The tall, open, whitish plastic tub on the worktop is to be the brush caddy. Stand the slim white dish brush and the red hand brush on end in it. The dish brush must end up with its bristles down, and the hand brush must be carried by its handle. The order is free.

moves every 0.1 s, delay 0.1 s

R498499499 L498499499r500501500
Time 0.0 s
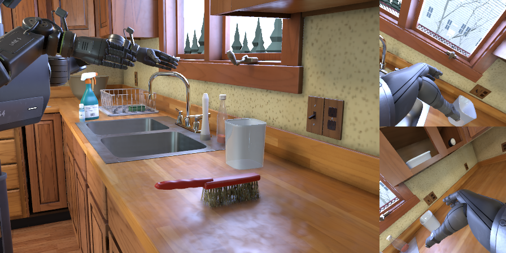C510 R455494493554532578582502443081t513490603i518589604m503590605r489590602l476588586e396511406 L482499587573536442439497421081t513510603i518411604m503411605r489410602l476412586e379501640

R498497492e493494495 L503501507501500501500t500494501i500506501m500506500r500506500l500504502
R498493482e482489485 L509505520503499503500t500489501i500511501m500512500r500512500l500509504
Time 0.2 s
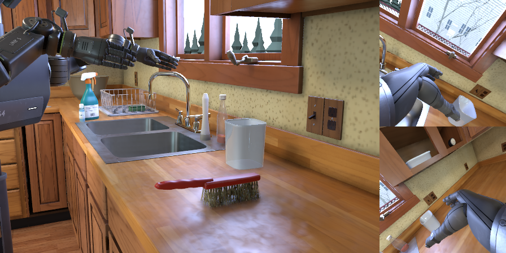C510 R455494493554532578582502443081t513490603i518589604m503590605r489590602l476588586e396511406 L482499587573536442439497421081t513510603i518411604m503411605r489411602l476412586e379501640

R498488469e470486477 L517509534505498506500t500489501i500513501m500512500r500512500
R497485460e462487474 L521513545507498508500t500488500i500511500m500512500r500512500
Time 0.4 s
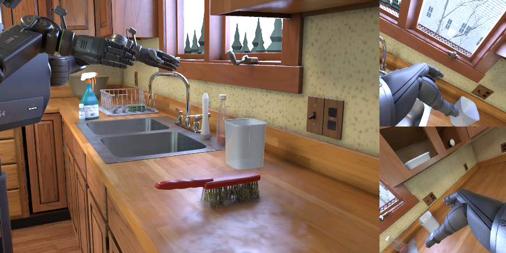C510 R455492489554532578582502443081t513490603i518589604m503590605r489590602l476588586e391508402 L485501592573540444440497420067t513501605i518422606m503421605r489420602l476420589e378500639

R497482453e458493474 L525516553509499510500t500488500i500511500m500512500r500511500l500507503
R497480447e456499476 L528519560510500511500t500494500i500502500m500502500r500505500l501507502
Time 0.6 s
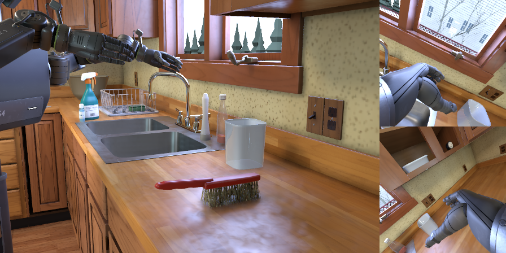C510 R455490483554532578582502443081t513490603i518589604m503590605r489590602l476588586e388507400 L488503599571545446440497420058t513496605i518426606m503425605r490425602l476421590e378499639

R498479444e455499479 L529522564511502512500t501479498i500510499m500506499r500505500l501509502
R498479442 L529525565511503512500t500497500i500503500m500503500
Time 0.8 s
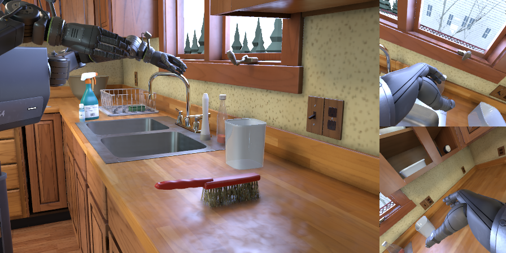C510 R455487474554532578582502443081t513490603i518589604m503590605r489590602l476588586e380507396 L493507609567553448440498420050t513491605i518429606m503429605r490429602l477426592e379497639

R498479445 L527527563510504512500t501486498i500509499m500506499e524494500
R497481448 L526529558510504511500t499507500i500498500m500501500e530501500
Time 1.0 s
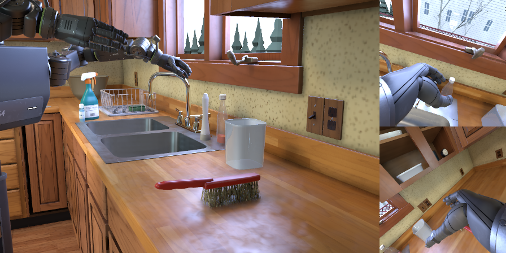C510 R455483464554532578582502443081t513490603i518589604m503590605r489590602l476588586e372506392 L498512621562561450438498421037t513483604i518434605m503432605r490431602l477430592e382495639

R497483454 L524529551509504510500e531507500
R497485460 L523528543509505508500
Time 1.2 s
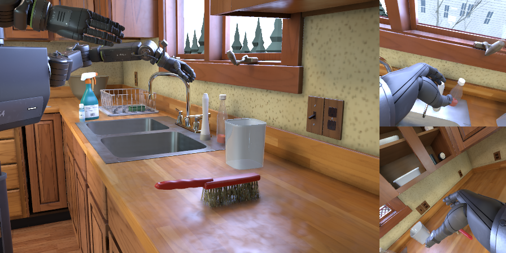C510 R454480455554532578582502443081t513490603i518589604m503590605r489590602l476588586e366506390 L503517631556567452436498423036t513483604i518435605m503433605r490432602l477430592e386495639

R498489472 L519526534508504506500
R498494484 L516523526507504505500
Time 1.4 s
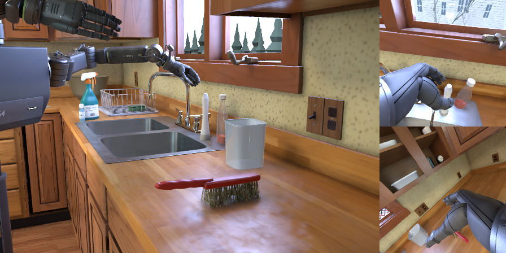C510 R454477448554532578582502443081t513490603i518589604m503590605r489590602l476588586e361505389 L507523638551572453434499425043t512488604i518433605m503432605r490432602l477431592e392496639

L511517517
L505509509503501502500
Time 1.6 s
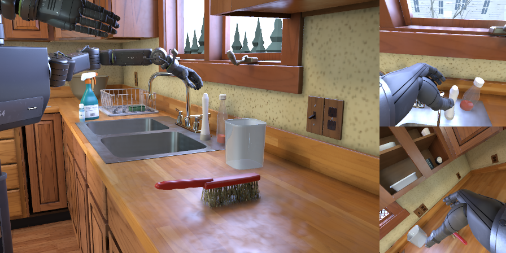C510 R454477446554532578582502443081t513490603i518589604m503590605r489590602l476588586e360505389 L509527643548575455432500427044t512489604i518432605m503432605r490432602l477431592e396497639

hold
L499499500
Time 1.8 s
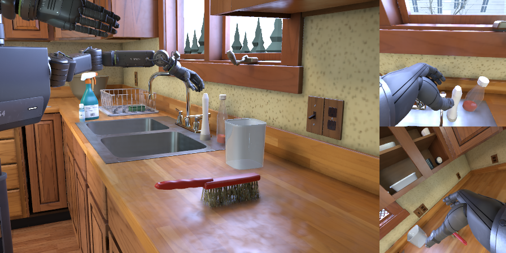C510 R454477446554532578582502443081t513490603i518589604m503590605r489590602l476588586e359505389 L511528644547576456431500427044t512489604i518432605m503432605r490432602l477431592e398498638

L499498499500500500500
hold
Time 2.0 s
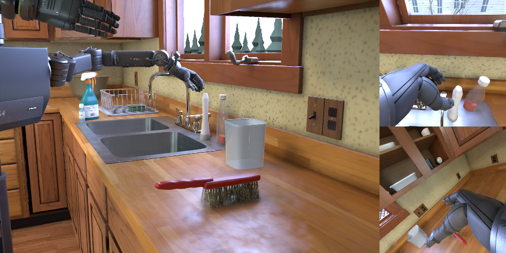C510 R454477446554532578582502443081t513490603i518589604m503590605r489590602l476588586e359505389 L510528644547577456432500427044t512489604i518432605m503432605r490432602l477431592e398498638

hold
hold
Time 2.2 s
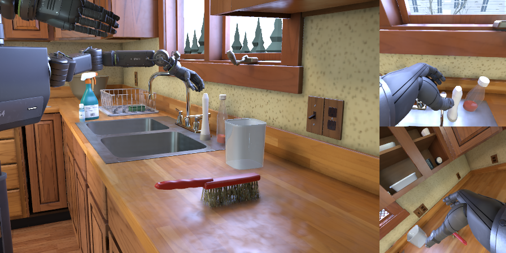C510 R454477446554532578582502443081t513490603i518589604m503590605r489590602l476588586e359505389 L511528644547577456431500427044t512489604i518432605m503432605r490432602l477431592e399498638

R498499500 L498499499
hold
R497498499
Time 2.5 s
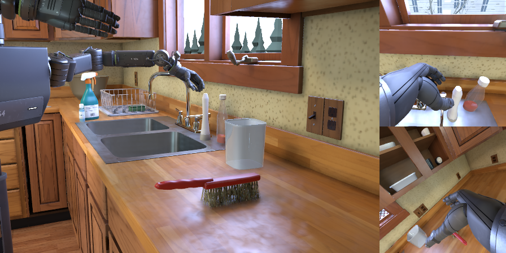C510 R454477446554532578582502443081t513490603i518589604m503590605r489590602l476588586e359505389 L511528644547577456431500427044t512489604i518432605m503432605r490432602l477431592e399498638

R497499499
hold
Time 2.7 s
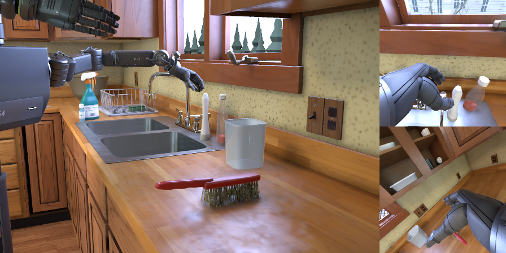C510 R454476446554532578582502443081t513490603i518589604m503590605r489590602l476588586e359505389 L510528644547577456431500427044t512489604i518432605m503432605r490432602l477431592e398498638

hold
L499500499
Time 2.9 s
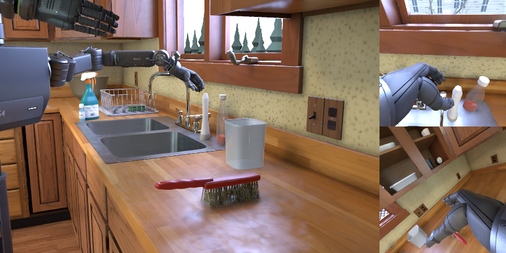C510 R454476446554532578582502443081t513490603i518589604m503590605r489590602l476588586e359505389 L510528644547577456431500427044t512489604i518432605m503432605r490432602l477431592e398498638

L503505497
L507511494
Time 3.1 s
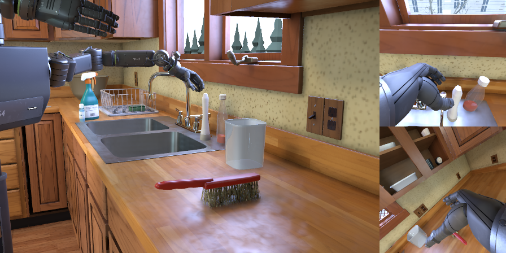C510 R454476446554532578582502443081t513490603i518589604m503590605r489590602l476588586e359505389 L511529644547577456431500427044t512489604i518432605m503432605r490432602l477431592e399498638

L510517491
L512520488
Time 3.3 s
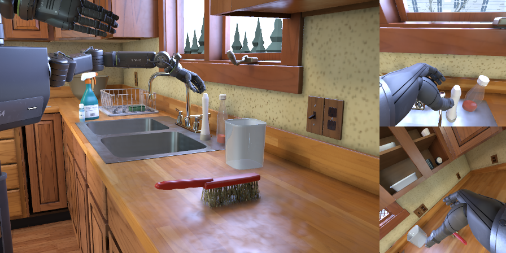C510 R454476446554532578582502443081t513490603i518589604m503590605r489590602l476588586e359505389 L512531643547577456431500427044t512489604i518432605m503432605r490432602l477431592e400498638

L512520488
L510517489
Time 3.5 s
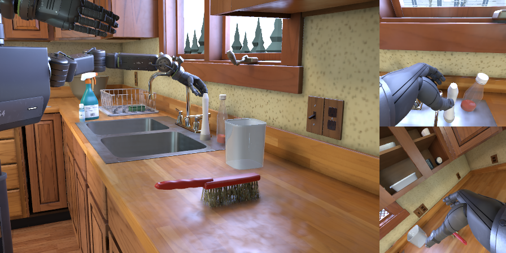C510 R454476446554532578582502443081t513490603i518589604m503590605r489590602l476588586e359505389 L515535641547577456431500427044t512489604i518432605m503432605r490432602l477431592e402499638

L507513491
L505509494t500497500i500503500m500502500r500503500l500501500
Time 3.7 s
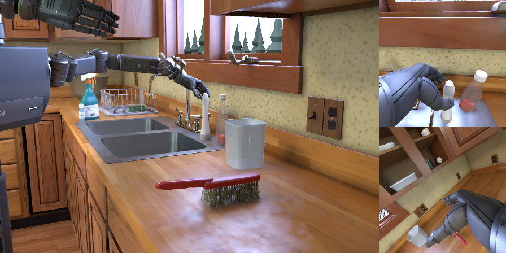C510 R454476446554532578582502443081t513490603i518589604m503590605r489590602l476588586e359505389 L517538639547577456431500427044t512489604i518432605m503432605r490432602l477431592e404500637

L502506496t500495500i500505500m500504500r500505500l500503500
L501503497m500504500r500505500
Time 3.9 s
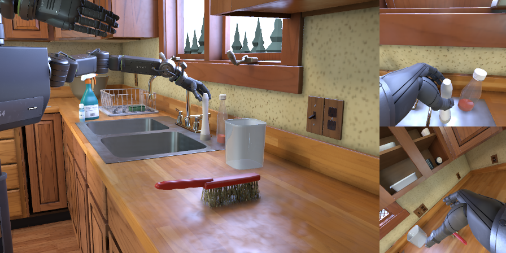C510 R454476446554532578582502443081t513490603i518589604m503590605r489590602l476588586e359505389 L518540638547577456431500427042t512488604i518434605m503433605r490433602l477431592e405500637

Lt500495500i500505500m500504500r500505500l500503500
L499499499i500505500m500504500r500505500l500503500
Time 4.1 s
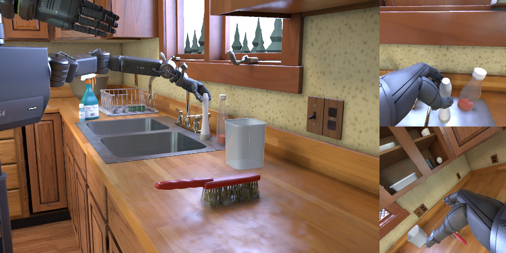C510 R454476446554532578582502443081t513490603i518589604m503590605r489590602l476588586e359505389 L518540638547577456431500427036t512485604i518437605m503436605r490437602l477433592e406501637

Lt500497500i500505500m500504500r500505500l500503500
Lt500497500i500505500m500504500r500505500l500503500
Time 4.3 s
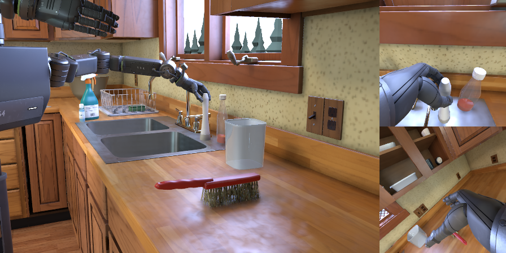C510 R454476446554532578582502443081t513490603i518589604m503590605r489590602l476588586e359505389 L518540638547577456431500427031t512483604i518440605m503438605r490440602l477435592e406501637

Lt500497500i500505500m500504500r500505500l500503500
Lt500497500i500505500m500504500r500505500l500503500
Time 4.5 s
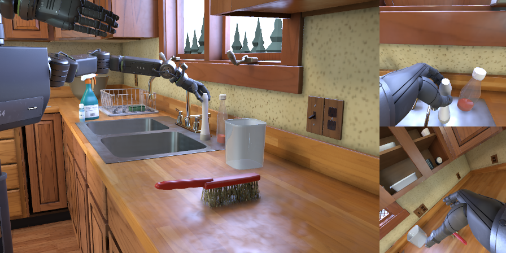C510 R454476446554532578582502443081t513490603i518589604m503590605r489590602l476588586e359505389 L518540638547577456431500427027t512481604i518443605m503441605r490443602l477437592e406501637

Lt500496500i500503500m500504500r500505500l500503500
Lt500501500i500499500m500504500r500505500l500504500
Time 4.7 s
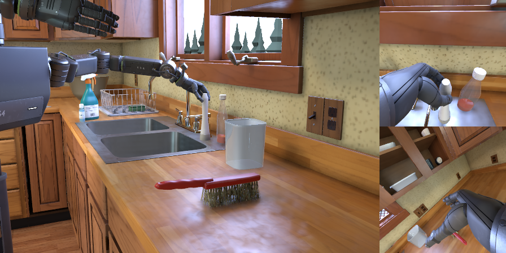C510 R454476446554532578582502443081t513490603i518589604m503590605r489590602l476588586e359505389 L518540638547577456431500427024t512481604i518444606m504443605r490446602l477439592e406501637

Lm500504500r500505500l500504500
Lt501495499i500504499m500500499r500502500l500507500
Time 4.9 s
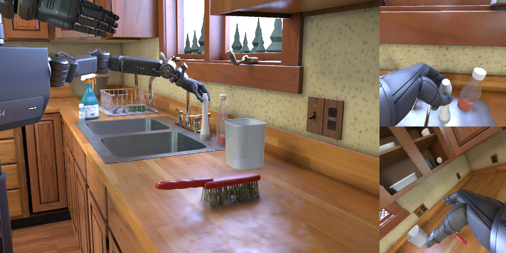C510 R454476446554532578582502443081t513490603i518589604m503590605r489590602l476588586e359505389 L518540638547577456431500427025t512481605i518444606m503445605r490449602l477441592e406501637

Lt501485497i500508498m500501499l500507500
L498498499t501483496i500509498
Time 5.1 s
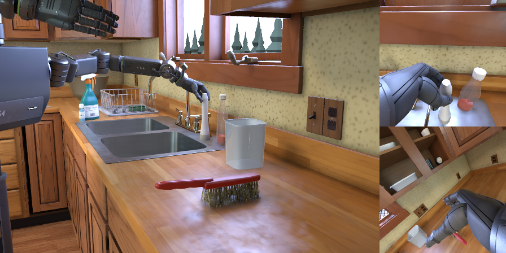C510 R454476446554532578582502443081t513490603i518589604m503590605r489590602l476588586e359505389 L518540638547577456431500427024t513481604i518445605m503445605r490450602l477445592e406501637

L497497499t501486497m500503499
Li499509498m500504499
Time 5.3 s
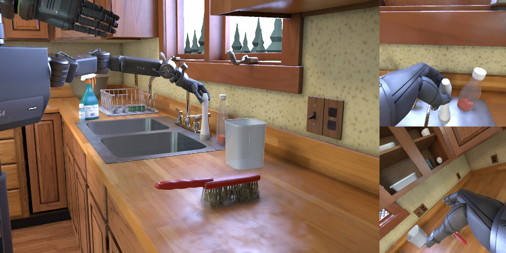C510 R454476446554532578582502443081t513490603i518589604m503590605r489590602l476588586e359505389 L518540638547577456431500427022t512478604i518444605m503444605r490450602l477448592e406501637

Li499510497m500505499
Lt502487497
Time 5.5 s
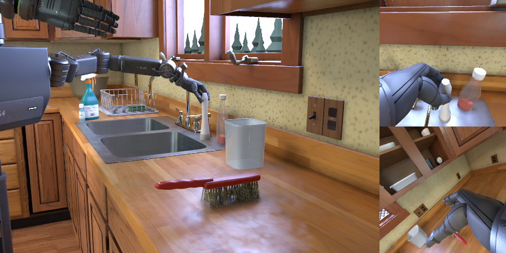C510 R454476446554532578582502443081t513490603i518589604m503590605r489590602l476588586e359505389 L518540638547577456431500427022t512478604i518444606m503444605r490450602l477448592e405500637

Lt502486496
Lt502485496
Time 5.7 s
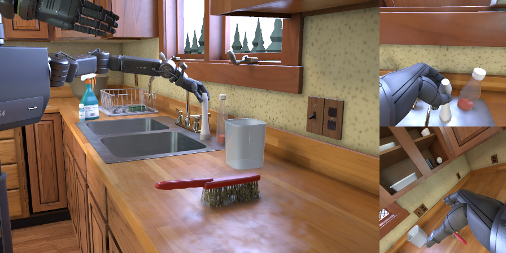C510 R454476446554532578582502443081t513490603i518589604m503590605r489590602l476588586e359505389 L518540638547577456431500427021t512479604i518445605m503444605r490450602l477448592e405500637

L498495498i499510497
L495489497
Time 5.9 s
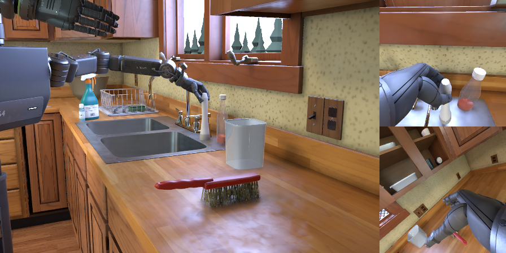C510 R454476446554532578582502443081t513490603i518589604m503590605r489590602l476588586e359505389 L518540638547577456431500427021t513479604i518445605m503444605r490450602l477448592e405500637

L493481491t501484495
L491474483500501499500i500511497
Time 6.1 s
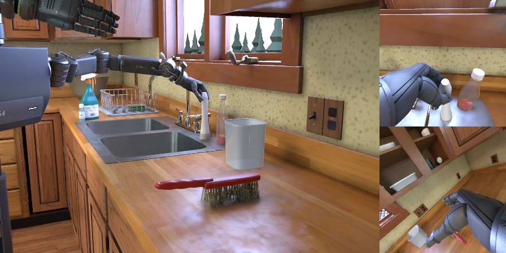C510 R454476446554532578582502443081t513490603i518589604m503590605r489590602l476588586e359505389 L517538637547577456431500427021t513479604i517445605m503444605r490450602l477448592e405500637

L491469471500502498500t501483495
L490464460499503497500t502482495i500512497m501505498
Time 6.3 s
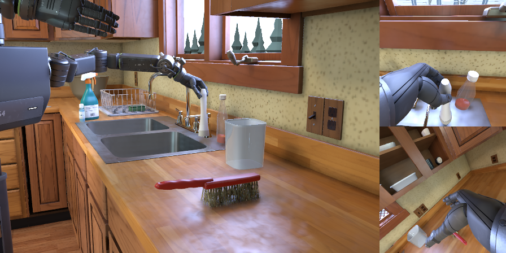C510 R454476446554532578582502443081t513490603i518589604m503590605r489590602l476588586e359505389 L516534634547576456431500427021t512478604i518445606m503444605r490450602l477448592e403499637

L492463449499504497500i499512496e496501501
L493462442499505496500
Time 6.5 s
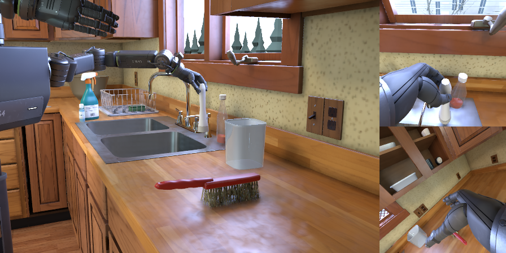C510 R454476446554532578582502443081t513490603i518589604m503590605r489590602l476588586e359505389 L514528627548575455430501429021t512478604i518445606m504444605r490450602l477448592e402498638

L497462437499505496500
L500462434498506495500
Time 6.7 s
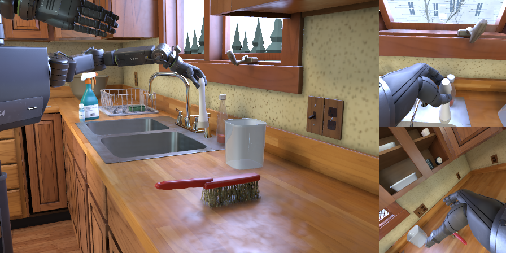C510 R454476446554532578582502443081t513490603i518589604m503590605r489590602l476588586e359505389 L513519614548574453428503431021t512478604i517445605m504444605r490450602l477448592e402499638

L506464433498506495500
L512465435498507495500
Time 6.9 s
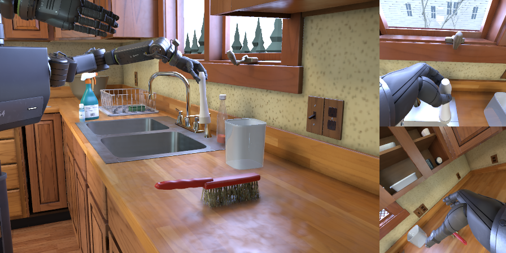C510 R454476446554532578582502443081t513490603i518589604m503590605r489590602l476588586e359505389 L514515605548573451426504433021t512478604i517445605m504444605r490450602l477448592e404499637

L519467437499506495500
L525469439499506494500
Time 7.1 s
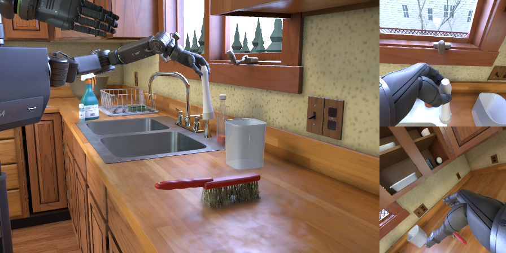C510 R454476446554532578582502443081t513490603i518589604m503590605r489590602l476588586e359505389 L516509594548571449424506436021t512478604i517445605m504444605r490450602l477448592e410501636

L532473441499506494500
L537476444498506495500
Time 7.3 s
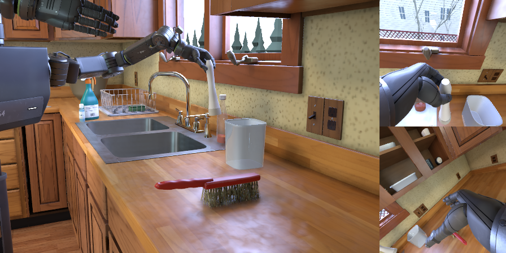C510 R454476446554532578582502443081t513490603i518589604m503590605r489590602l476588586e359505389 L521503583549569447422508438021t512478604i517445605m504444605r490450602l477448592e419504632

L539481447498505495500e554508461
L538486450499504496500
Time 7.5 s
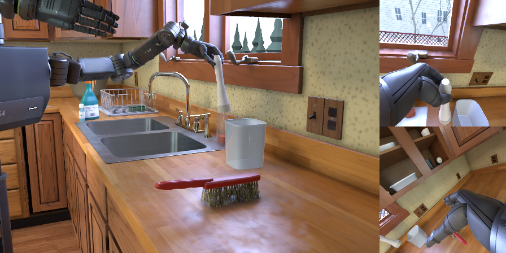C510 R454476446554532578582502443081t513490603i518589604m503590605r489590602l476588586e359505389 L528500573548567444420509441021t512478604i517445605m504444605r490450602l477448592e430506626

L534493455499503496500
L529499459499503497500
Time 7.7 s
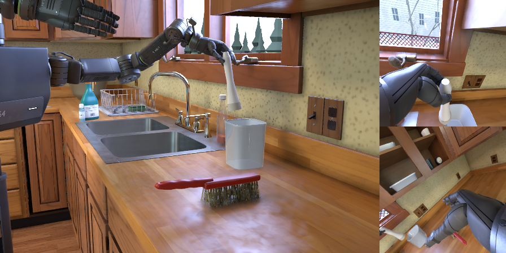C510 R454476446554532578582502443081t513490603i518589604m503590605r489590602l476588586e359505389 L535497565548566443418510443021t512478604i517445605m504444605r490450602l477448592e438507619

L524503466499502497500
L520505471
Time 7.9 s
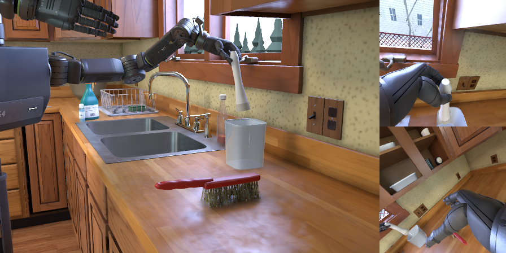C510 R454476445554532578582502443081t513490603i518589604m503590605r489590602l476588586e359505389 L540497557548565441417511445021t512478604i517445605m504444605r490450602l477448592e444507612

L514504480
L507502489500500499500
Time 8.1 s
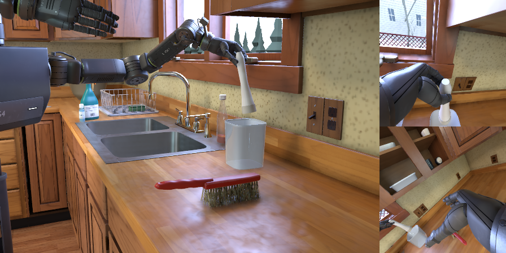C510 R454476446554532578582502443081t513490603i518589604m503590605r489590602l476588586e359505389 L544498553548564441417512445021t512478604i517445605m504444605r490450602l477448592e448508608

hold
hold
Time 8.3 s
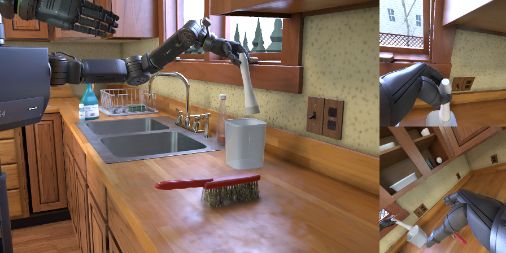C510 R454476445554532578582502443081t513490603i518589604m503590605r489590602l476588586e359505389 L545499551549564441417512445021t512478604i517445605m504444605r490450602l477448592e450508605

R498499501
hold
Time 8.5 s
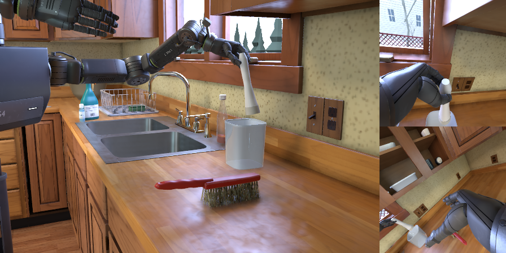C510 R454476446554532578582502443081t513490603i518589604m503590605r489590602l476588586e359505389 L545499551549564441417512445021t512478604i517445605m504444605r490450602l477448592e450508605

hold
hold
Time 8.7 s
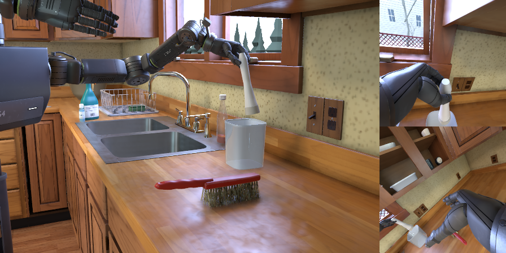C510 R454476446554532578582502443081t513490603i518589604m503590605r489590602l476588586e359505389 L545499551549564441417512445021t512478604i517445605m504444605r490450602l477448592e450508605

hold
L498500501
hold
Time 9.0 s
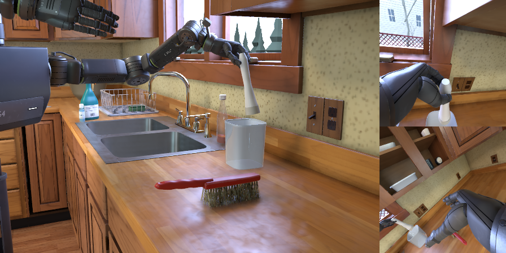C510 R454476446554532578582502443081t513490603i518589604m503590605r489590602l476588586e359505389 L545499551549564441417512445021t512478604i517445605m504444605r490450602l477448592e450508605

hold
L499499500
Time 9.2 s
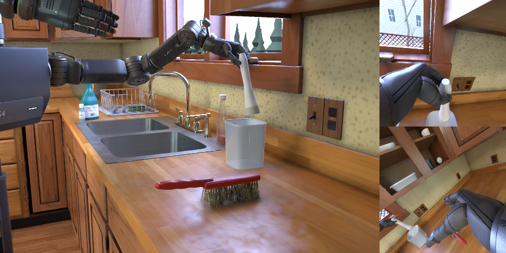C510 R454476446554532578582502443081t513490603i518589604m503590605r489590602l476588586e359505389 L545499551549564441417512445021t512478604i517445605m504444605r490450602l477448592e449508605

hold
L499500500
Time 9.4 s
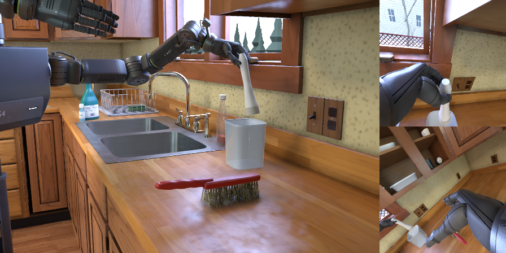C510 R454476446554532578582502443081t513490603i518589604m503590605r489590602l476588586e359505389 L545499551549564441417512445021t512478604i517445605m504444605r490450602l477448592e449508605

L501509499501500502500
L504520498502500505500
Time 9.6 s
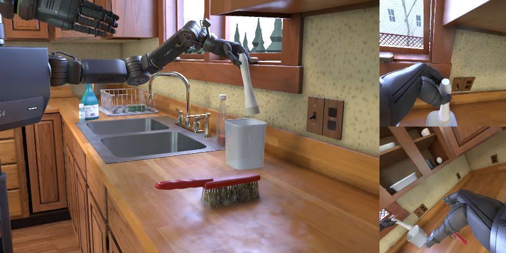C510 R454476446554532578582502443081t513490603i518589604m503590605r489590602l476588586e359505389 L545499551549564441417512445021t512478604i517445605m504444605r490450602l477448592e450508605

L509533495503500509500
L513542494504500511500
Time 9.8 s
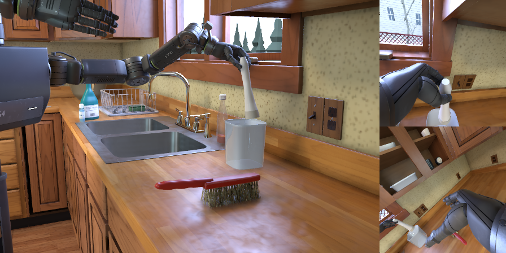C510 R454476446554532578582502443081t513490603i518589604m503590605r489590602l476588586e359505389 L546503551546567442417510445021t512478604i517445605m504444605r490450602l477448592e450509605

L515550493504500512500
L514554494504500510500
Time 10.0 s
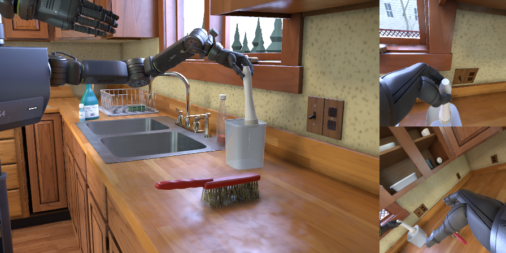C510 R454476446554532578582502443081t513490603i518589604m503590605r489590602l476588586e359505389 L549511550541571443416506446021t512478604i517445605m504444605r490450602l477448592e451510602

L510555496503500507500
L507552498502500504500
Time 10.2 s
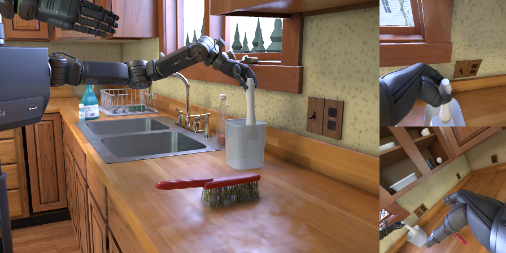C510 R454476446554532578582502443081t513490603i518589604m503590605r489590602l476588586e359505389 L551521548537575445416501446021t512478604i517445605m504444605r490450602l477448592e453512599

L504544501
L502535501
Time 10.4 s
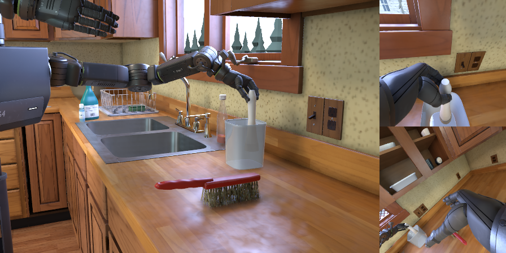C510 R454476446554532578582502443081t513490603i518589604m503590605r489590602l476588586e359505389 L553533548535576446416500446021t512478604i517445605m504444605r490450602l477448592e453516597

L501524501
L500516500
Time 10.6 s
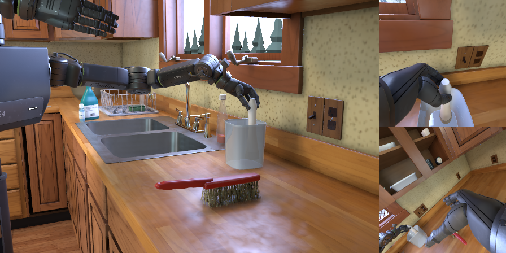C510 R454476446554532578582502443081t513490603i518589604m503590605r489590602l476588586e359505389 L553538548535576446416500446021t512478604i517445605m504444605r490450602l477448592e453518597

hold
L499503500
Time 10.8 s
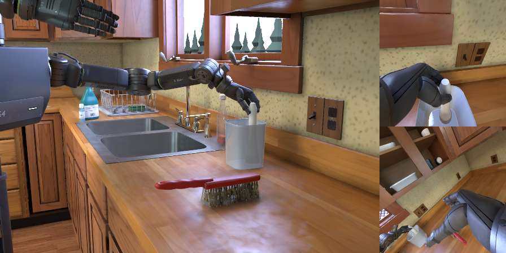C510 R454476446554532578582502443081t513490603i518589604m503590605r489590602l476588586e359505389 L554540548535576446416500446021t512478604i517445605m504444605r490450602l477448592e453519597

hold
hold
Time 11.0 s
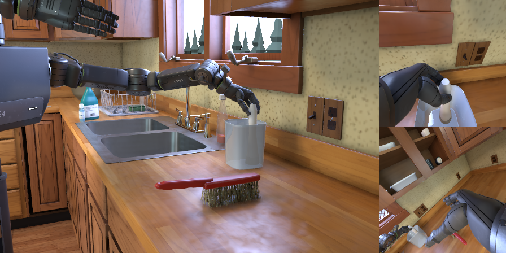C510 R454476446554532578582502443081t513490603i518589604m503590605r489590602l476588586e359505389 L554540548535576446416500446021t512478604i517445605m504444605r490450602l477448592e453519597

hold
L498498500t501491498i500506499m500503499
L498497501t501500500i500501500m500501500
L496494504t500501500i500499500m500499500r500499500l500499500
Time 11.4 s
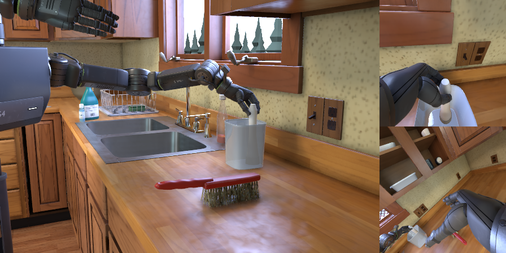C510 R454476446554532578582502443081t513490603i518589604m503590605r489590602l476588586e359505389 L554540548535576446416500446022t512479604i517444606m504444605r490450602l477448592e453519597

L494490506t500501500i500498500m500498500r500498500l500498500
L490483508501501500500t500501500i500498500m500497500r500497500l500497500
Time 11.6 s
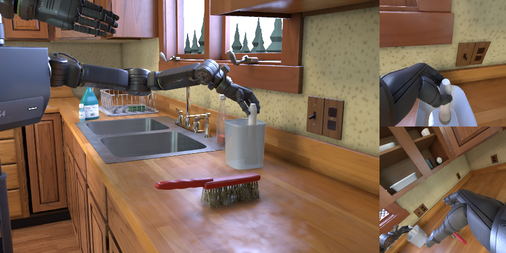C510 R454476446554532578582502443081t513490603i518589604m503590605r489590602l476588586e359505389 L553540549535576446416500446024t513480605i517444606m504444605r490450602l477448592e453519598

L487478507503502499500t500502500i500497500m500497500r500496500l500496500
L481474501507506498500t500508500i500492500m500492500r500490500l500488500
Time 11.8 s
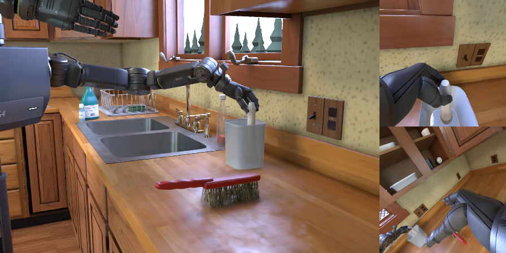C510 R454476446554532578582502443081t513490603i518589604m503590605r489590602l476588586e359505389 L552536550535577446416500446026t513481604i517442606m504442605r490448602l477446592e452517600

L476473490510510497500t500508500i500490500m500491500r500486500l499485500
L472474475516515496500r500487500l500488500
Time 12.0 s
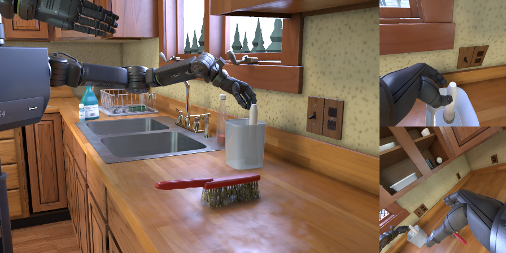C510 R454476446554532578582502443081t513490603i518589604m503590605r489590602l476588586e359505389 L550533551534578448415503448030t513483605i517440606m504440605r490445602l477443592e451516601

L468477460520519494500
L466481448524522493500l500498499
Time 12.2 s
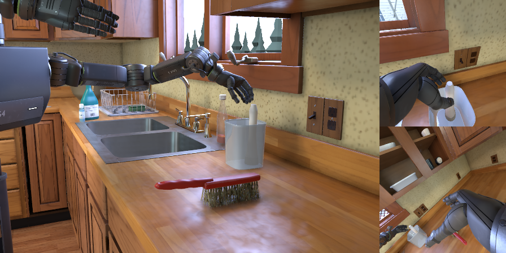C510 R454476446554532578582502443081t513490603i518589604m503590605r489590602l476588586e359505389 L545529548532581451411509455042t512488605i518433606m504434605r490435602l477432592e450515603

L465486442526524492500
L464489439527525492500
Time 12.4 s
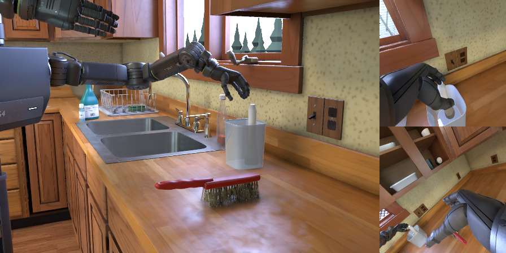C510 R454476446554532578582502443081t513490603i518589604m503590605r489590602l476588586e359505389 L539525540530586459407518469044t512489604i518432606m504433605r489432602l477431592e451513602

L463494439528525492500
L463498438527525492500e514487471
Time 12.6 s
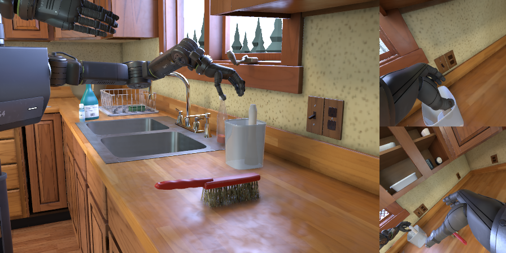C510 R454476446554532578582502443081t513490603i518589604m503590605r489590602l476588586e359505389 L532523527530591472404528491044t513489604i518432606m504432605r489432602l477430591e455511596

L462502438527526492500
Re500499499 L462506438527526493500e512470467
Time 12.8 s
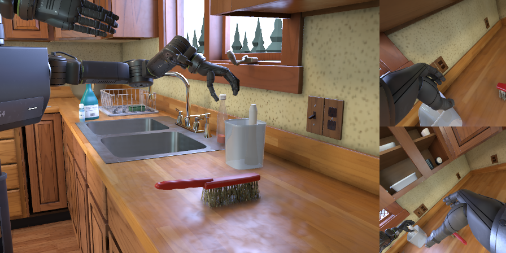C510 R454476446554532578582502443081t513490603i518589604m503590605r489590602l476588586e359505389 L527523519530593481405532506044t513489604i518432606m504432605r490432602l477430591e456510593

L461510438527525493500e511467464
L462514439527524492500e509462459
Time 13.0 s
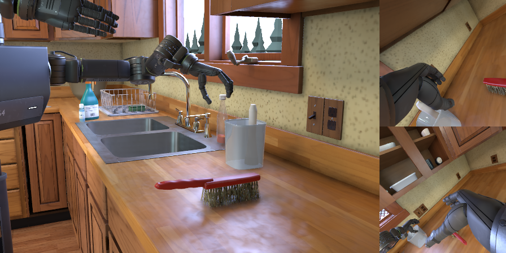C510 R454476446554532578582502443081t513490603i518589604m503590605r489590602l476588586e359505389 L520524508533594491410534526044t513489604i518432606m504432605r490432602l477430591e458507588

L462519439526524492500e508474452
L464523441525524493500e506479447
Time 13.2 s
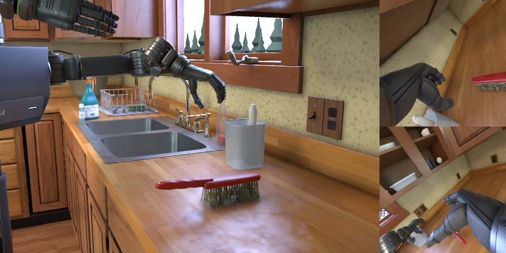C510 R454477446554532578582502443081t513490603i518589604m503590605r489590602l476588586e359505389 L514527498537593502416532544044t513489604i518432606m504432605r490432602l477430591e460500581

L465527444524522494500e503484446
L469530449521520494500e501492447
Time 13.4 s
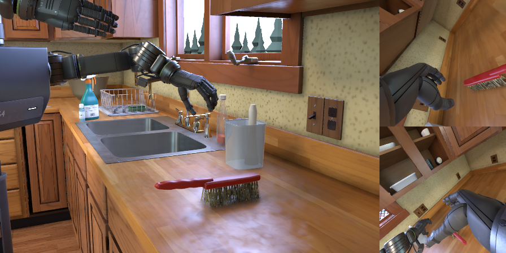C510 R454476445554532578582502443081t513490603i518589604m503590605r489590602l476588586e359505389 L508530487542590511425528560044t513489604i518432606m504432605r490432602l477430591e461496572

L472532454519517494500e499500449
L476535457516516495500
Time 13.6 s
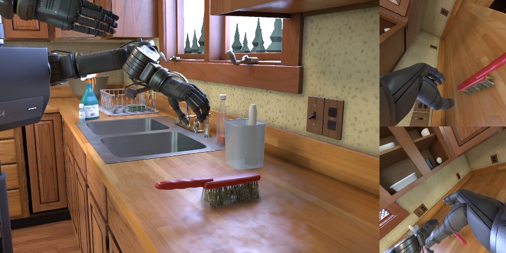C510 R454476445554532578582502443081t513490603i518589604m503590605r489590602l476588586e359505389 L503535478547586518435521573044t513489604i518432606m504432605r490432602l477430591e461493563

L478537460515514496500
L481536464513513496500
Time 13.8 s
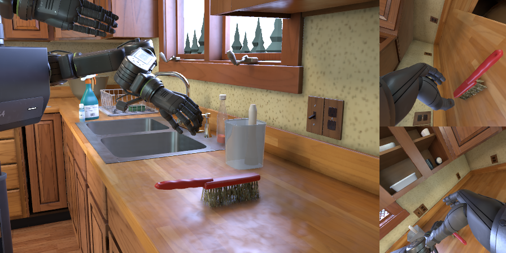C510 R453476445554532578582502443081t513490603i518589604m503590605r489590602l476588586e359505389 L497543468553582523444513582044t513489604i518432606m504432605r490432602l477430591e460495550

L482534467512512497500
L484529472510510497500
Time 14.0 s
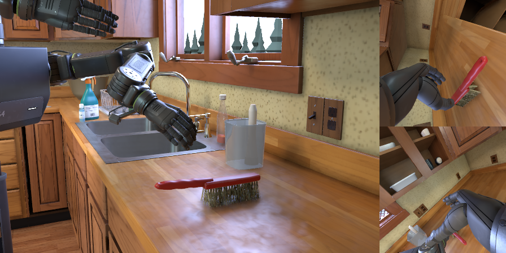C510 R454476445554532578582502443081t513490603i518589604m503590605r489590602l476588586e359505389 L495548463556579525450509586044t513489604i518432606m504432605r490432602l477430591e460497547

L486524477508508497500
L491515486505505498500
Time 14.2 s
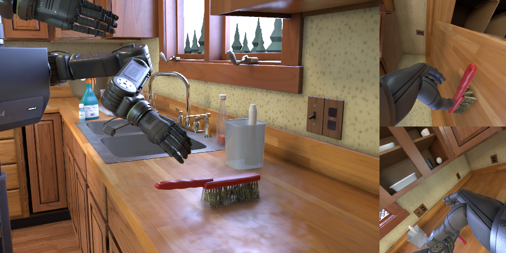C510 R454476445554532578582502443081t513490603i518589604m503590605r489590602l476588586e359505389 L492553458559576526456503589044t513489604i518432606m504432605r490432602l477430591e458499540

hold
hold
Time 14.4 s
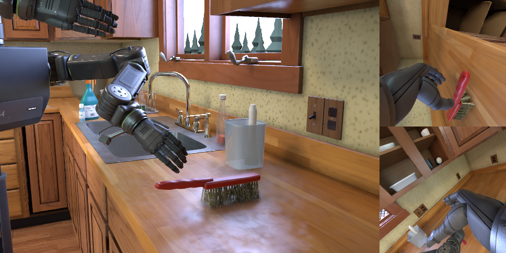C510 R453476445554532578582502443081t513490603i518589604m503590605r489590602l476588586e359505389 L490557454561574527459500591044t513489604i518432606m504432605r490432602l477430591e457500536

hold
hold
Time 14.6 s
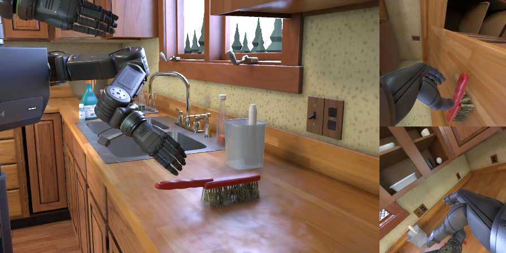C510 R453476445554532578582502443081t513490603i518589604m503590605r489590602l476588586e359505389 L490557454561574527459500591044t513489604i518432606m504432605r490432602l477430591e457501536

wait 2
L500499502
hold
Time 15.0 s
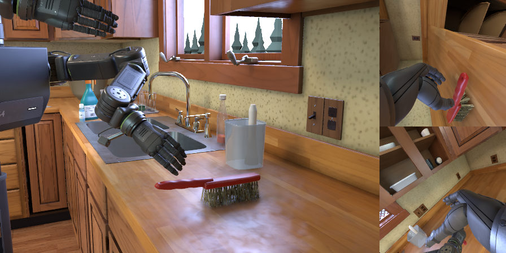C510 R453476445554532578582502443081t513490603i518589604m503590605r489590602l476588586e359505389 L490557454561574527460500591044t513489604i518432606m504432605r490432602l477430591e457501536

hold
hold
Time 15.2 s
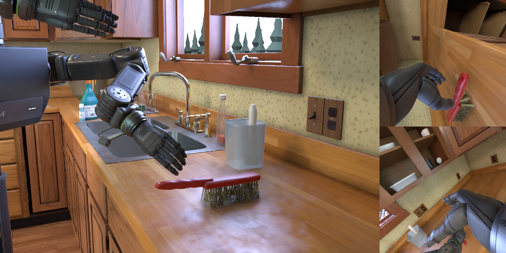C510 R453476445554532578582502443081t513490603i518589604m503590605r489590602l476588586e359505389 L491557454561574527459500591044t513489604i518432606m504432605r490432602l477430591e457501536

hold
L504505503
L509511506
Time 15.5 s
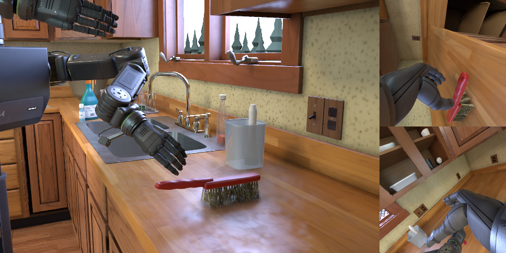C510 R453476445554532578582502443081t513490603i518589604m503590605r489590602l476588586e359505389 L491557454561574527459500591044t513489604i518432606m504432605r490432602l477430591e457501536

L515517508
L517520510
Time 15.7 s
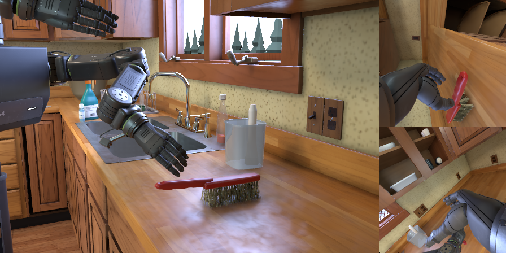C510 R453476445554532578582502443081t513490603i518589604m503590605r489590602l476588586e359505389 L492559454561574527460500591044t513489604i518432606m504432605r490432602l477430591e457502536

L517519509
L514518508
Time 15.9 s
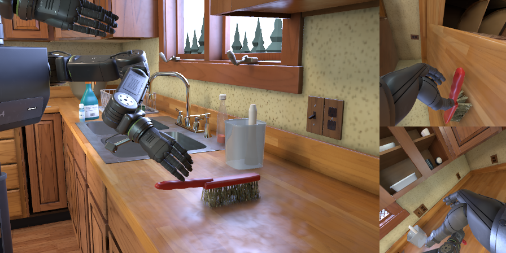C510 R454476445554532578582502443081t513490603i518589604m503590605r489590602l476588586e359505389 L495562456561574527459500591044t513489604i518432606m504432605r490432602l477430591e457504537

L511513507
L507510505t500497500i500503500m500503500r500503500l500504500
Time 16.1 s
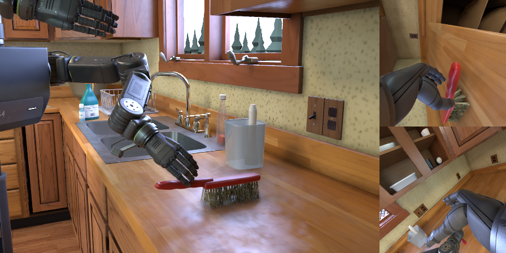C510 R454476445554532578582502443081t513490603i518589604m503590605r489590602l476588586e359505389 L498566457561574527459500591044t513489604i518432606m504432605r490432602l477430591e458506537

L505505504t500494500i500505500m500505500r500505500l500507500
Li500506500r500505500
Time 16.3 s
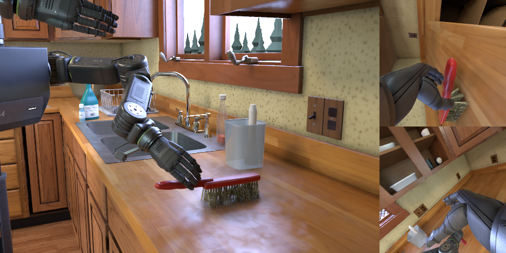C510 R453476445554532578582502443081t513490603i518589604m503590605r489590602l476588586e359505389 L499568458561574527459500591044t513489604i518432606m504433605r490432602l477431591e458507538

L500500502t500495500i500506500m500505500r500505500l500506500
Lt500496500i500507500m500505500r500505500l500506500
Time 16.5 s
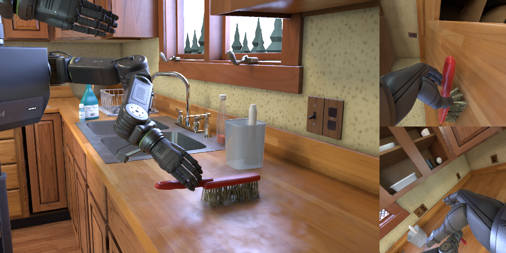C510 R453476445554532578582502443081t513490603i518589604m503590605r489590602l476588586e359505389 L500569458561574527459500591036t513485605i517436606m504437605r490436602l477436591e458507538

Lt500496500i500507500m500505500r500505500l500506500
Lt500496500i500507500m500505500r500506500l500505500
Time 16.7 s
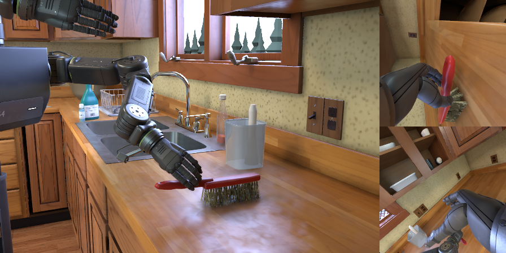C510 R453476445554532578582502443081t513490603i518589604m503590605r489590602l476588586e359505389 L500569458561574527459500591030t513483605i517440606m504439605r490439602l477439591e458507538

Lt500496500i500507499m500505500r500506500l500505500
Lt500495500i500507499m500505500r500506500l500505500
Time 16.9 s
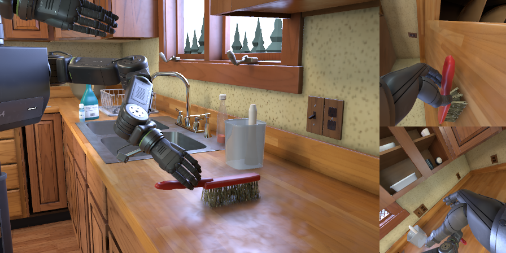C510 R453476445554532578582502443081t513490603i518589604m503590605r489590602l476588586e359505389 L500569458561574527459500591025t513480605i517444606m504442605r490442602l477443591e458507538

Lt500495500i500503500m500505500r500506500l500505500
Lt500500499i500501500m500505500r500506500l500505500
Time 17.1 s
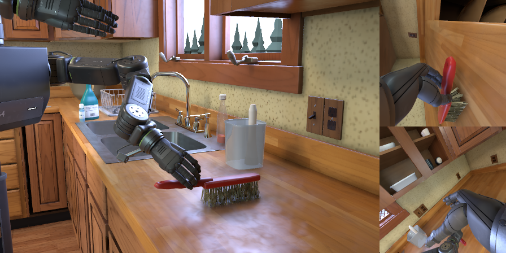C510 R453476445554532578582502443081t513490603i518589604m503590605r489590602l476588586e359505389 L500569458561574527459500591020t513479605i518447606m504445605r490446602l477446591e458507538

Lt500498499i500502499m500500499r500506500l500504500
L500498501t501490498i500507498m500502499
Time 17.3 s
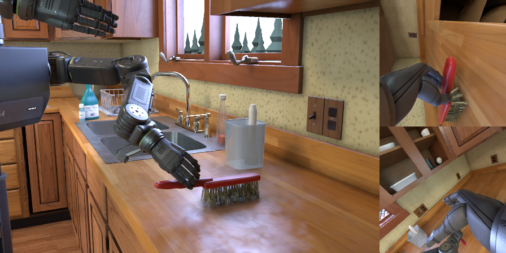C510 R453476445554532578582502443081t513490603i518589604m503590605r489590602l476588586e359505389 L500569458561574527459500591019t513479605i518447606m504447606r490449603l477449591e458507538

L500488501t502481495i500509497m500502498
L499474501t502478493i499511496m500505498
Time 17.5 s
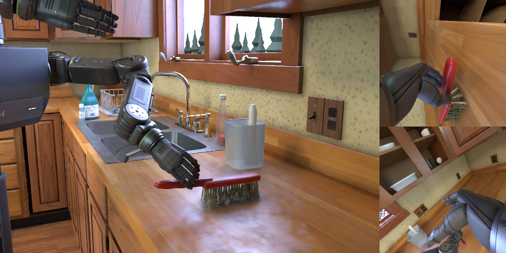C510 R454476445554532578582502443081t513490603i518589604m503590605r489590602l476588586e359505389 L500569458561574527459500591019t513479604i518448605m504447605r490452603l477451591e458507538

L499460502i499512496
L499450503t501481494i499513496m500507498l500501500
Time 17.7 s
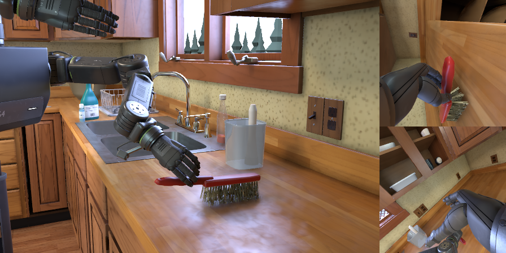C510 R454476445554532578582502443081t513490603i518589604m503590605r489590602l476588586e359505389 L500565458561574527460500591017t513477604i518447606m504446605r490453602l477451591e458505538

L500443506497498501500
L502438509494495503500m500507497
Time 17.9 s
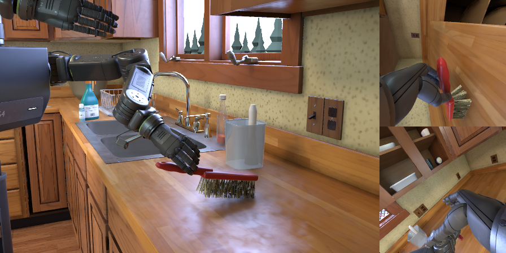C510 R454476445554532578582502443081t513490603i518589604m503590605r489590602l476588586e359505389 L500558458561574527460500591017t513476604i518447606m504446605r490453602l477451591e458501540

L504436516489490505500
L507435522485486506500
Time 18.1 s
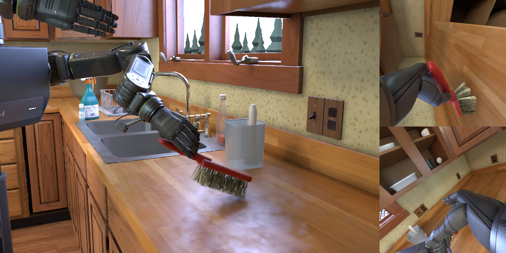C510 R453476445554532578582502443081t513490603i518589604m503590605r489590602l476588586e359505389 L500547459560576526458502591017t513477604i518447606m503447606r490453602l477452591e458495542

L509436529480482508500
L511437535477479510500
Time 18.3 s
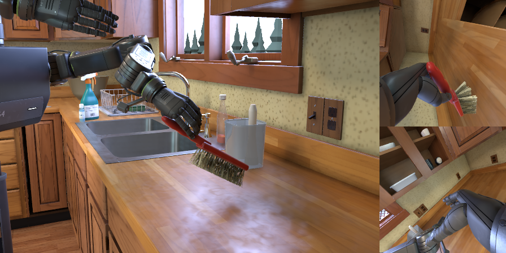C510 R454476445554532578582502443081t513490603i518589604m503590605r489590602l476588586e359505389 L502534463553582523449510585017t513477604i518447606m503447605r490453602l477452591e459488550

L512440540474477511500
L513443543474476511500
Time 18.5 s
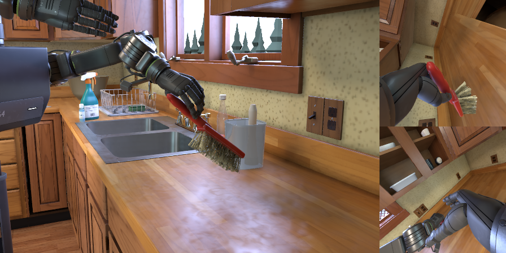C510 R454476445554532578582502443081t513490603i518589604m503590605r489590602l476588586e359505389 L503526467547586518440516579017t513477604i518447606m503447605r490453602l477452591e459486553

L514447546474476511500e495484541
L514451549474476511500e494487541
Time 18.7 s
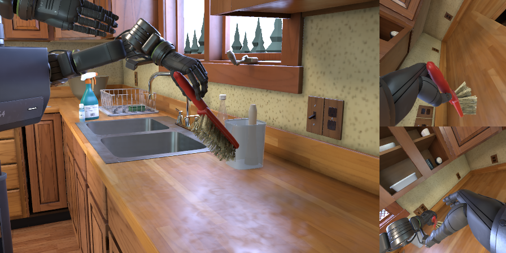C510 R454476445554532578582502443081t513490603i518589604m503590605r489590602l476588586e359505389 L505516474539592510428523566017t513477604i518448606m503447605r490453602l477452591e459484561

L515455552474476511500e492489542
L516460554474477511500e490490542
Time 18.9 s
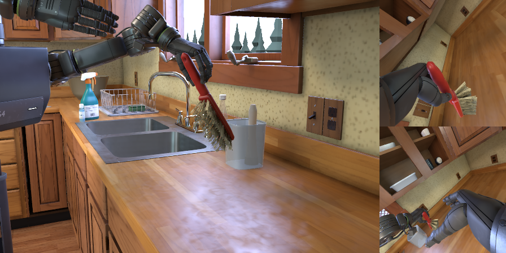C510 R454476445554532578582502443081t513490603i518589604m503590605r489590602l476588586e359505389 L508505484529596497416527547017t513477604i518448606m503447605r490453602l477452591e457480572

L517466557475478510500e488492543
L516471558476479510500
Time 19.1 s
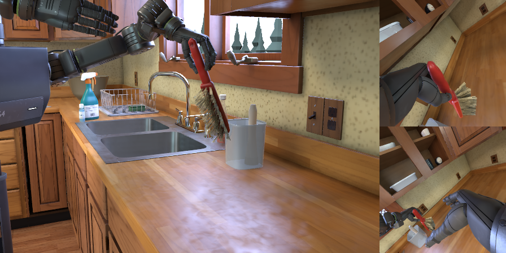C510 R454476445554532578582502443081t513490603i518589604m503590605r489590602l476588586e359505389 L510500491525596489410527534017t513477604i518447606m503447605r490453602l477452591e456480576

L516478559479481509500
L516484559483484507500
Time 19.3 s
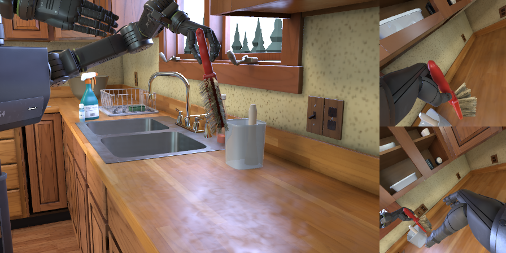C510 R454476445554532578582502443081t513490603i518589604m503590605r489590602l476588586e359505389 L514494503520595475404525515017t513477604i518447606m503447605r490453602l477452591e453479587

L516489558488488505500
L516493557491492504500
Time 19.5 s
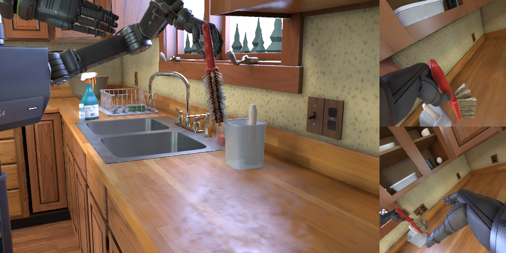C510 R454476446554532578582502443081t513490603i518589604m503590605r489590602l476588586e359505389 L516492510519593468403522505017t513477604i518447606m503447605r490453602l477452591e452480591

L516495556494494503500
L515496555495495502500
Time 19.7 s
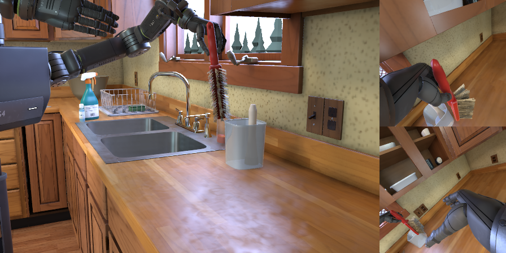C510 R454476446554532578582502443081t513490603i518589604m503590605r489590602l476588586e359505389 L520491522518591463402519498017t513477604i518447606m503447605r490453602l477452591e449483599

L514497552496496501500
L513498549496496501500
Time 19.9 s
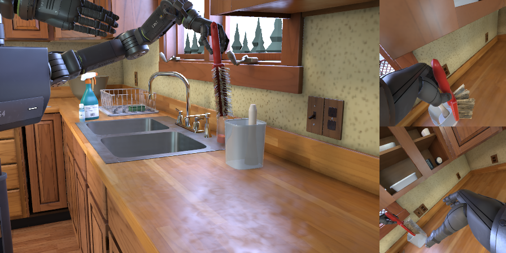C510 R454476446554532578582502443081t513490603i518589604m503590605r489590602l476588586e359505389 L523490532518590461402517494017t513477604i518447606m503447605r490453602l477452591e447485604

L511498543497497501500
L509498535497497501500
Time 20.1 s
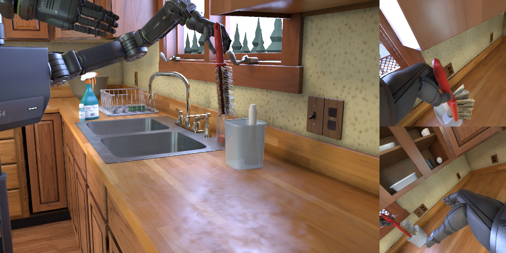C510 R454476446554532578582502443081t513490603i518589604m503590605r489590602l476588586e359505389 L526490540518589459402516492017t513477604i518447606m503447605r490453602l477452591e446487607

L505498522
hold
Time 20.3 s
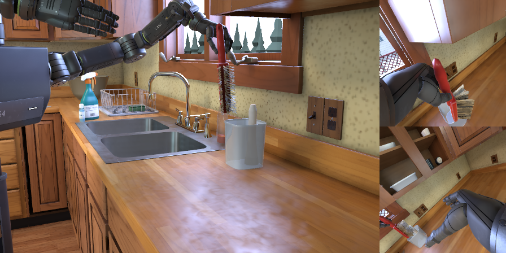C510 R454476446554532578582502443081t513490603i518589604m503590605r489590602l476588586e359505389 L527490545518589458402516490017t513477604i518447606m503447605r490453602l477452591e445487608

Lt500481494i499514495
hold
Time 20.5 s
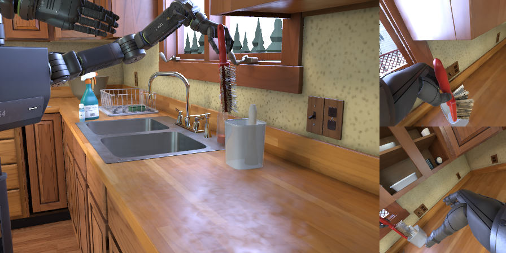C510 R454476446554532578582502443081t513490603i518589604m503590605r489590602l476588586e359505389 L528490548518588457402515489017t513477604i518447606m503447605r490453602l477452591e444488609

hold
hold
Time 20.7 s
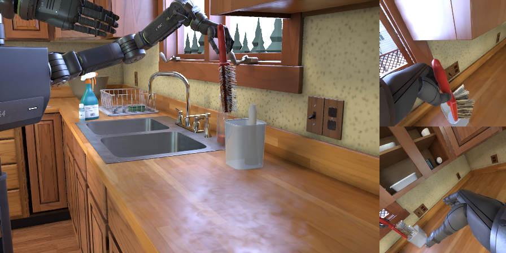C510 R454476446554532578582502443081t513490603i518589604m503590605r489590602l476588586e359505389 L528490548519589457402515489017t512477604i517447606m503447605r490453602l477452591e444488609

hold
L498498499
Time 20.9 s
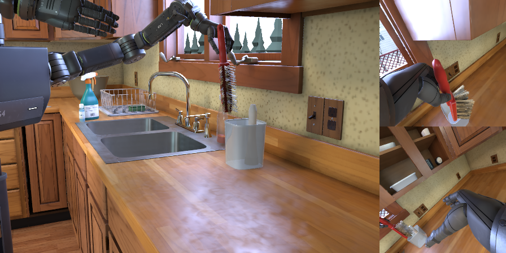C510 R454476446554532578582502443081t513490603i518589604m503590605r489590602l476588586e359505389 L528490548519589457402515489017t512477604i517448606m503447605r490453602l477452591e444488609

hold
hold
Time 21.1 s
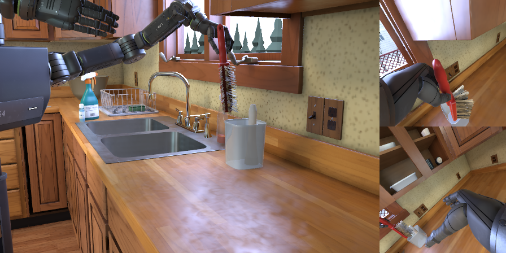C510 R454476446554532578582502443081t513490603i518589604m503590605r489590602l476588586e359505389 L528490548519589457402515489017t512477604i517448606m503447605r490453602l477452591e444488609

L498498499
hold
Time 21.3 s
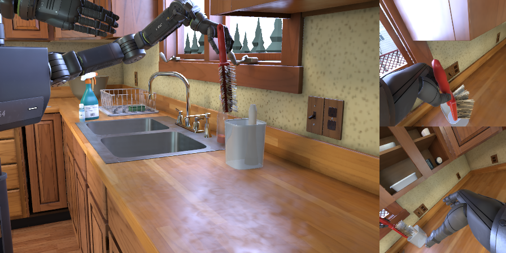C510 R454476446554532578582502443081t513490603i518589604m503590605r489590602l476588586e359505389 L528490547519589457402515489017t512477604i517448606m503447605r490453602l477452591e445488608

hold
hold
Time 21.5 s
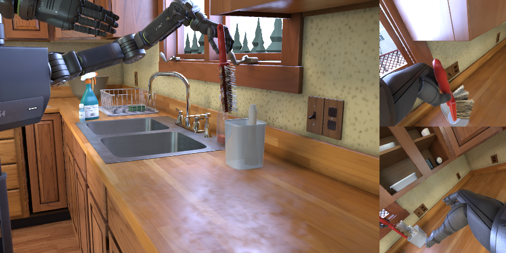C510 R454476446554532578582502443081t513490603i518589604m503590605r489590602l476588586e359505389 L528490547519589457402515489017t512477604i517448606m503447605r490453602l477452591e445488608

L504499503500498500500e501496497
L511500506500496500500
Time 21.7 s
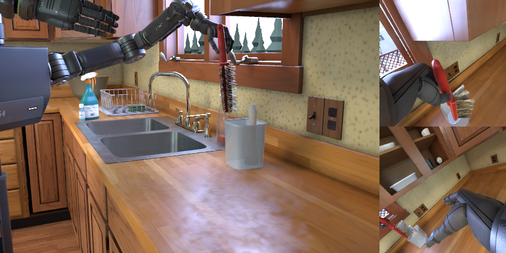C510 R454476446554532578582502443081t513490603i518589604m503590605r489590602l476588586e359505389 L528490547519589457402515489017t512477604i517448606m503447605r490453602l477452591e445488608

L517504508499495499500
L518510508499495499500
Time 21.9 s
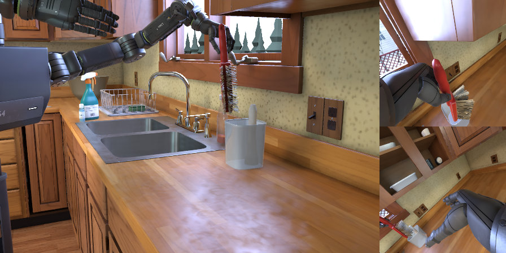C510 R454476446554532578582502443081t513490603i518589604m503590605r489590602l476588586e359505389 L530490548519589458402515487017t512477604i517448606m503447605r490453602l477452591e445487608

L513520507
L507528505499498500500
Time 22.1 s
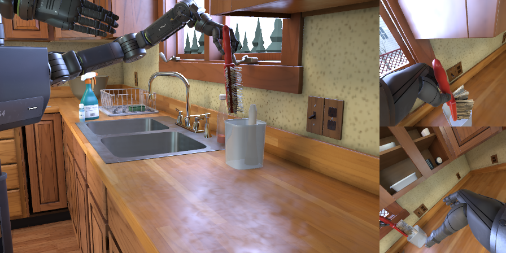C510 R454476446554532578582502443081t513490603i518589604m503590605r489590602l476588586e359505389 L533491549521588458402516484017t511477604i517448606m503447605r490453602l477452591e446487607

L505538506498499502500t503481494
L505545507497499503500
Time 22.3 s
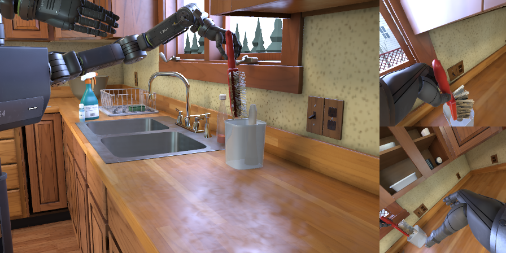C510 R454476446554532578582502443081t513490603i518589604m503590605r489590602l476588586e359505389 L536498550521588458403515483017t511477604i517448606m503447605r490453602l477452591e446490608

L508551509495500505500
L509554511494500506500
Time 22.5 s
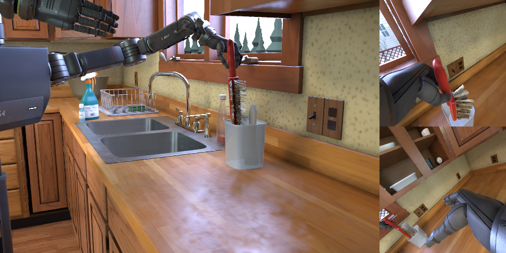C510 R454476446554532578582502443081t513490603i518589604m503590605r489590602l476588586e359505389 L536504551520588456403513482017t512477604i517448606m503447605r490453602l477452591e446492609

L509553511494500506500
L507550510495500505500
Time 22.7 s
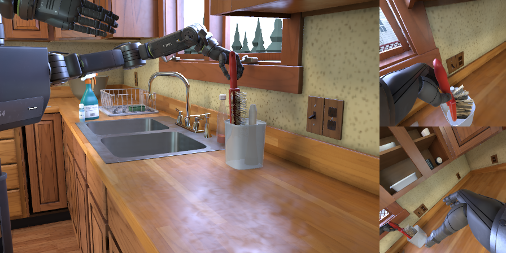C510 R454476446554532578582502443081t513490603i518589604m503590605r489590602l476588586e359505389 L538513553517587453402509482017t512477604i517448606m503447605r490453602l477452591e446496610

L504541507
L501531504
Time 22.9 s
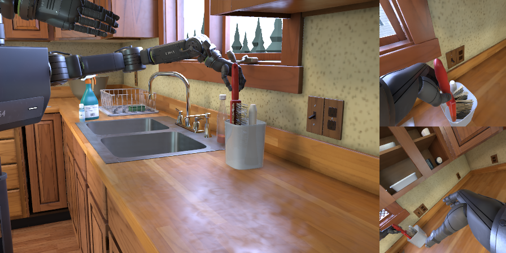C510 R454476446554532578582502443081t513490603i518589604m503590605r489590602l476588586e359505389 L540523554514586450402505482017t512477604i517448606m503447605r490453602l477452591e446499610

L500521501499500500500
L499514500
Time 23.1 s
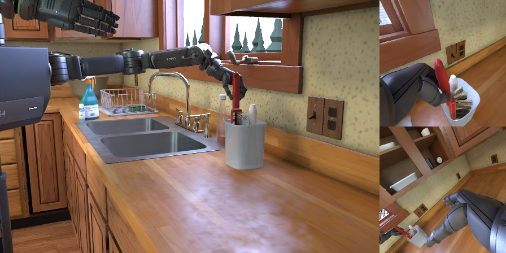C510 R454476446554532578582502443081t513490603i518589604m503590605r489590602l476588586e359505389 L541529555513585449402504482017t512477604i517448606m503447605r490453602l477452591e446501610

L498507500
hold
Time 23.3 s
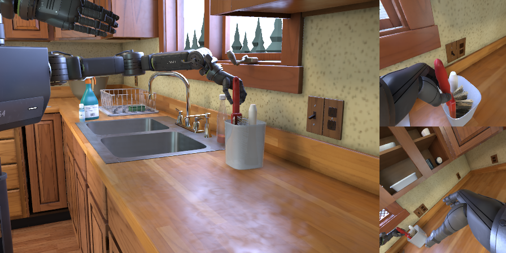C510 R454476446554532578582502443081t513490603i518589604m503590605r489590602l476588586e359505389 L541533555513585449402504482017t512477604i517448606m503447605r490453602l477452591e446503611

L498499500
hold
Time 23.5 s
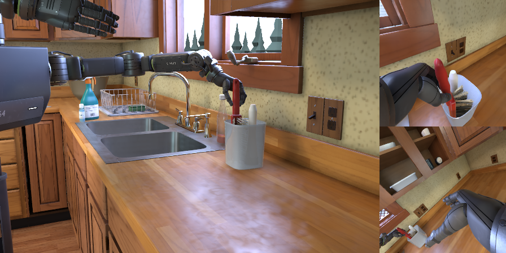C510 R454476446554532578582502443081t513490603i518589604m503590605r489590602l476588586e359505389 L541533556513585449402504482017t512477604i517448606m503447605r490453602l477452591e445503611

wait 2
Lt501486496i500511496m500504499
L498498501t500495499i500504499m500501500
L498495502t500501500i500499500m500499500r500499500l500499500
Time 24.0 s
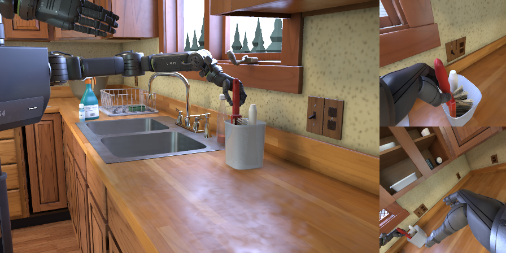C510 R454476446554532578582502443081t513490603i518589604m503590605r489590602l476588586e359505389 L541533555513585449402504482017t512477604i517448606m503447605r490453602l477452591e446503611

L497490505t500501500i500499500m500499500r500498500l500498500e500493500
L496482509t500501500i500498500m500498500r500497500l500497500e497493503
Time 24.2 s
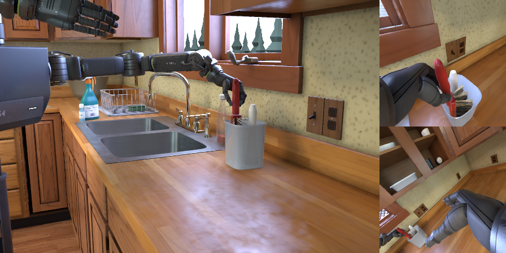C510 R454476446554532578582502443081t513490603i518589604m503590605r489590602l476588586e359505389 L541533556513585449402504482019t512478605i517447606m503446605r490453602l477452591e445503611

L494475515t500502500i500498500m500498500r500497500l500497500e494492506
L490469521t501505500i500493500m500494500r500493500l500493500
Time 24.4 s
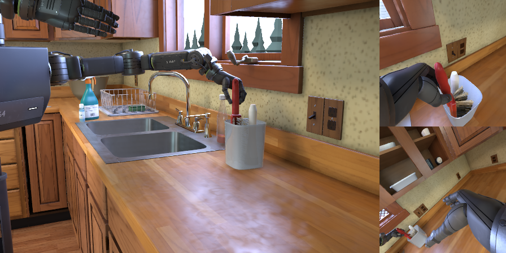C510 R454476446554532578582502443081t513490603i518589604m503590605r489590602l476588586e359505389 L540531557513585449402504482021t512479605i517446606m503445605r490452602l477451591e445501611

L484467527t501501500i500497500m500498500
L476469531t500505500i500493499m500493500r500488500l500489500
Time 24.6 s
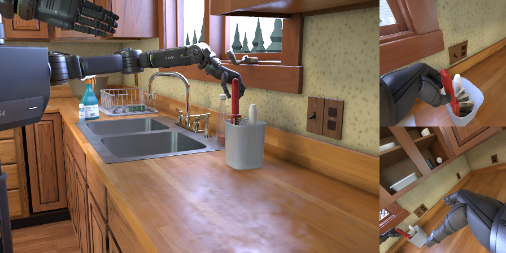C510 R454476446554532578582502443081t513490603i518589604m503590605r489590602l476588586e359505389 L539526560513585449402504482025t512480605i517443606m503443605r490449602l477448591e443500613

L470473534t500509500i500490499m500490500r500485500l500487500
L467479532t500515500i501485499m500484500r500487500l499481500
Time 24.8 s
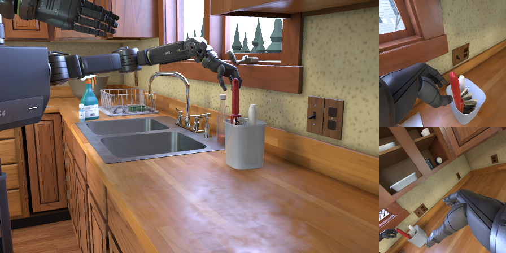C510 R454476446554532578582502443081t513490603i518589604m503590605r489590602l476588586e359505389 L536520565513585449402504482029t513482605i517440606m503441605r490444602l477443591e440499617

L469486528t500517500i501483500m500482500r500485500l500482498
L478492518t500513500i500487500r500485500l501487497
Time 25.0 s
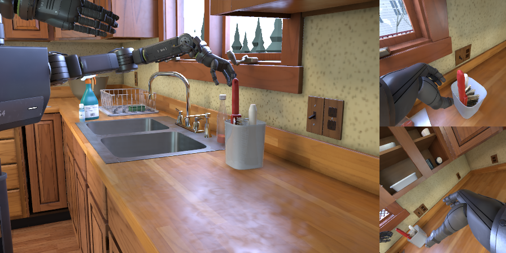C510 R454476446554532578582502443081t513490603i518589604m503590605r489590602l476588586e359505389 L531516571513585449402504481044t512489605i517432605m503432605r489434603l476432592e435499621

Li500493500
L496499502l500497499
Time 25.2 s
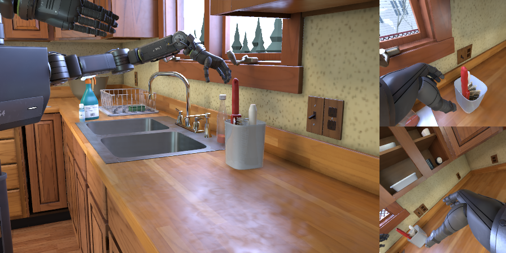C510 R453476446554532578582502443081t513490603i518589604m503590605r489590602l476588586e359505389 L525514576513585449402504482068t512501605i518420606m503420605r489422603l477421590e431500625

hold
hold
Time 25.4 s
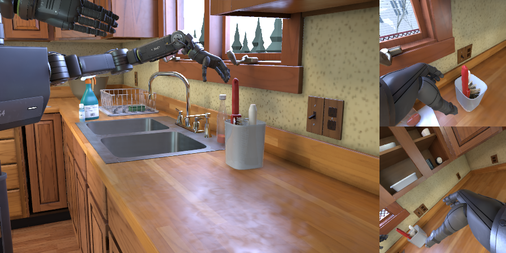C510 R454476446554532578582502443081t513490603i518589604m503590605r489590602l476588586e359505389 L525514576513585449402504482070t512502605i517420605m503420605r489419603l477419589e431500625

L498499500
hold
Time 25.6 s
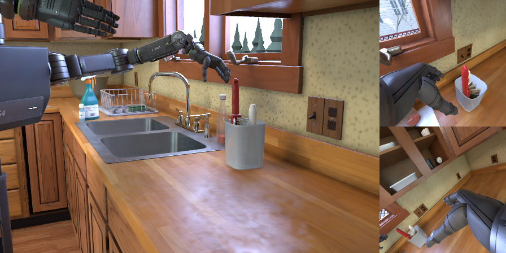C510 R454476446554532578582502443081t513490603i518589604m503590605r489590602l476588586e359505389 L525514576513585449402504482070t512502605i518420605m503419605r489419603l476419589e430500625

hold
hold
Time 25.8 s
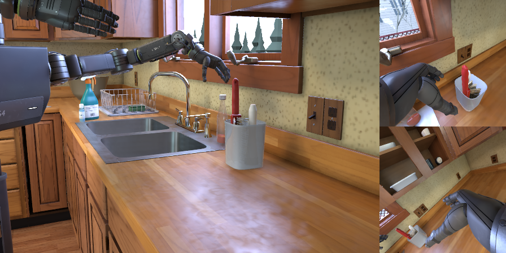C510 R454476446554532578582502443081t513490603i518589604m503590605r489590602l476588586e359505389 L525514576513585449402504482070t512502605i518420605m503419605r489419603l476419589e430500625

hold
hold
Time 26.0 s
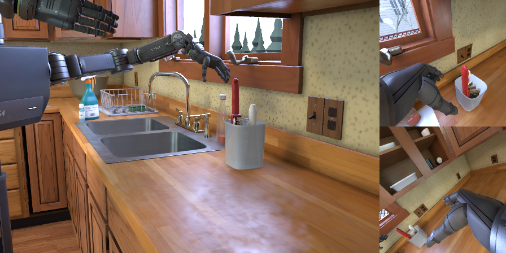C510 R454476446554532578582502443081t513490603i518589604m503590605r489590602l476588586e359505389 L525514576513585449402504482070t512502605i518420605m503419605r489419603l476419589e430500625

hold
hold
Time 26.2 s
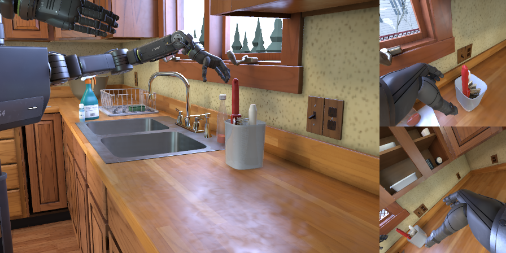C510 R454476446554532578582502443081t513490603i518589604m503590605r489590602l476588586e359505389 L525514576513585449402504482070t512502605i518420605m503419605r489419603l476419589e430500625

hold
hold
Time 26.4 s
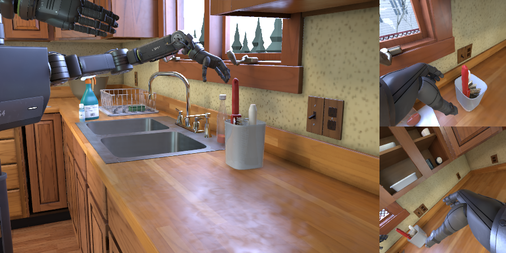C510 R454476446554532578582502443081t513490603i518589604m503590605r489590602l476588586e359505389 L525514576513585449402504482070t512502605i518420605m503419605r489419603l476419589e430500625

done
